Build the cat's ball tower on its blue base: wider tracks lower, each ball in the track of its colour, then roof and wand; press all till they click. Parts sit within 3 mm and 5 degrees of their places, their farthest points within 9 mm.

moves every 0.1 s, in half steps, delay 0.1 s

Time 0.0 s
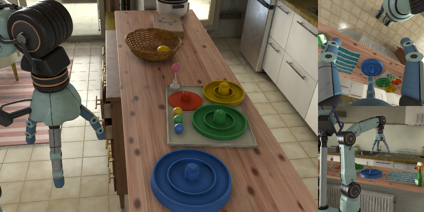C535 R456614371500600499487501599142t500418647i571541647m429541647e378582399

hold
B501501500
B502503500
B504507500
B506511500
B508514500
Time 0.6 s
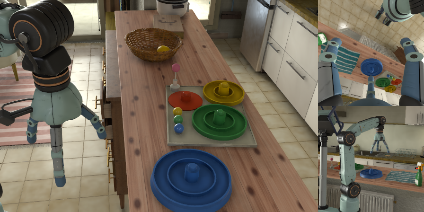C535 R457614372500600500487500599142t500418647i571541647m429541647e379582400

B510517500
B511520500
B513522500
B515525500
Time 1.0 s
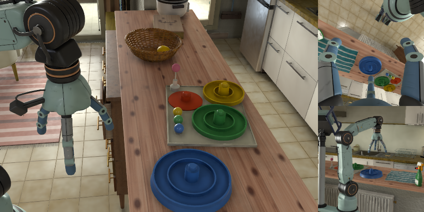C535 R460614380500600500487500599142t500418647i571541647m429541647e382582408

B516528500
B517530500
B518532500
B520534500
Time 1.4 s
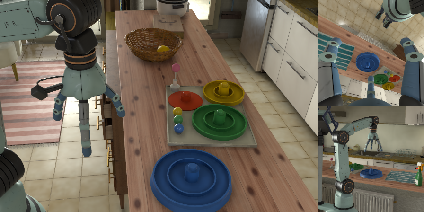C535 R466614395500600500487500599142t500418647i571541647m429541647e389582425

B520535500
B521536500
B522537500
B522538500
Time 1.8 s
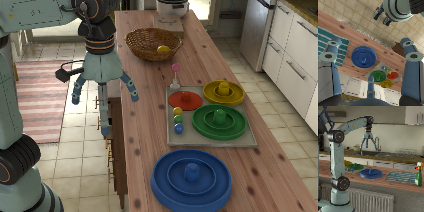C535 R473614412500600500487500599142t500418647i571541647m429541647e397582442

B522538500
B522539500
B522538500
B521537500
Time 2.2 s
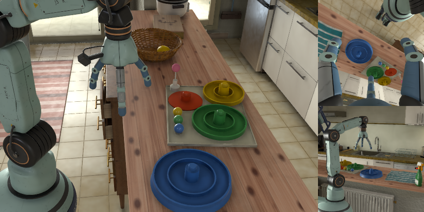C535 R480614428500600500487500599142t500418647i571541647m429541647e403582456

B521537500
B520535500
B520534500
B519532501
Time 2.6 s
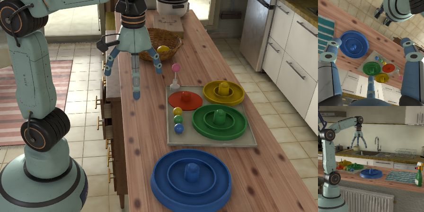C535 R487614445500600499487501599142t500418647i571541647m429541647e410582473

B517530501
B516528500
B514525499
B513522500
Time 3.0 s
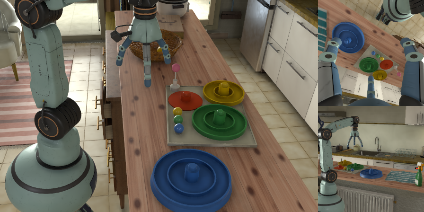C535 R494614460500600499487501599142t500418647i571541647m429541647e416582487

B511519500
B510516500
B508514500
B506510500
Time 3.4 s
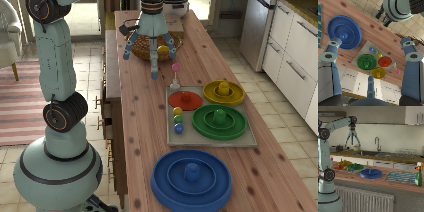C535 R498614469500600499487501599142t500418647i571541647m429541647e420582497

B504507500
hold
hold
hold
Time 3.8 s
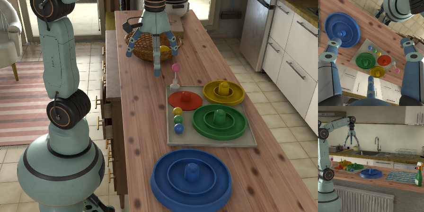C535 R499614473500600499487501599142t500418647i571541647m429541647e421582500

hold
hold
R501502502t500501500i499500500m501500500
R506514504t500512500i490494500m510494500
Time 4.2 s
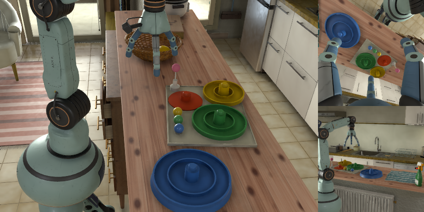C535 R499614472500600499487501599142t500418647i571541647m429541647e421582500

R511530506
R517546511t500511499i491495499m509495499
R520558514t500507499i491495499m509495499
R525566516t500506500i490495500m510495500
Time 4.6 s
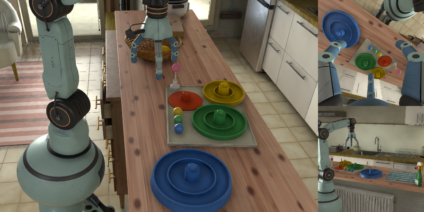C535 R501620474500600499487501599124t500430647i561535647m439535647e421582500

R528572517t500505500i490494500m510494500
R528572517t500506500i489494500m511494500
R526572518t500507500i490494500m510494500
R526572518t500508500i490494500m510494500
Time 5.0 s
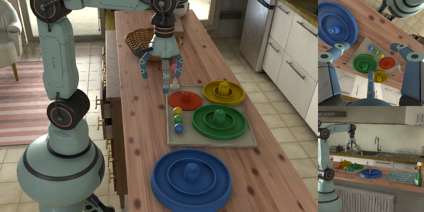C535 R508638478499600499487501599098t500439646i547528647m453528647e423582498

R527574520t500508500i490494500m510494500
R529574519t500508500i490494500m510494500
R528572517t500509500i490494500m510494500
R528572517t500510500i496497500m504497500
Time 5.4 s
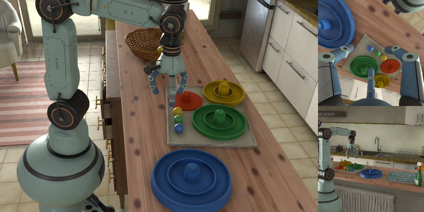C535 R513652482499600499487501599077t500447646i537522647m463522647e427582496

R526570518t500512500i496497500m504497500
R524568517t500512500i497498500m503498500
R522564513t500502500i494497499m506497499
R519554510t500511497i481490494m519490494
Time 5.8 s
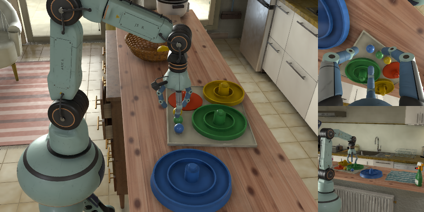C535 R519668486499600499487501599059t500460647i532518647m468518647e435582495

R514546509t500505499i495497499m505497499
R509534507t500515496i487492495m513492495
R504524505t500498502i510505503m490505503
R501514502
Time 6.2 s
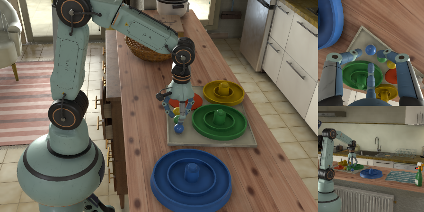C535 R522679488500600499487501599036t500469645i521512644m479512644e441583495

hold
hold
hold
R502514499t500501500i499500500m501500500
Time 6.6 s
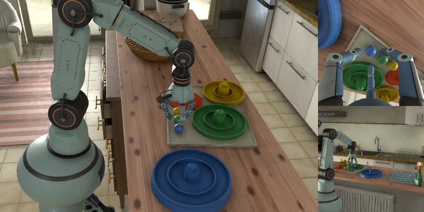C535 R522680488500600499487501599051t500466647i529516647m471516647e442583495

R504528500t500507498i492496498m508496498
R504534500t500503500i498499500m502499500
R503532501t500508498i490495497m510495497
R500526500t500499501i502501501m498501501
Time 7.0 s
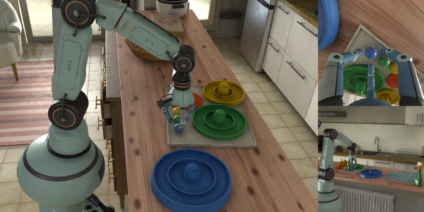C535 R523686488500600499487501599043t500470646i525515646m475515646e445584495

R500520500
R500510500
hold
Rt500499500
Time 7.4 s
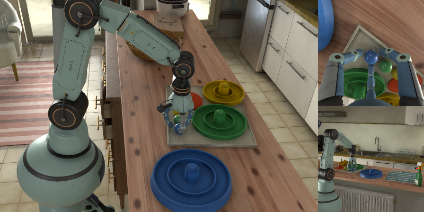C535 R523690488500600499487500599045t500470647i526515646m474515646e446585494

hold
Rt500506500i496498500m504498500
Rt500505500
Rt500506500i496498500m504498500
Rt500506500i496497500m504497500
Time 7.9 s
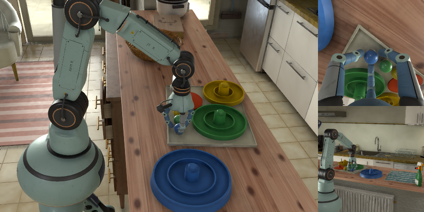C535 R523690488500600499487501599039t500474647i524514647m476514647e446584494

Ri496497500m504497500
Rt500501500i496497500m504497500
Rt500504499i497498499m503498499
Rt500509496i491495495m509495495
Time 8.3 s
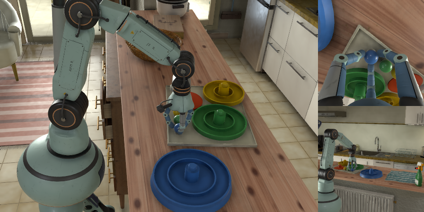C535 R523690488500600499487501599033t500476647i522512647m478512647e446584494

Rt500514494i485492492m515492492
Rt500515493i483491491m517491491
Rt500514494i484491492m516491492
hold
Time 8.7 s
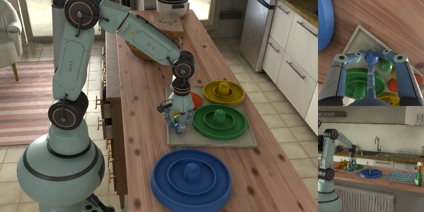C535 R523690488500600499487501599031t500478646i520512646m479512646e446584494

Rm516490492
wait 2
R501484491
R501468476
R506464448
R509468424502502499500
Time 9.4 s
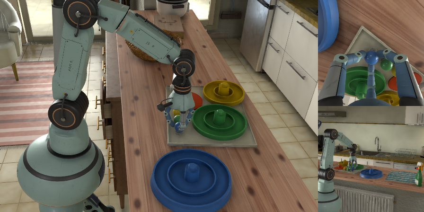C535 R523686486500600499487501599031t500478646i520512646m479512646e445584494

R512476408
R511482401
R510488410
R508494426
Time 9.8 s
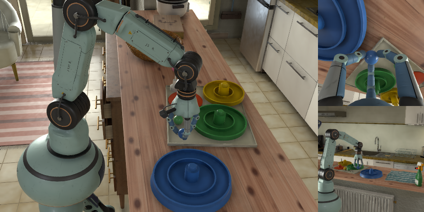C535 R526681466500600501488499599031t500478646i520512646m479512646e448585491

R506504444
R505508462
R503506480
hold
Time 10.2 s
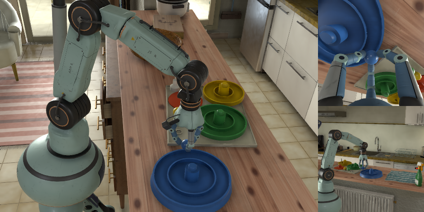C535 R527681453500600501488499599031t500478646i520512646m479512646e452586487

R499500503497500499500
R499500503
hold
R500502500
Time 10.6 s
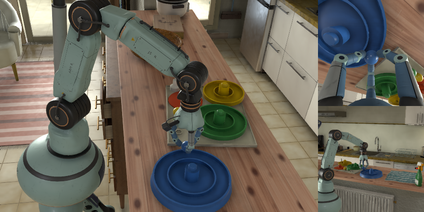C535 R527681453501600500488500599031t500478646i520512646m479512646e452586487

R499516498
R499528498
R500528500
R500522500
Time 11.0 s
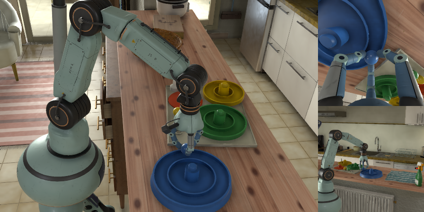C535 R527684452501600500488500599031t500478646i520512646m479512646e453587487

R498512501
hold
hold
hold
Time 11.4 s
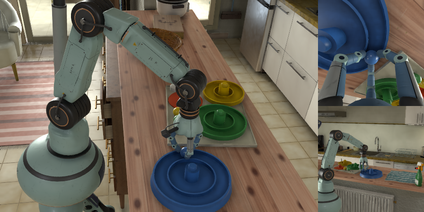C535 R527687453501600500488500599031t500478646i520512646m479512646e454587486

Rt500507498i492495497m508495497
Rt500500499i499500500m501500500
Rt500498500i502501500m498501500
Rt500496500i503502500m497502500
Rt500492500i506504500m494504500
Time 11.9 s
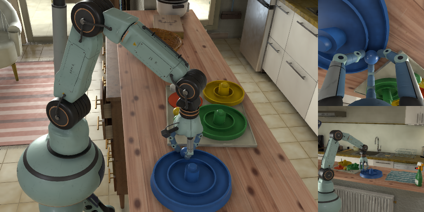C535 R527687453501600500488500599035t500476646i522513647m478513647e454587486

Rt500492500i506503500m494503500
Rt500495500i504502500m496502500
Rm499500500
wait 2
R508480510t500496500i504502500m496502500
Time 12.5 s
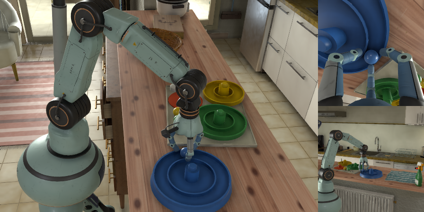C535 R527687453501600500488500599048t500468647i528516647m472516647e454587486

R518462523
R531460548
R549466571
R560476584
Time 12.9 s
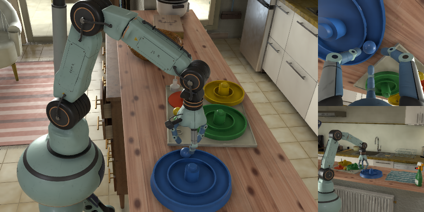C535 R531681458501600499488501599055t500464647i531518647m469518647e453587488

R561486586501500502500
R561490586
R562490588
R562490590
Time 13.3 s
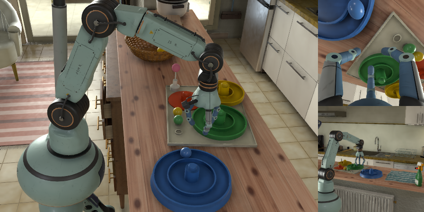C535 R544677477500600499488501599056t500464647i531518647m469518647e461590491

R561490586
R553494576
R547500566
R533506547
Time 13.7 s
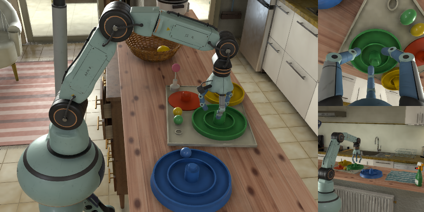C535 R558675498500600499488501599056t500464647i532518647m468518647e473596497

R522512530
R510508515
hold
R500500500
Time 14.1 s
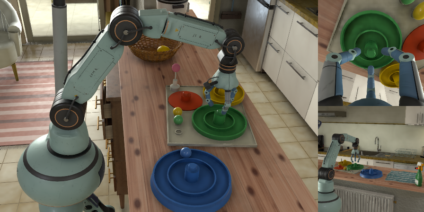C535 R562677504500600499488501599056t500464647i532518647m468518647e476598498

hold
R500504500m501500500
R499518498t500504499i495497499m505497499
R499532498t500503500i497498500m503499500
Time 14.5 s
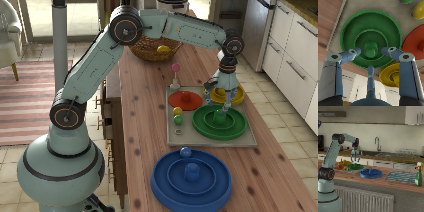C535 R562677504500600499488501599056t500464647i532518647m469518647e476598498

R501540497t500505499i494496499m506497499
R500540500t500499500i500500501m500500501
R500532500t500499500m499500500
R500522500t500499501
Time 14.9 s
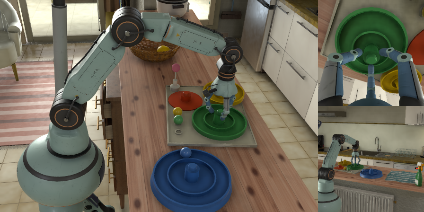C535 R562686504500600500488500599048t500467646i527516646m473516646e478599498

R500512500i501501500
hold
R500500500
hold
Rt500506500i495497500m504498501
hold
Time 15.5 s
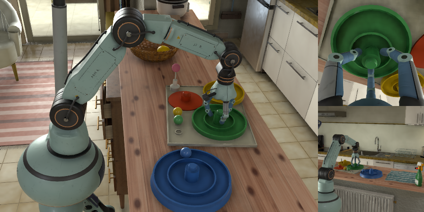C535 R562688504500600499488501599050t500467647i529517647m471516646e478600498

Rt500506500m504498500
Rt500506500i495497500m505497500
Rt500501500i495497500m502499500
Rt500512496i486492494m515491494
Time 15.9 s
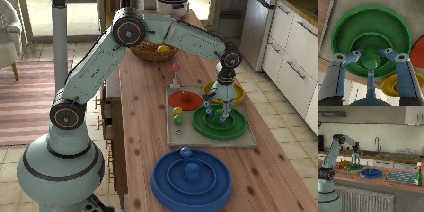C535 R562688504500600499488501599040t500473647i524514647m475515648e478600498

Rt500523489i473484484m529484484
Rt500525487i471483481m531482481
Rt500522489i474485484m528484484
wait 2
R497482493
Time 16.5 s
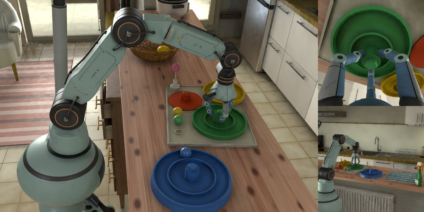C535 R562688504500600500488500599036t500475646i522513646m476514647e478600498

R490462480
R478452455
R470448432
R463450416t500524488i471483482m530481481
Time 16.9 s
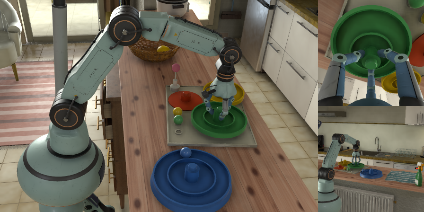C535 R559680497500600500488500599036t500475646i522513646m476514647e473596495

R458458409t500527486i468481478m533479477
R458462409t500529484i465480475m536478474
R458462409
R458466409
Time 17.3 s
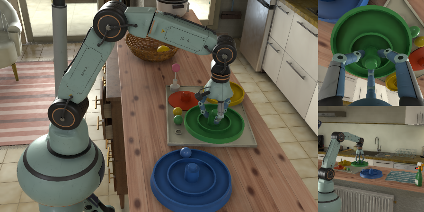C535 R552672479500600500488500599036t500475646i522513646m476514646e466592491

R457470405
R457478405
R458486403
R458496403
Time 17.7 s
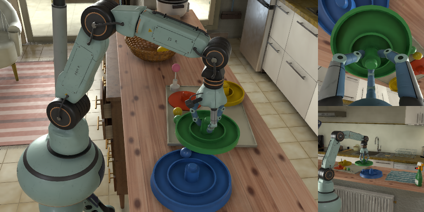C535 R542665458500600500488500599036t500476646i522513646m476514646e460589486

R460502406
R463506416
R468510429
R475514447
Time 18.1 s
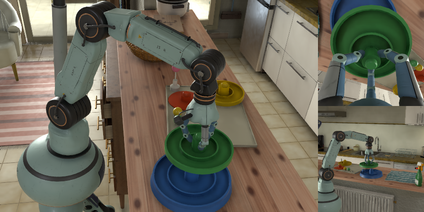C535 R533666437500600500488500599036t500476646i522513646m476514646e458589481

R484516465
R494510483499500498500
hold
hold
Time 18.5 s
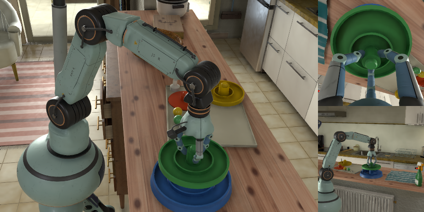C535 R529669429500600500488500599036t500476646i522513646m476514646e458590478

hold
R500506500
R497516499499500503500
R497520499
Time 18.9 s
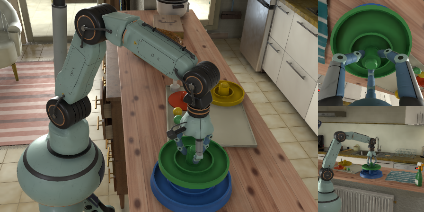C535 R529669429501600500488500599036t500476646i522513646m476514646e458590478

R500522500500500500500
R500522500
R500520500
R500518500
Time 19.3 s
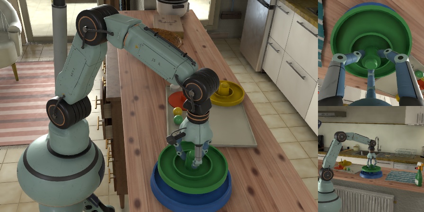C535 R529674429500600500488500599036t500476646i522513646m476514646e459590478

R500524500
R500528500
R502530499
R502530499
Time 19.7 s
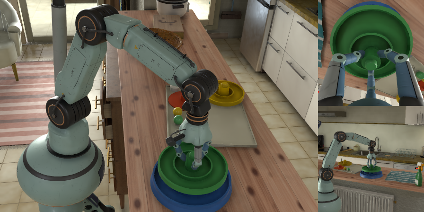C535 R529675429501600499487501599035t500475646i521513645m476514646e459590478

hold
hold
R500516500
R500504500
R500498500
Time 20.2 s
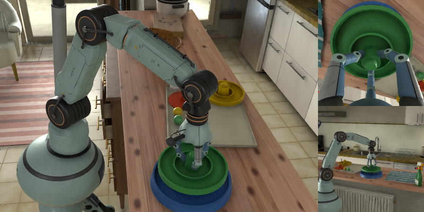C535 R529675429501600499487501599035t500475645i521513645m476514645e459590478

R500494500
R500494500
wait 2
Rt500515493i481489490m520488490
Rt500500499i499500500m501500500
Rt500498500i502501500m498501500
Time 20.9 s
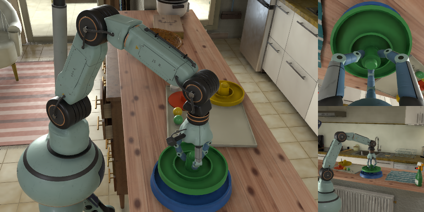C535 R529675429500600500488500599036t500475646i522513646m476514646e459590478

Rt500496500i503502500m497502500
Rt500495500i505503500m496502500
Rt500494501i505503500m496502500
Ri504502500m498501500
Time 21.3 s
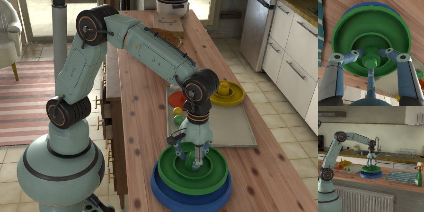C535 R529674429500600500488500599046t500470646i526516646m472516646e459590478

hold
hold
hold
R499480503t500499500
R498458511
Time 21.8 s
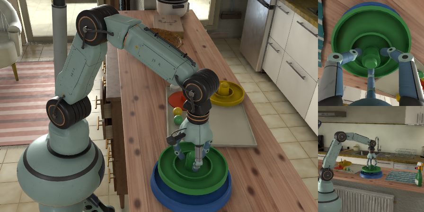C535 R529672429500600500488500599052t500466647i529517646m471517646e459590478

R497446536
R496446562
R493464582
R492490595
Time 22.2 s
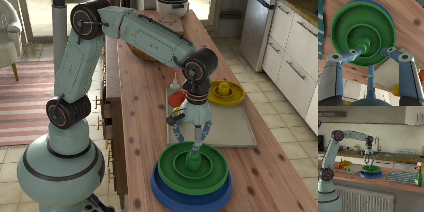C535 R528662439500600499488501599052t500466647i529517646m471517646e454588482

R491508600
R491516600
R491524598
R490530596
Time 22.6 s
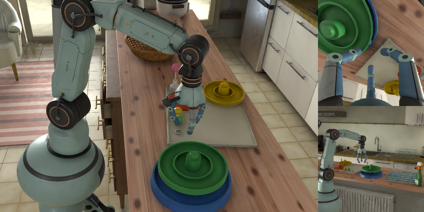C535 R527664461500600499488501599052t500466647i529517646m471517646e446585490

R492532595
R493532593
R493534593
R491534589
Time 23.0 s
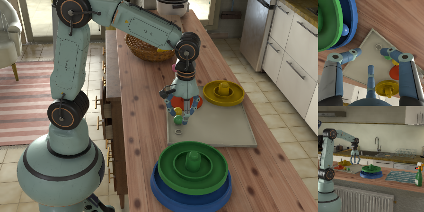C535 R524672485500600499488501599052t500466647i529517646m471517646e441583495

R493532578
R495530564
R496528545
R498524529
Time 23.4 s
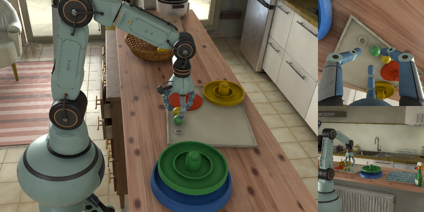C535 R523678498500600499487501599052t500466647i529517646m471517646e441583496

R499514513
hold
R500500500
hold
R500502500t500501500
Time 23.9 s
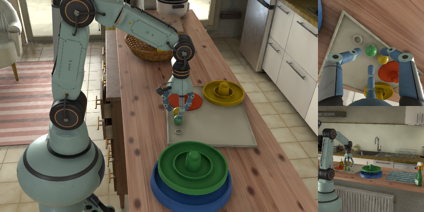C535 R523681501500600500488500599052t500466647i529517646m471517646e442583496

R502514499t500507498i492495498m508495498
R503526501t500503500i498499500m502499500
R503532501t500510497i489493496m512493496
R500532500t500499501i502501501m498501501
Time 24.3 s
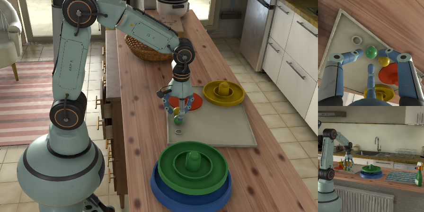C535 R523685501500600500487500599043t500470646i525515645m475515646e443584496

R500526500
R500518500
R500510500
hold
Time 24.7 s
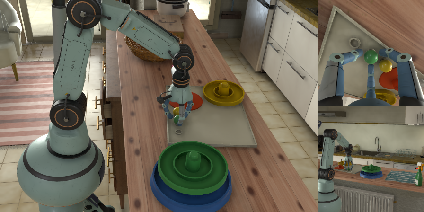C535 R523690501500600500487500599045t500469647i527515646m474515646e446584496

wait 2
Rt500505500i496498500m504498500
hold
Rt500505500m504498500
Rt500505500i496498500m504498500
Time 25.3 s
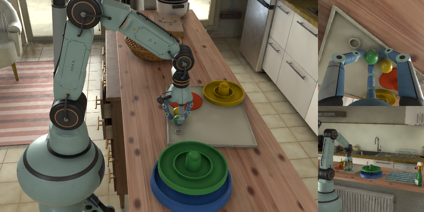C535 R523690501500600500487500599038t500474647i524514646m477514646e446585496

Rt500505500i496498500m504498500
Rt500501500m504497500
Rt500503499i498499499m502498499
Rt500508496i492495496m508495496
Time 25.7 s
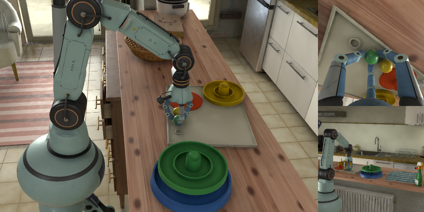C535 R523690501500600500487500599034t500475647i522513647m478512647e446584496

Rt500513495i486492494m514492493
Rt500514494i485491493m516491492
Ri485491493
hold
hold
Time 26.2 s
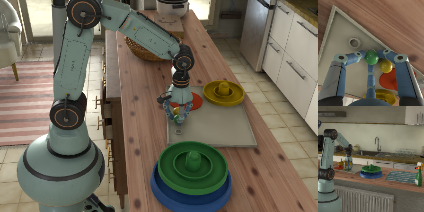C535 R523690501500600500487500599031t500477646i521512646m480512646e446585496

R502482493
R502462482
R506448461
R510440438
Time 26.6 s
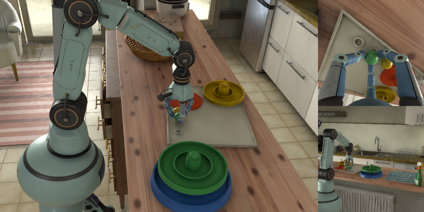C535 R524684498500600500487500599031t500477646i521512646m480512646e445584496

R515438421
R516444414
R519452411
R520456407497500499500
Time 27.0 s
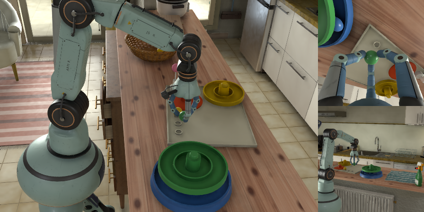C535 R527672481500600500488500599031t500477646i521512646m480512646e443584494

R520470402
R518484403
R517498412
R516508425
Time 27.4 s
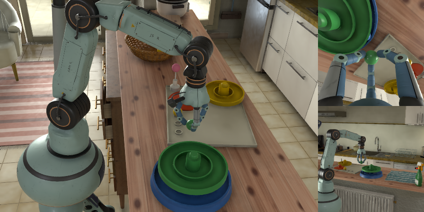C535 R532666457500600500488500599031t500477646i521512646m480512646e451586489

R511516446
R506520466
R502512484
hold
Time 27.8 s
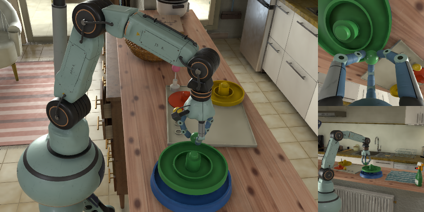C535 R533669449500600500488500599031t500477646i521512646m480512646e455588485

hold
hold
R500516500
R500530500
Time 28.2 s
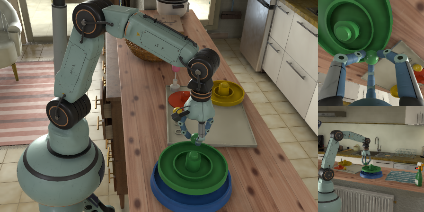C535 R533671448501600499488501599031t500477646i521512646m480512646e455588485

R503530501
R503522501
R500512500
hold
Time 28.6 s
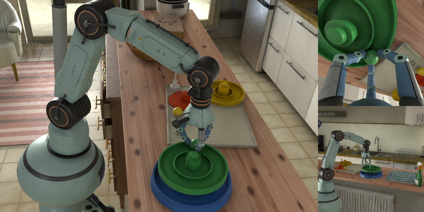C535 R534676449500600499488501599031t500477646i521512646m480512646e457588485

R500500500
hold
R500500500t500509497i489492495m512493495
Rt500503499i496497499m504497499
Rt500499500i501501500m499501500
Rt500497500i503502500m497502500
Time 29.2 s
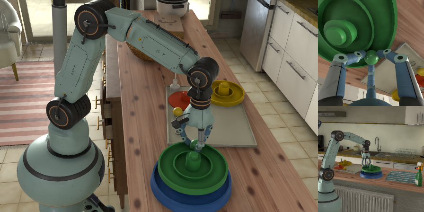C535 R534676448501600499488501599032t500477647i521512646m479512646e457588485

Rt500495500i504503500m496503500
Rt500492500i506503500m494503500
Rt500494500i504502500m496502500
hold
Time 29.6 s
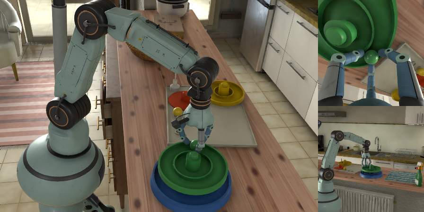C535 R534676448501600499488501599042t500472647i525515646m475515646e457588485

hold
hold
R505482513t500496500i504502500m496502500
R512464530
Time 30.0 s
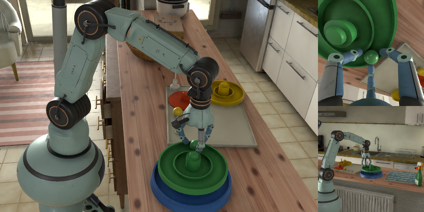C535 R534675449500600499488501599047t500468647i527516646m473516646e457588485

R520468559m496502500
R532480584
R538492599
R539502601
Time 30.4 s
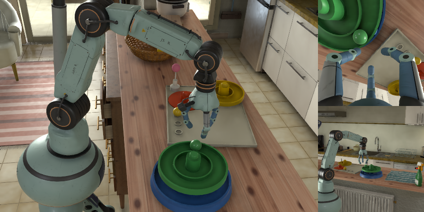C535 R539669464501600499488501599056t500464647i531518646m469518646e456588488

R541506602
R541506600
R541504602
R539506601
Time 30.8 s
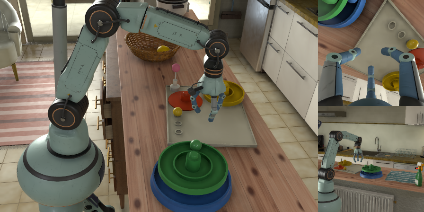C535 R548670486500600498488502599056t500464647i531518646m469518646e461590493

R540506603
R541506602503498501500
R541506600
R541506602
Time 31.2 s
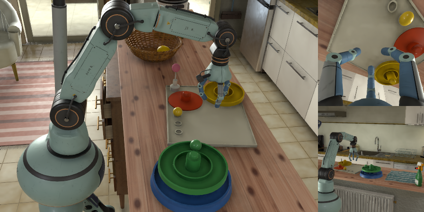C535 R557671509500600499487501599056t500464647i531518646m469518646e470594499

R541504600
R541504602
R541506602
R540508598
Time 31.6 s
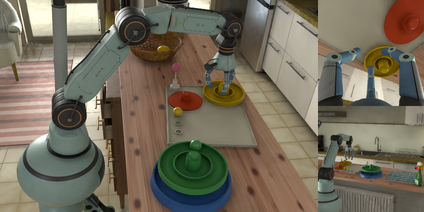C535 R566672532500600499487501599056t500464647i531518646m469518646e480602508

R535510590
R529512575
R523514553
R516516535
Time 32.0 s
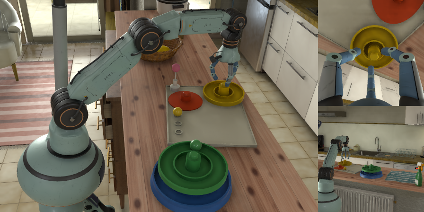C535 R573675550500600499487501599056t500464647i531518646m469518646e491615518

R506512517500500500500
hold
hold
hold
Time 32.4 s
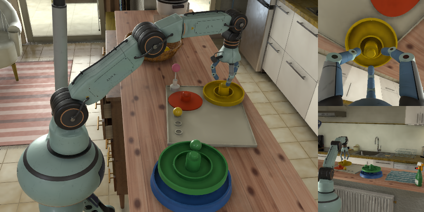C535 R574677554500600499487501599056t500464647i531518646m469518646e494620521

hold
R501514502
R501530502502502499500t500504499i495497499m505497499
R501540502t500503500i497499500m503498500
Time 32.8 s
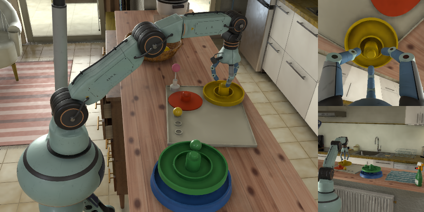C535 R574679554500600499487501599056t500464647i531518646m469518646e493620521

R500538500t500505499i494497499m506496499
R500532500t500499500i501500500m499500500
R500522500t500499501i501500501m499500501
R500512500t500499501i502501501m498501501
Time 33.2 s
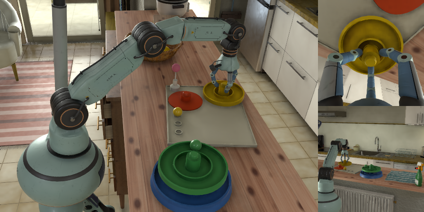C535 R574687554500600500488500599048t500468646i527516646m473516646e493619521

hold
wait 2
Rt500506500i496498500m505498500
hold
Rt500506500i496498500m505497500
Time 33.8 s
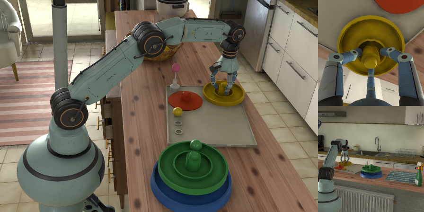C535 R574688554500600500488500599049t500468647i528516647m472516647e493619521

Rt500506500i496497500m505497500
Rt500501500i496497500m502499500
Rt500512495i486492494m514492494
Rt500523489i473484485m527484484
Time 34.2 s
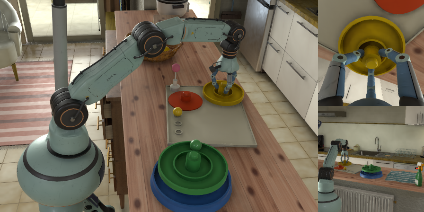C535 R574688554500600500488500599040t500473647i525514647m476514647e493619521

Rt500531482i464479474m537478473
Rt500530483
Rm535479475
Rt500529484i465479476
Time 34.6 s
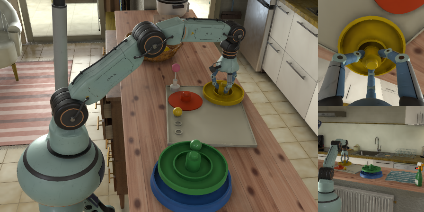C535 R574688554500600500488500599036t500476646i523514646m477514646e493619521

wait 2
R496482491
R492466479
R483460455
R475460430
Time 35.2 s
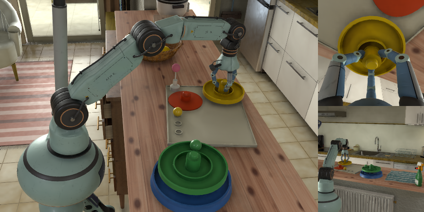C535 R574684552500600500488500599036t500476646i523514646m477514646e492617520

R469464413
R465472409
R463476405
R466476406
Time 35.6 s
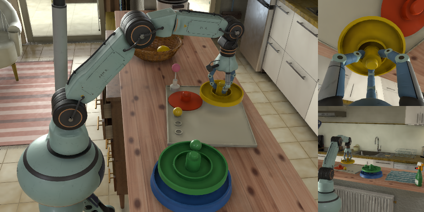C535 R567677534501600500488500599036t500476646i523514646m477514646e483605510

R466476406
R466476406
R465476404
R466476406
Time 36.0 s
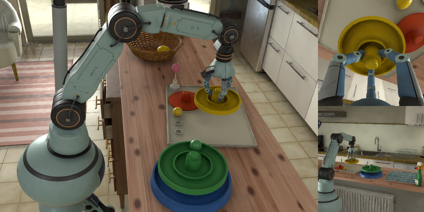C535 R560671513501600500488500599036t500476646i523514646m477514646e473596501

R466476406
R467476408
R467476408
R467478408
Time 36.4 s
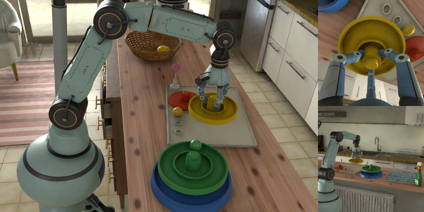C535 R552666492500600500488500599036t500476646i523514646m477514646e465591494

R467478408
R467476408
R466476406
R466476406
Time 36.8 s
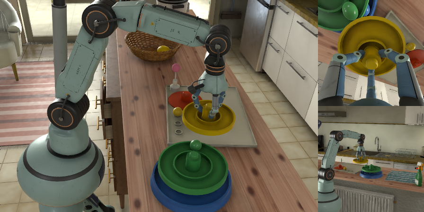C535 R545661471500600500488500599036t500476646i523514646m477514646e459589490

R466476406
R466476406
R467478408
R468482412
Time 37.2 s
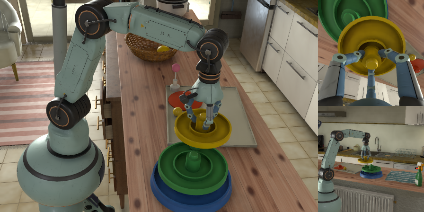C535 R537656450500600500488500599036t500476646i523514646m477514646e457588485

R474490420
R476502432
R483514455
R491522476
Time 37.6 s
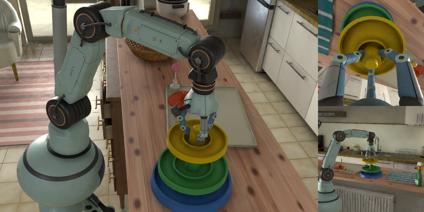C535 R531654432500600500488500599036t500476646i523514646m477514646e457589480

R496514491
R499504498
R500500500
hold
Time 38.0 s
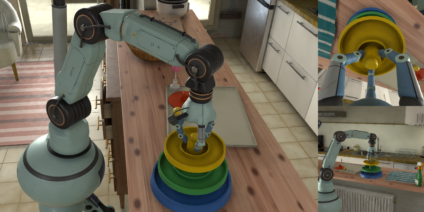C535 R530657428500600500488500599036t500476646i523514646m477514646e457589478

R500500500
R500508500
R500514500499500503500
R501518502
R501522502
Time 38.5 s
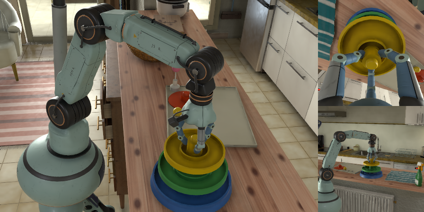C535 R530659428499600499488500599036t500476646i523514646m477514646e458590478

R500522500
R499520498
R500518500
R500522500t500527485i465478475m535478475
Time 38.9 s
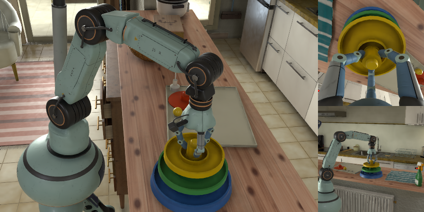C535 R530663429499600499488501599036t500476646i523514646m477514646e458590478

R502528499
R502530499t500528485i466479477m535479476
R501530497
hold
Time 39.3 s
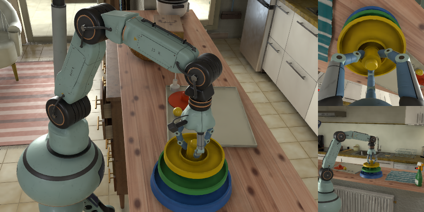C535 R530663429500600499488501599036t500475645i523514645m477513645e458590478

hold
R501516497
R501504497
R499498498
R499494498
hold
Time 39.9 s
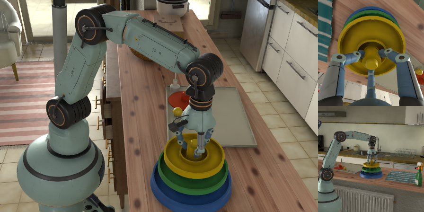C535 R530663429499600499488500599036t500475645i523514646m477514646e458590478

R500494500
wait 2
Rt500515494i481489491m520488491
Rt500499500i499500500m501500500
R499496498t500498500i502501500m498501500
Rt500496500i503502500m497502500
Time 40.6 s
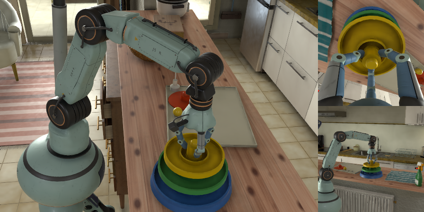C535 R530663429499600499488500599039t500474646i524515646m476514647e458590478

Rt500496499i503501499m497501499
Rt500497500
Rm498501500
Rt500498501i501501501
Rt500498501i501501501m498501501
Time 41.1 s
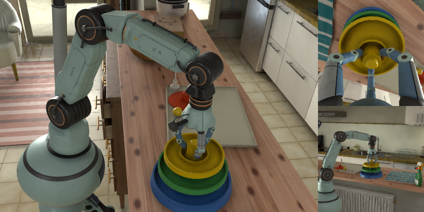C535 R530662428499600499488501599048t500469646i528517646m473516646e458590478

Rt500498501
Rt500498500i501500500
Rm499500500
Rt500499500
R501488502t500499500
R500468504
R499448515
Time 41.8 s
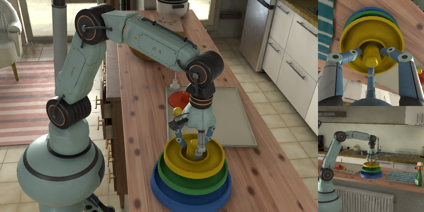C535 R530659429499600499488500599051t500466646i529517646m471517647e458590478

R498432535
R494438558
R492460580
R494484595
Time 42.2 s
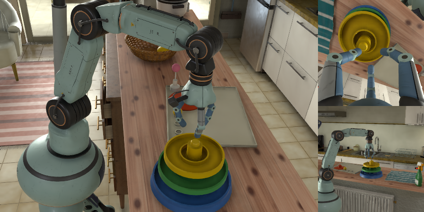C535 R529647441499600499488501599051t500466646i529517646m471517647e453587484

R493504599
R492518597
R493530593
R492538591502500499500
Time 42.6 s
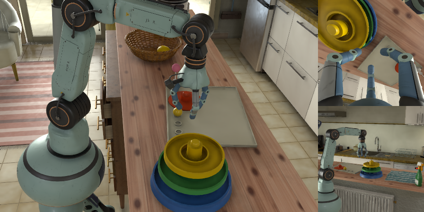C535 R527650463499600498488501599052t500466646i529517646m471517647e445584492

R491544589
R493546586
R493548588
R495548588
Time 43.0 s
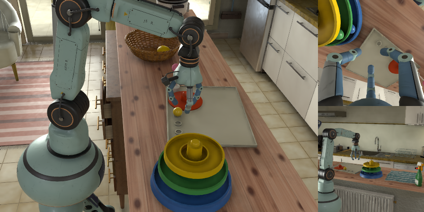C535 R526659480499600499488501599052t500466646i529517646m471517647e441583494

R494546586
R494546584
R494546584
R493544578
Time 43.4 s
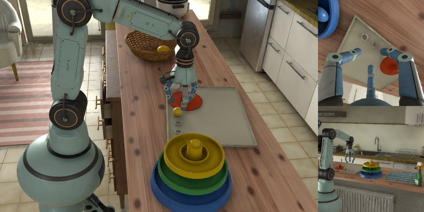C535 R524670499499600498488501599052t500466646i529517646m471517647e440583496

R495542564
R497538548502500499500
R498532533
R498520518
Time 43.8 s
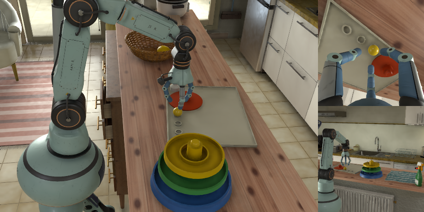C535 R523679513500600499488501599052t500466646i529517646m471517647e443584497

R500508504
R500502500
hold
hold
R500514500499500498500t500503500i496498499m504498499
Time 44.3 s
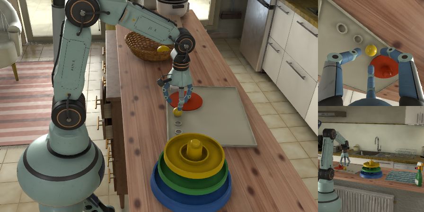C535 R523680514500600499488501599052t500466646i529517646m471517647e444584498

R500528500t500511497i486492495m514492495
R500536500t500504499i494497499m506496498
R500534500t500512496i485491494m515491494
R500526500t500496502i507504503m493504503
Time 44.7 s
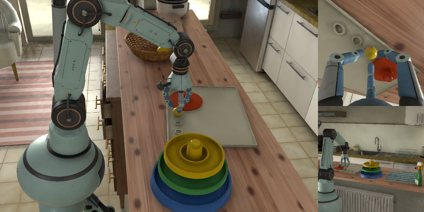C535 R523687514500600499488501599034t500473645i520512644m480512644e446585498

R500518500
Ri511506504m489507504
R500506500i506503502
Ri501501500m498501500
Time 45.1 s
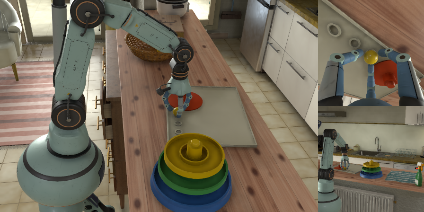C535 R523690514500600499488501599044t500470646i526515646m474515646e447585498

R500500500
Rt500505500i495497500m505497500
hold
Rt500505500
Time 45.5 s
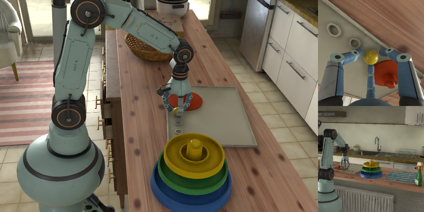C535 R523690514501600499488501599043t500472647i526515647m474515647e447585498

Rt500505500i495497500m505497500
Rt500505500i495497500m505497500
Rt500503500i495497500m505497500
Rt500503498i496498498m504498498
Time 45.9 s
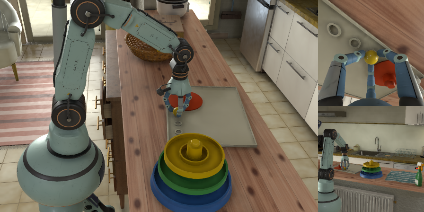C535 R523690514501600499488501599034t500476647i522512647m478513647e447585498

Rt500508496i490494495m510494495
Rt500513494i484491491m516491491
Rt500514494i483490491m517490491
Rt500513495m516491492
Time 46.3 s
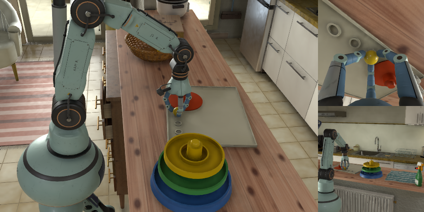C535 R523690514501600499488501599031t500477646i521511646m479512646e447585498

Ri484491492
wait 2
R502484493
R502466482
R504454460500498500500
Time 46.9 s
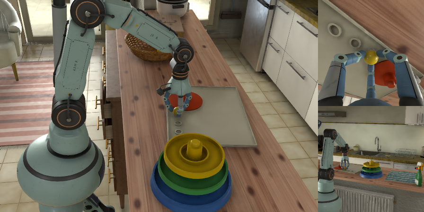C535 R523689514501600499488501599031t500477646i521511646m479512646e447585498

R510448438
R513450422500496500500
R514452413500492500500
R515456411500492500500
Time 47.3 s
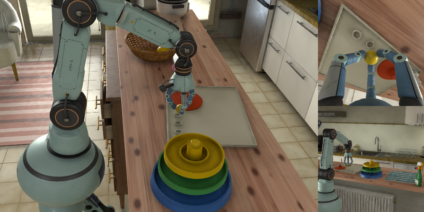C535 R526677499501600500485500599031t500477646i521511646m479512646e442584495

R514458409497492499500
R515458411497492499500
R515458411498492501500
R517460410498490501500
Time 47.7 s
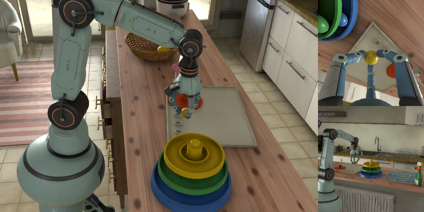C535 R528668481501600500480500598031t500477646i521511646m479512646e443584494

R516460408500490500500
R514458409500492500500
R514462413497492499500
R513474422497492499500
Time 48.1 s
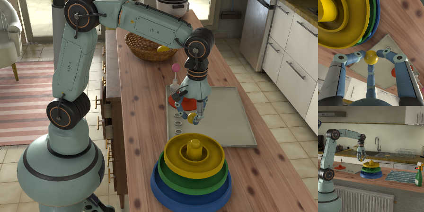C535 R532658458501600500472500596031t500477646i521511646m479512646e451586488

R511488434498494501500
R508504454498496501500
R506516472
R502514489500498500500
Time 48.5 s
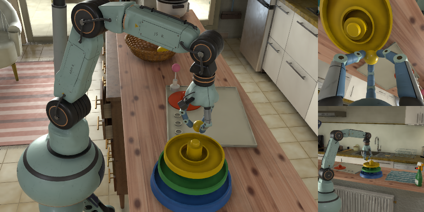C535 R534656446501600500468500595031t500477646i521511646m479512646e455588485

hold
hold
hold
R500516500
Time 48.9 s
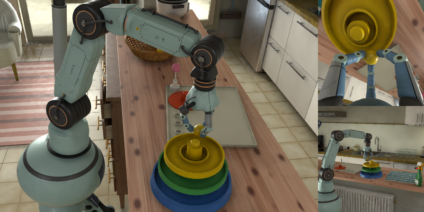C535 R534658444501600500467500595031t500477646i521511646m479512646e456588484

R500530500
R500530500
R500522500
R500510500
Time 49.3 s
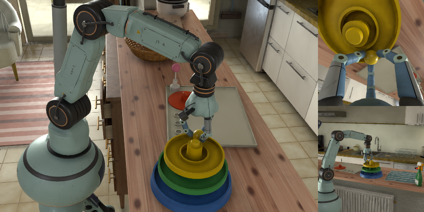C535 R534663444501600500467500595031t500477646i521511646m479512646e456588484

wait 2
R500500500t500510496i488493494m512492494
Rt500503499i496498499m504497499
Rt500499500i501501500m499501500
Rt500497500i503502500m497502500
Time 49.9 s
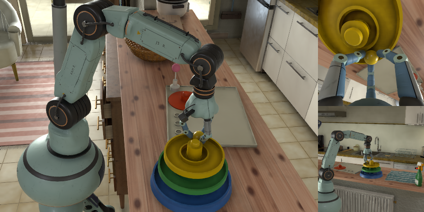C535 R534664444501600500467500595032t500477646i521512646m479512646e456588484

Rt500495500i504502500m496503500
Rt500492500i506504500m494503500
Rt500494500i504503500m496502500
Rt500497500
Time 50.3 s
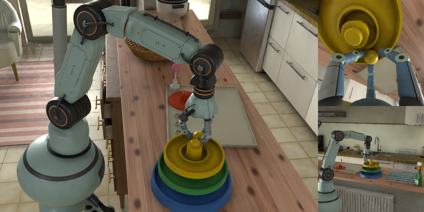C535 R534664444501600500467500595042t500471646i525514647m475515647e456588484

hold
hold
R499484513t500496500i504502500m496503500
R500468532
R499476565
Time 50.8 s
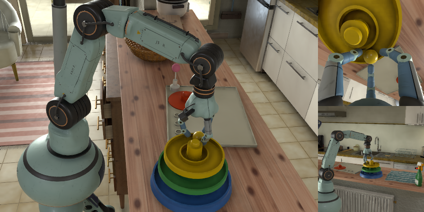C535 R534663445500600500467500595048t500468647i528516647m472516647e456588484

R498496591
R497512604500502500500
R498520606500504500500
R498522606
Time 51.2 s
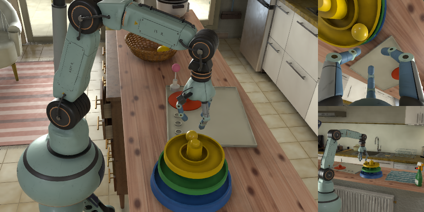C535 R534661463501600499468501595056t500464647i531518647m469518647e450586490

R500524605503504501500
R499522603503504501500
R499522603500504500500
R500522605500504500500
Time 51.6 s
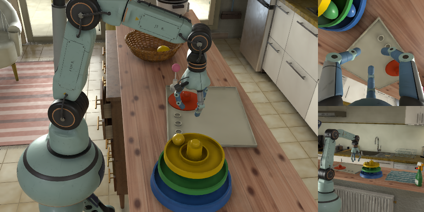C535 R534666487500600499471501596056t500464647i531518647m469518647e448585494

R500524605503504501500
R499524603503504501500
R499522603502504499500
R500522605502504499500
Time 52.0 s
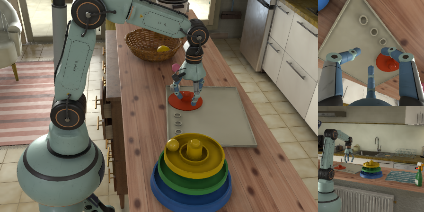C535 R533671513500600498474502597056t500464647i531518647m469518647e450586499

R499524603
R500524590503504501500
R501524575
R501524553502502499500
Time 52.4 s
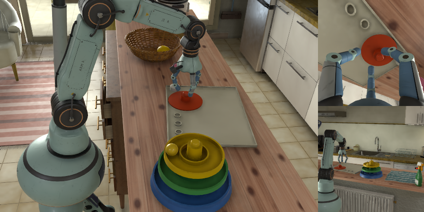C535 R533676533500600498476502597056t500464647i531518647m469518647e454587503

R500522532
R499514515
R501504504500500500500
hold
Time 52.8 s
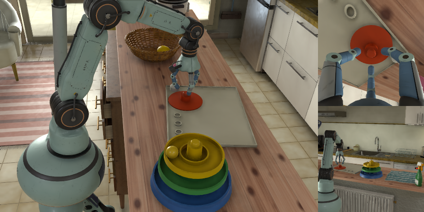C535 R533681541500600499477501597056t500464647i531518647m469518647e457589507

hold
hold
hold
R498514501i499500500
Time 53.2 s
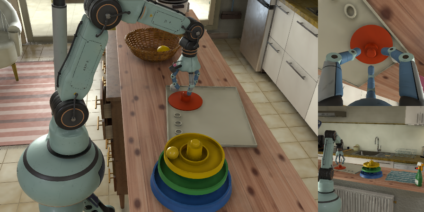C535 R533680541500600499477501597056t500464647i531518647m469518647e458589507

R499528503502500499500t500504499i494497499m505497499
R501534502t500503500i498499500m503498500
R500536500t500505499i494496498m506496498
R500528500t500499500i500499500m499500500
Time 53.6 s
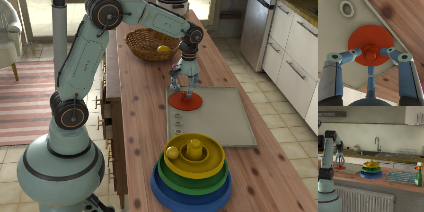C535 R533685541500600499477501597050t500467646i528516646m471517646e459590507

R500518500t500500501i501500500m499500500
R499510498t500499501m498501501
hold
R500500500
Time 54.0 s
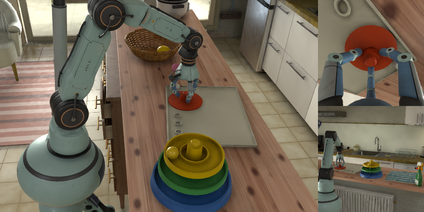C535 R533690541500600499477501597049t500467647i528516646m472516646e460590508

hold
Rt500505500i496498501m504498501
hold
Rt500505500i496498500m504498500
Rt500505500i495497500m505497500
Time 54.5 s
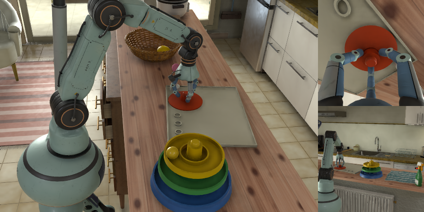C535 R533690541500600500477501597041t500472647i525514647m475515647e460590508

Rt500506500i495497500m506497500
Rt500502499i498499499m502499499
Rt500512494i484491492m516491492
Rt500523488i471483482m529483482
Rt500531483i463479473m537478473
Ri464479474m536479474
Rt500529484i464479475m535479475
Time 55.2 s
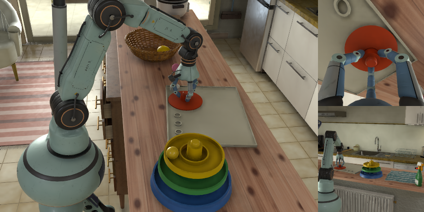C535 R533690541500600500477501597036t500475646i523513646m477513646e460590508

Ri465479475
hold
R500496500
R500482494
R498466484
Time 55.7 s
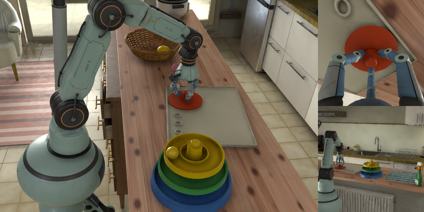C535 R533690541500600499477501597036t500475645i523513646m477514646e460590508

R498450462
R497442441
R497440426
R497444420
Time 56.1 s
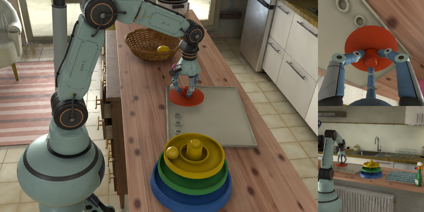C535 R532678531501600500477500597036t500475645i523513646m477514646e455588504

R497446415500500500500
R497448415
R497446413
R497446413
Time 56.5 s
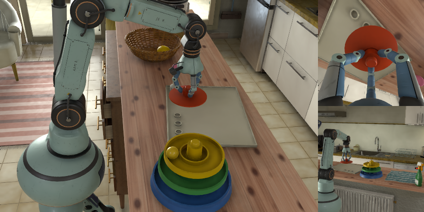C535 R532666512501600501477500597036t500475645i523513646m477514646e447585498

R497448415
R497448415
R497448413
R497450413
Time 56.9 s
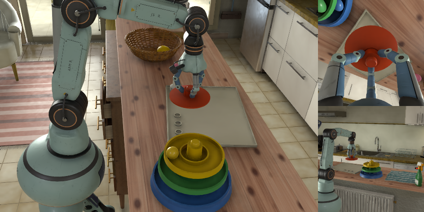C535 R531654493500600501477500597036t500475645i523513646m477514646e443584495

R497456409
R498464406
R499474404
R499484402
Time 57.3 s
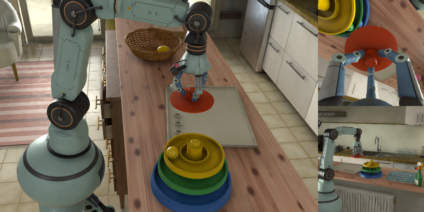C535 R530645472500600501477499597036t500475645i523513646m477514646e444584493

R498494400
R497500398
R498504400
R497506405
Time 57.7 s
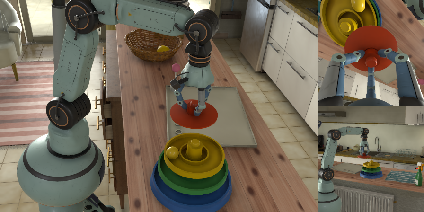C535 R530644450500600501478499597036t500475645i523513646m477514646e450586488

R497508415
R498510428
R500514449
R500514468
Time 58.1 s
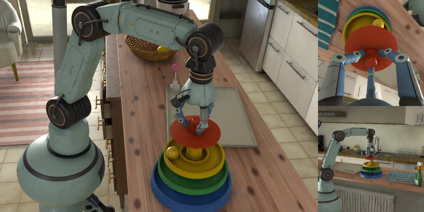C535 R529646432500600501478499597036t500475645i523513646m477514646e456588480

R500510483
R500502496499500498500
hold
hold
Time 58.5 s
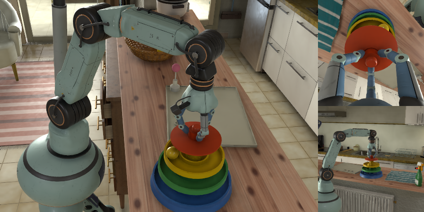C535 R529648429501600500477500597036t500475645i523513646m477514646e457589478

R500508500499500503500
R500516500
R500520500
R500520500
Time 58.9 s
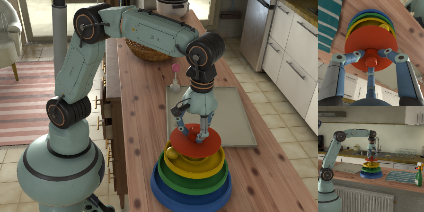C535 R529650429499600500477500597036t500475645i523513646m477514646e457589478

R500520500
R500520500
R500520500
R500526500
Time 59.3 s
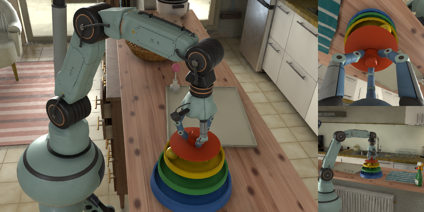C535 R529653429500600500477500597036t500475645i522513645m477513646e457589479

R500530500
R500534500
hold
hold
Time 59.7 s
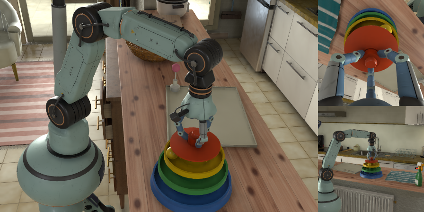C535 R529654429501600499477501597035t500474645i522513645m477513645e457589479

R502518499
R502506499
R500500500
R500496500
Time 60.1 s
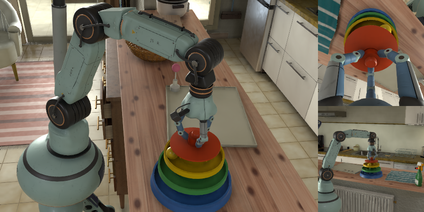C535 R529653429500600500477500597036t500474645i522513645m477513645e457589479

R500496500
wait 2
Rt500515494i480489491m520489491
Rt500499500i499500500m501500500
Rt500498500i502501500m498501500
Rt500496500i503502500m497502500
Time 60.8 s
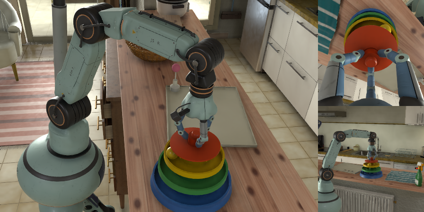C535 R529653429500600500477500597037t500474645i523513646m477513646e457589479

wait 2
Rt500499500i502501500m498501500
Rt500498500i502501500m498501500
Rt500498501i502501500m498501500
Rt500498501i502501500
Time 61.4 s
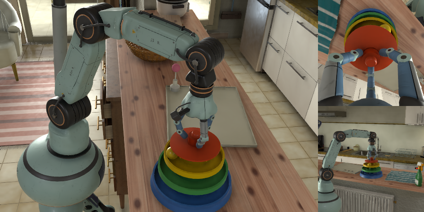C535 R529653429500600500477500597047t500469646i527516646m472516646e457589479

Rt500498501
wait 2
R499478503t500499500i501500500m499501500
R498454511
R497442537
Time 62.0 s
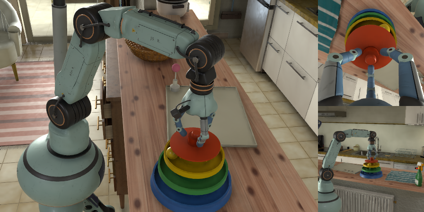C535 R529648430500600500478500597051t500466647i529517646m471517646e457589479

R497446563
R496468585
R495492598
R495508603
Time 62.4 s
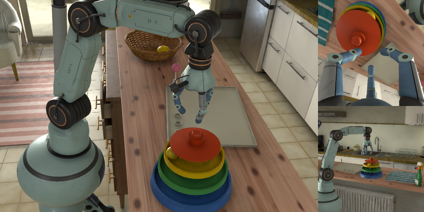C535 R529640445500600499478501597052t500466647i529517646m471517646e452587484

R495514605
R495514603
R494514601
R494514601
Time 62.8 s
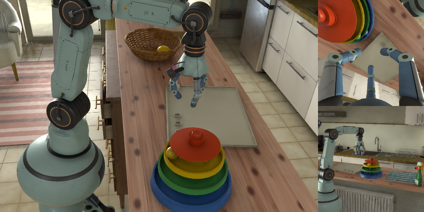C535 R528643468500600499477501597052t500466647i529517646m471517646e444584492

R494514601503500501500
R496514602
R496514602
R495514603
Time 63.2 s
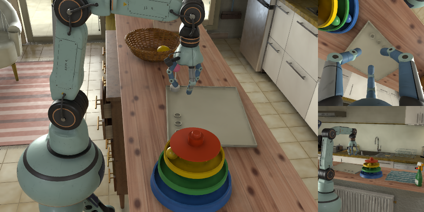C535 R526647494499600499477501597052t500466647i529517646m471517646e439583495

R495514603
R496514602
R496516602
R496516602
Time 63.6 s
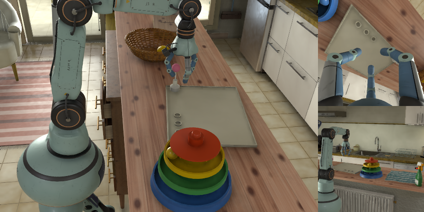C535 R525650517500600499477501597052t500466647i529517646m471517646e440583497

R496514602
R497514604
R497514604
R496514600
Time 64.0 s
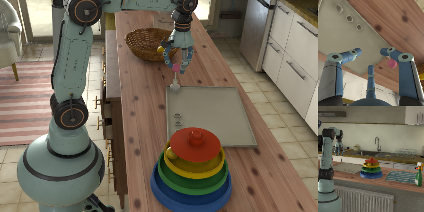C535 R524653537500600499477501597052t500466647i529517646m471517646e444584500

R497514598
R497516587
R498518574500500500500
R499520552
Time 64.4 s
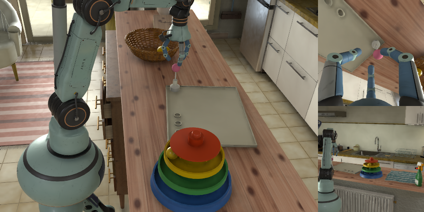C535 R523656558500600499477501597052t500466647i529517646m471517646e450587507

R500520532
R499512515
R500504504
hold
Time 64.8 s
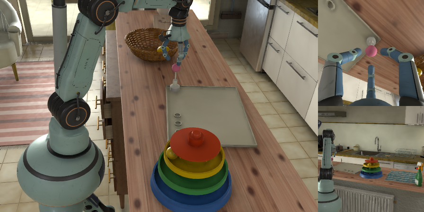C535 R522659564500600499477501597052t500466647i529517646m471517646e453588511

hold
R500524500t500503500i497499500m503498500
R501550502t500506498i493496498m507496498
R503572501502500499500t500503500i497499500m503498500
R502584499t500498501i502501501m498501501
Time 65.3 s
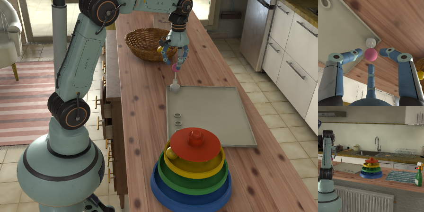C535 R523669564500600500477500597042t500470646i525514645m475514645e455589512

R500582500t500496501
R500568500
R500548500t500499500
R500532500
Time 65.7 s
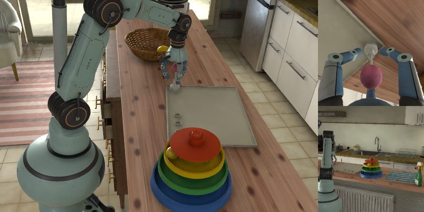C535 R523684564500600500477500597050t500466647i529516647m472517647e458590514

R500518500
hold
hold
hold
Rt500505500i495497500m505497500
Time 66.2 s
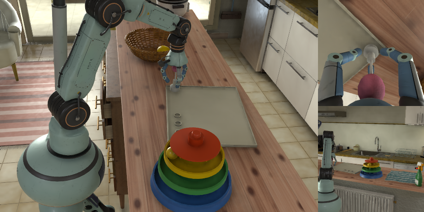C535 R523687564500600500477500597051t500466647i529517647m471517647e458591514

hold
Rt500505500m505497500
Rt500505500i495497500m505497500
Rt500505500i495497500m505497500
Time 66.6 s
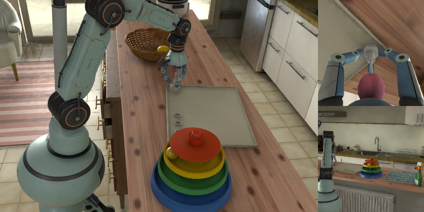C535 R523686564500600500477500597039t500472647i524514647m477514647e458591514

Rt500505500i495497500m505497500
Rt500505500i495497500m505497500
Rt500505500i495497500m505497500
Rt500505500i495497500m505497500
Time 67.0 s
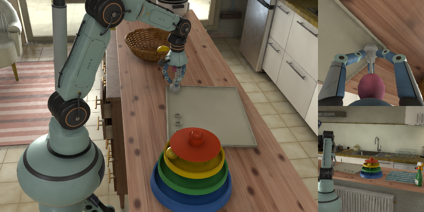C535 R523686564500600500477500597027t500478647i519511647m482511647e458591514

Rt500505500i495497500m505497500
Rt500505500i495497500m505497500
Rt500505500i495497500m505497500
Rt500505498i493496496m507496496
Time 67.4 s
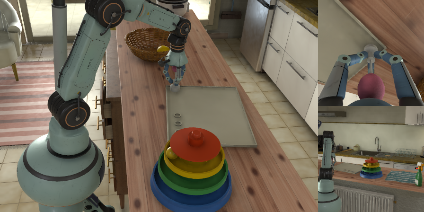C535 R523686564500600500477500597017t500483647i514508648m486508648e458591514

Rt500516491i479488486m521488486
Rt500526483i468482473m532481473
Rt500529481i465481469m535480469
Rm534480469
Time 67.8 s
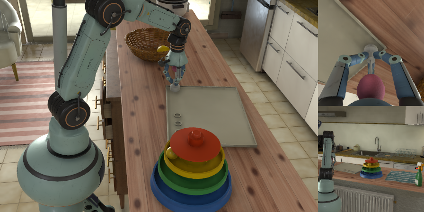C535 R523687564500600500477500597012t500486646i512507646m488507646e458591514

Rt500527482
hold
hold
R501482491
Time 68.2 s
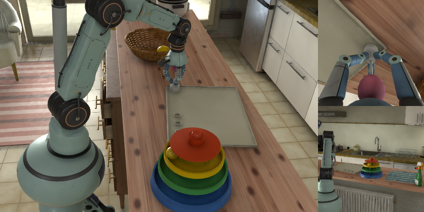C535 R523686564500600500477500597012t500486646i512507646m489507646e458591514

R500464477
R500452451
R504450426
R503454409
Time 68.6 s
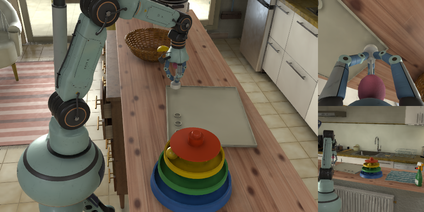C535 R523678557500600500477500597012t500486645i512507646m489507646e455589510

R504458400
R504462400
R504464400
R504462400499500498500
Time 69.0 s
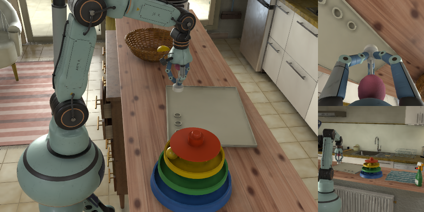C535 R524668532500600501477499597012t500486645i512507646m489507646e445584500

R504462400
R504462400
R507464401
R506462399
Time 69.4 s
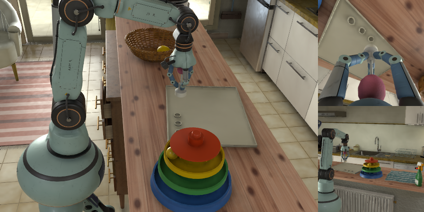C535 R525661512501600501477499597012t500486645i512507646m489507646e440583497

R504462400
R506462399
R506464399
R506464399
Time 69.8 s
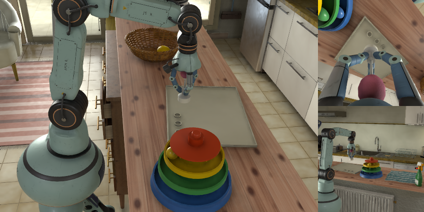C535 R526652490501600501477499597012t500486645i512507646m489507646e438583495

R506462399
R506462399499500498500
R508464398
R506464399
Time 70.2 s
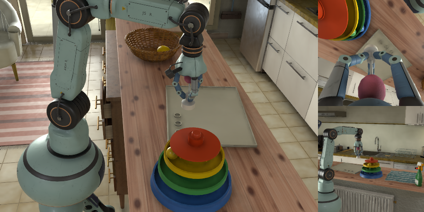C535 R527644467502600502477499597012t500486645i512507646m489507646e442583493

R507464401
R507464401
R505466402
R506474410
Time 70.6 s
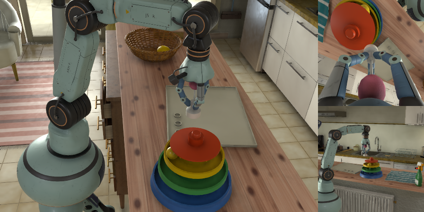C535 R529636445501600502477499597012t500486645i512507646m489507646e450586486

R505488423
R503506447
R502518467
R501514487
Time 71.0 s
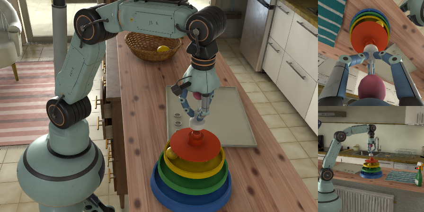C535 R530635429501600502477499597012t500486645i512507646m489507646e458590477

hold
hold
R500508500
R500516500501500502500
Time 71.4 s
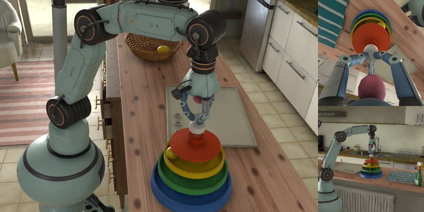C535 R530636429501600501478499597012t500486645i512507646m489507646e458590477

R498520501t500526483i465482470m533479470
R500522500
R500522500
R500522500
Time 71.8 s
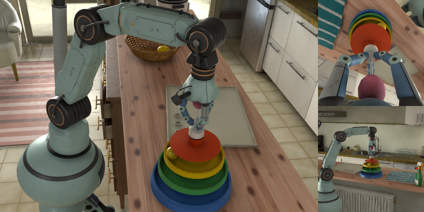C535 R530641429500600502477498597012t500486645i512507646m488507646e458590478

R500522500
R500528500
R502534499i467480471m534480470
R502536499
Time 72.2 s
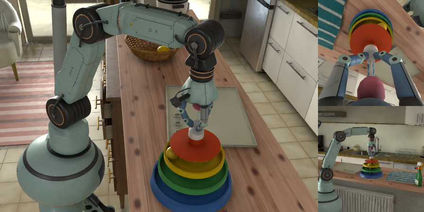C535 R529642429502600501477500597011t500486645i511507645m488506645e457589478

hold
R502534499503500503500
hold
hold
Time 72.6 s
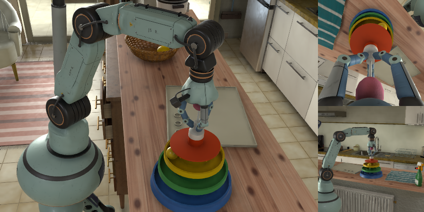C535 R529642429502600501477500597011t500485645i511506645m488506645e457589478

R502520499
R502508499
R502502499
R500496500
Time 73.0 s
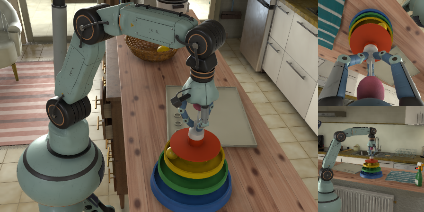C535 R530642429501600502477499597012t500485645i512506645m488506645e457590478

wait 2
Rt500521488i473485480m527485480
Rt500508497i490494495m510494495
Rt500499500i501500500m499500500
Rt500497500i502501500m498501500
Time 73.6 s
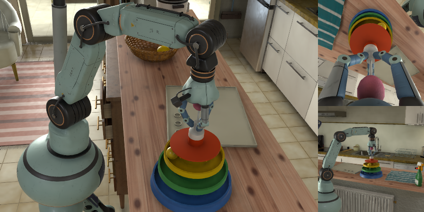C535 R530641429501600502477498597013t500484646i513507646m488507646e458590478

Rt500495499i504502499m496502499
Rt500494500i506504500m494504500
Ri506504500m494504500
Rt500498501i504503501m496503501
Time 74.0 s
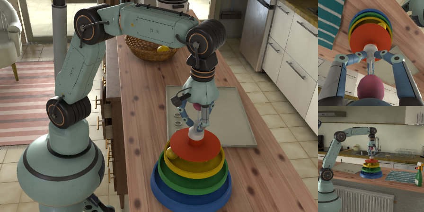C535 R530641429501600502477498597022t500479645i516509646m484509646e458590478

hold
hold
R484490504t500487500i511507500m489507500
R468478510t500480500i517510500m483510500
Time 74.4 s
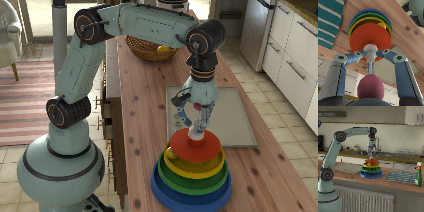C535 R528640429500600502477498597034t500475646i522512647m479512647e457589478

R449466518
R437458520t500490500
R431456522
R433458521
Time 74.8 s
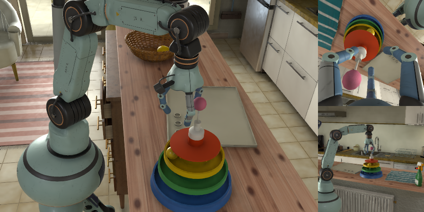C535 R517633433501600502478498597068t500458646i536521647m464521647e449586483

R441464519
R448470516
R462478513
R471484509
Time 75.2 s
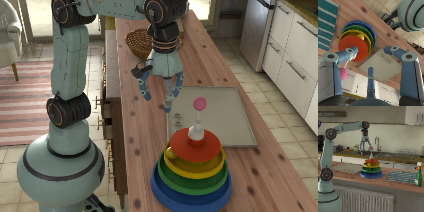C535 R505625437501600502477498597070t500457646i537521647m463521647e439583490

R487492505
R496498501
hold
hold
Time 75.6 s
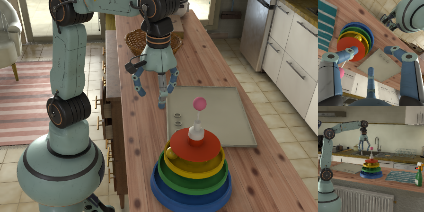C535 R502624438501600502477498597070t500457646i537521647m463521647e437583492

hold
hold
hold
hold
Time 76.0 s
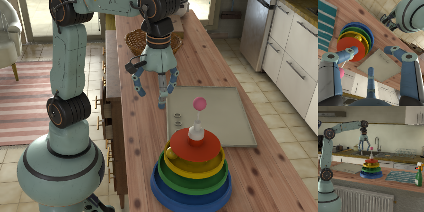C535 R502624438501600502477498597070t500457646i537521647m463521647e437583492

hold
hold
hold
hold
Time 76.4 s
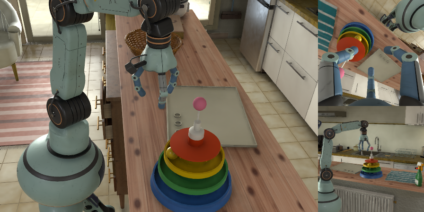C535 R502624438500600502477498597070t500457646i537521647m463521647e437583492

done
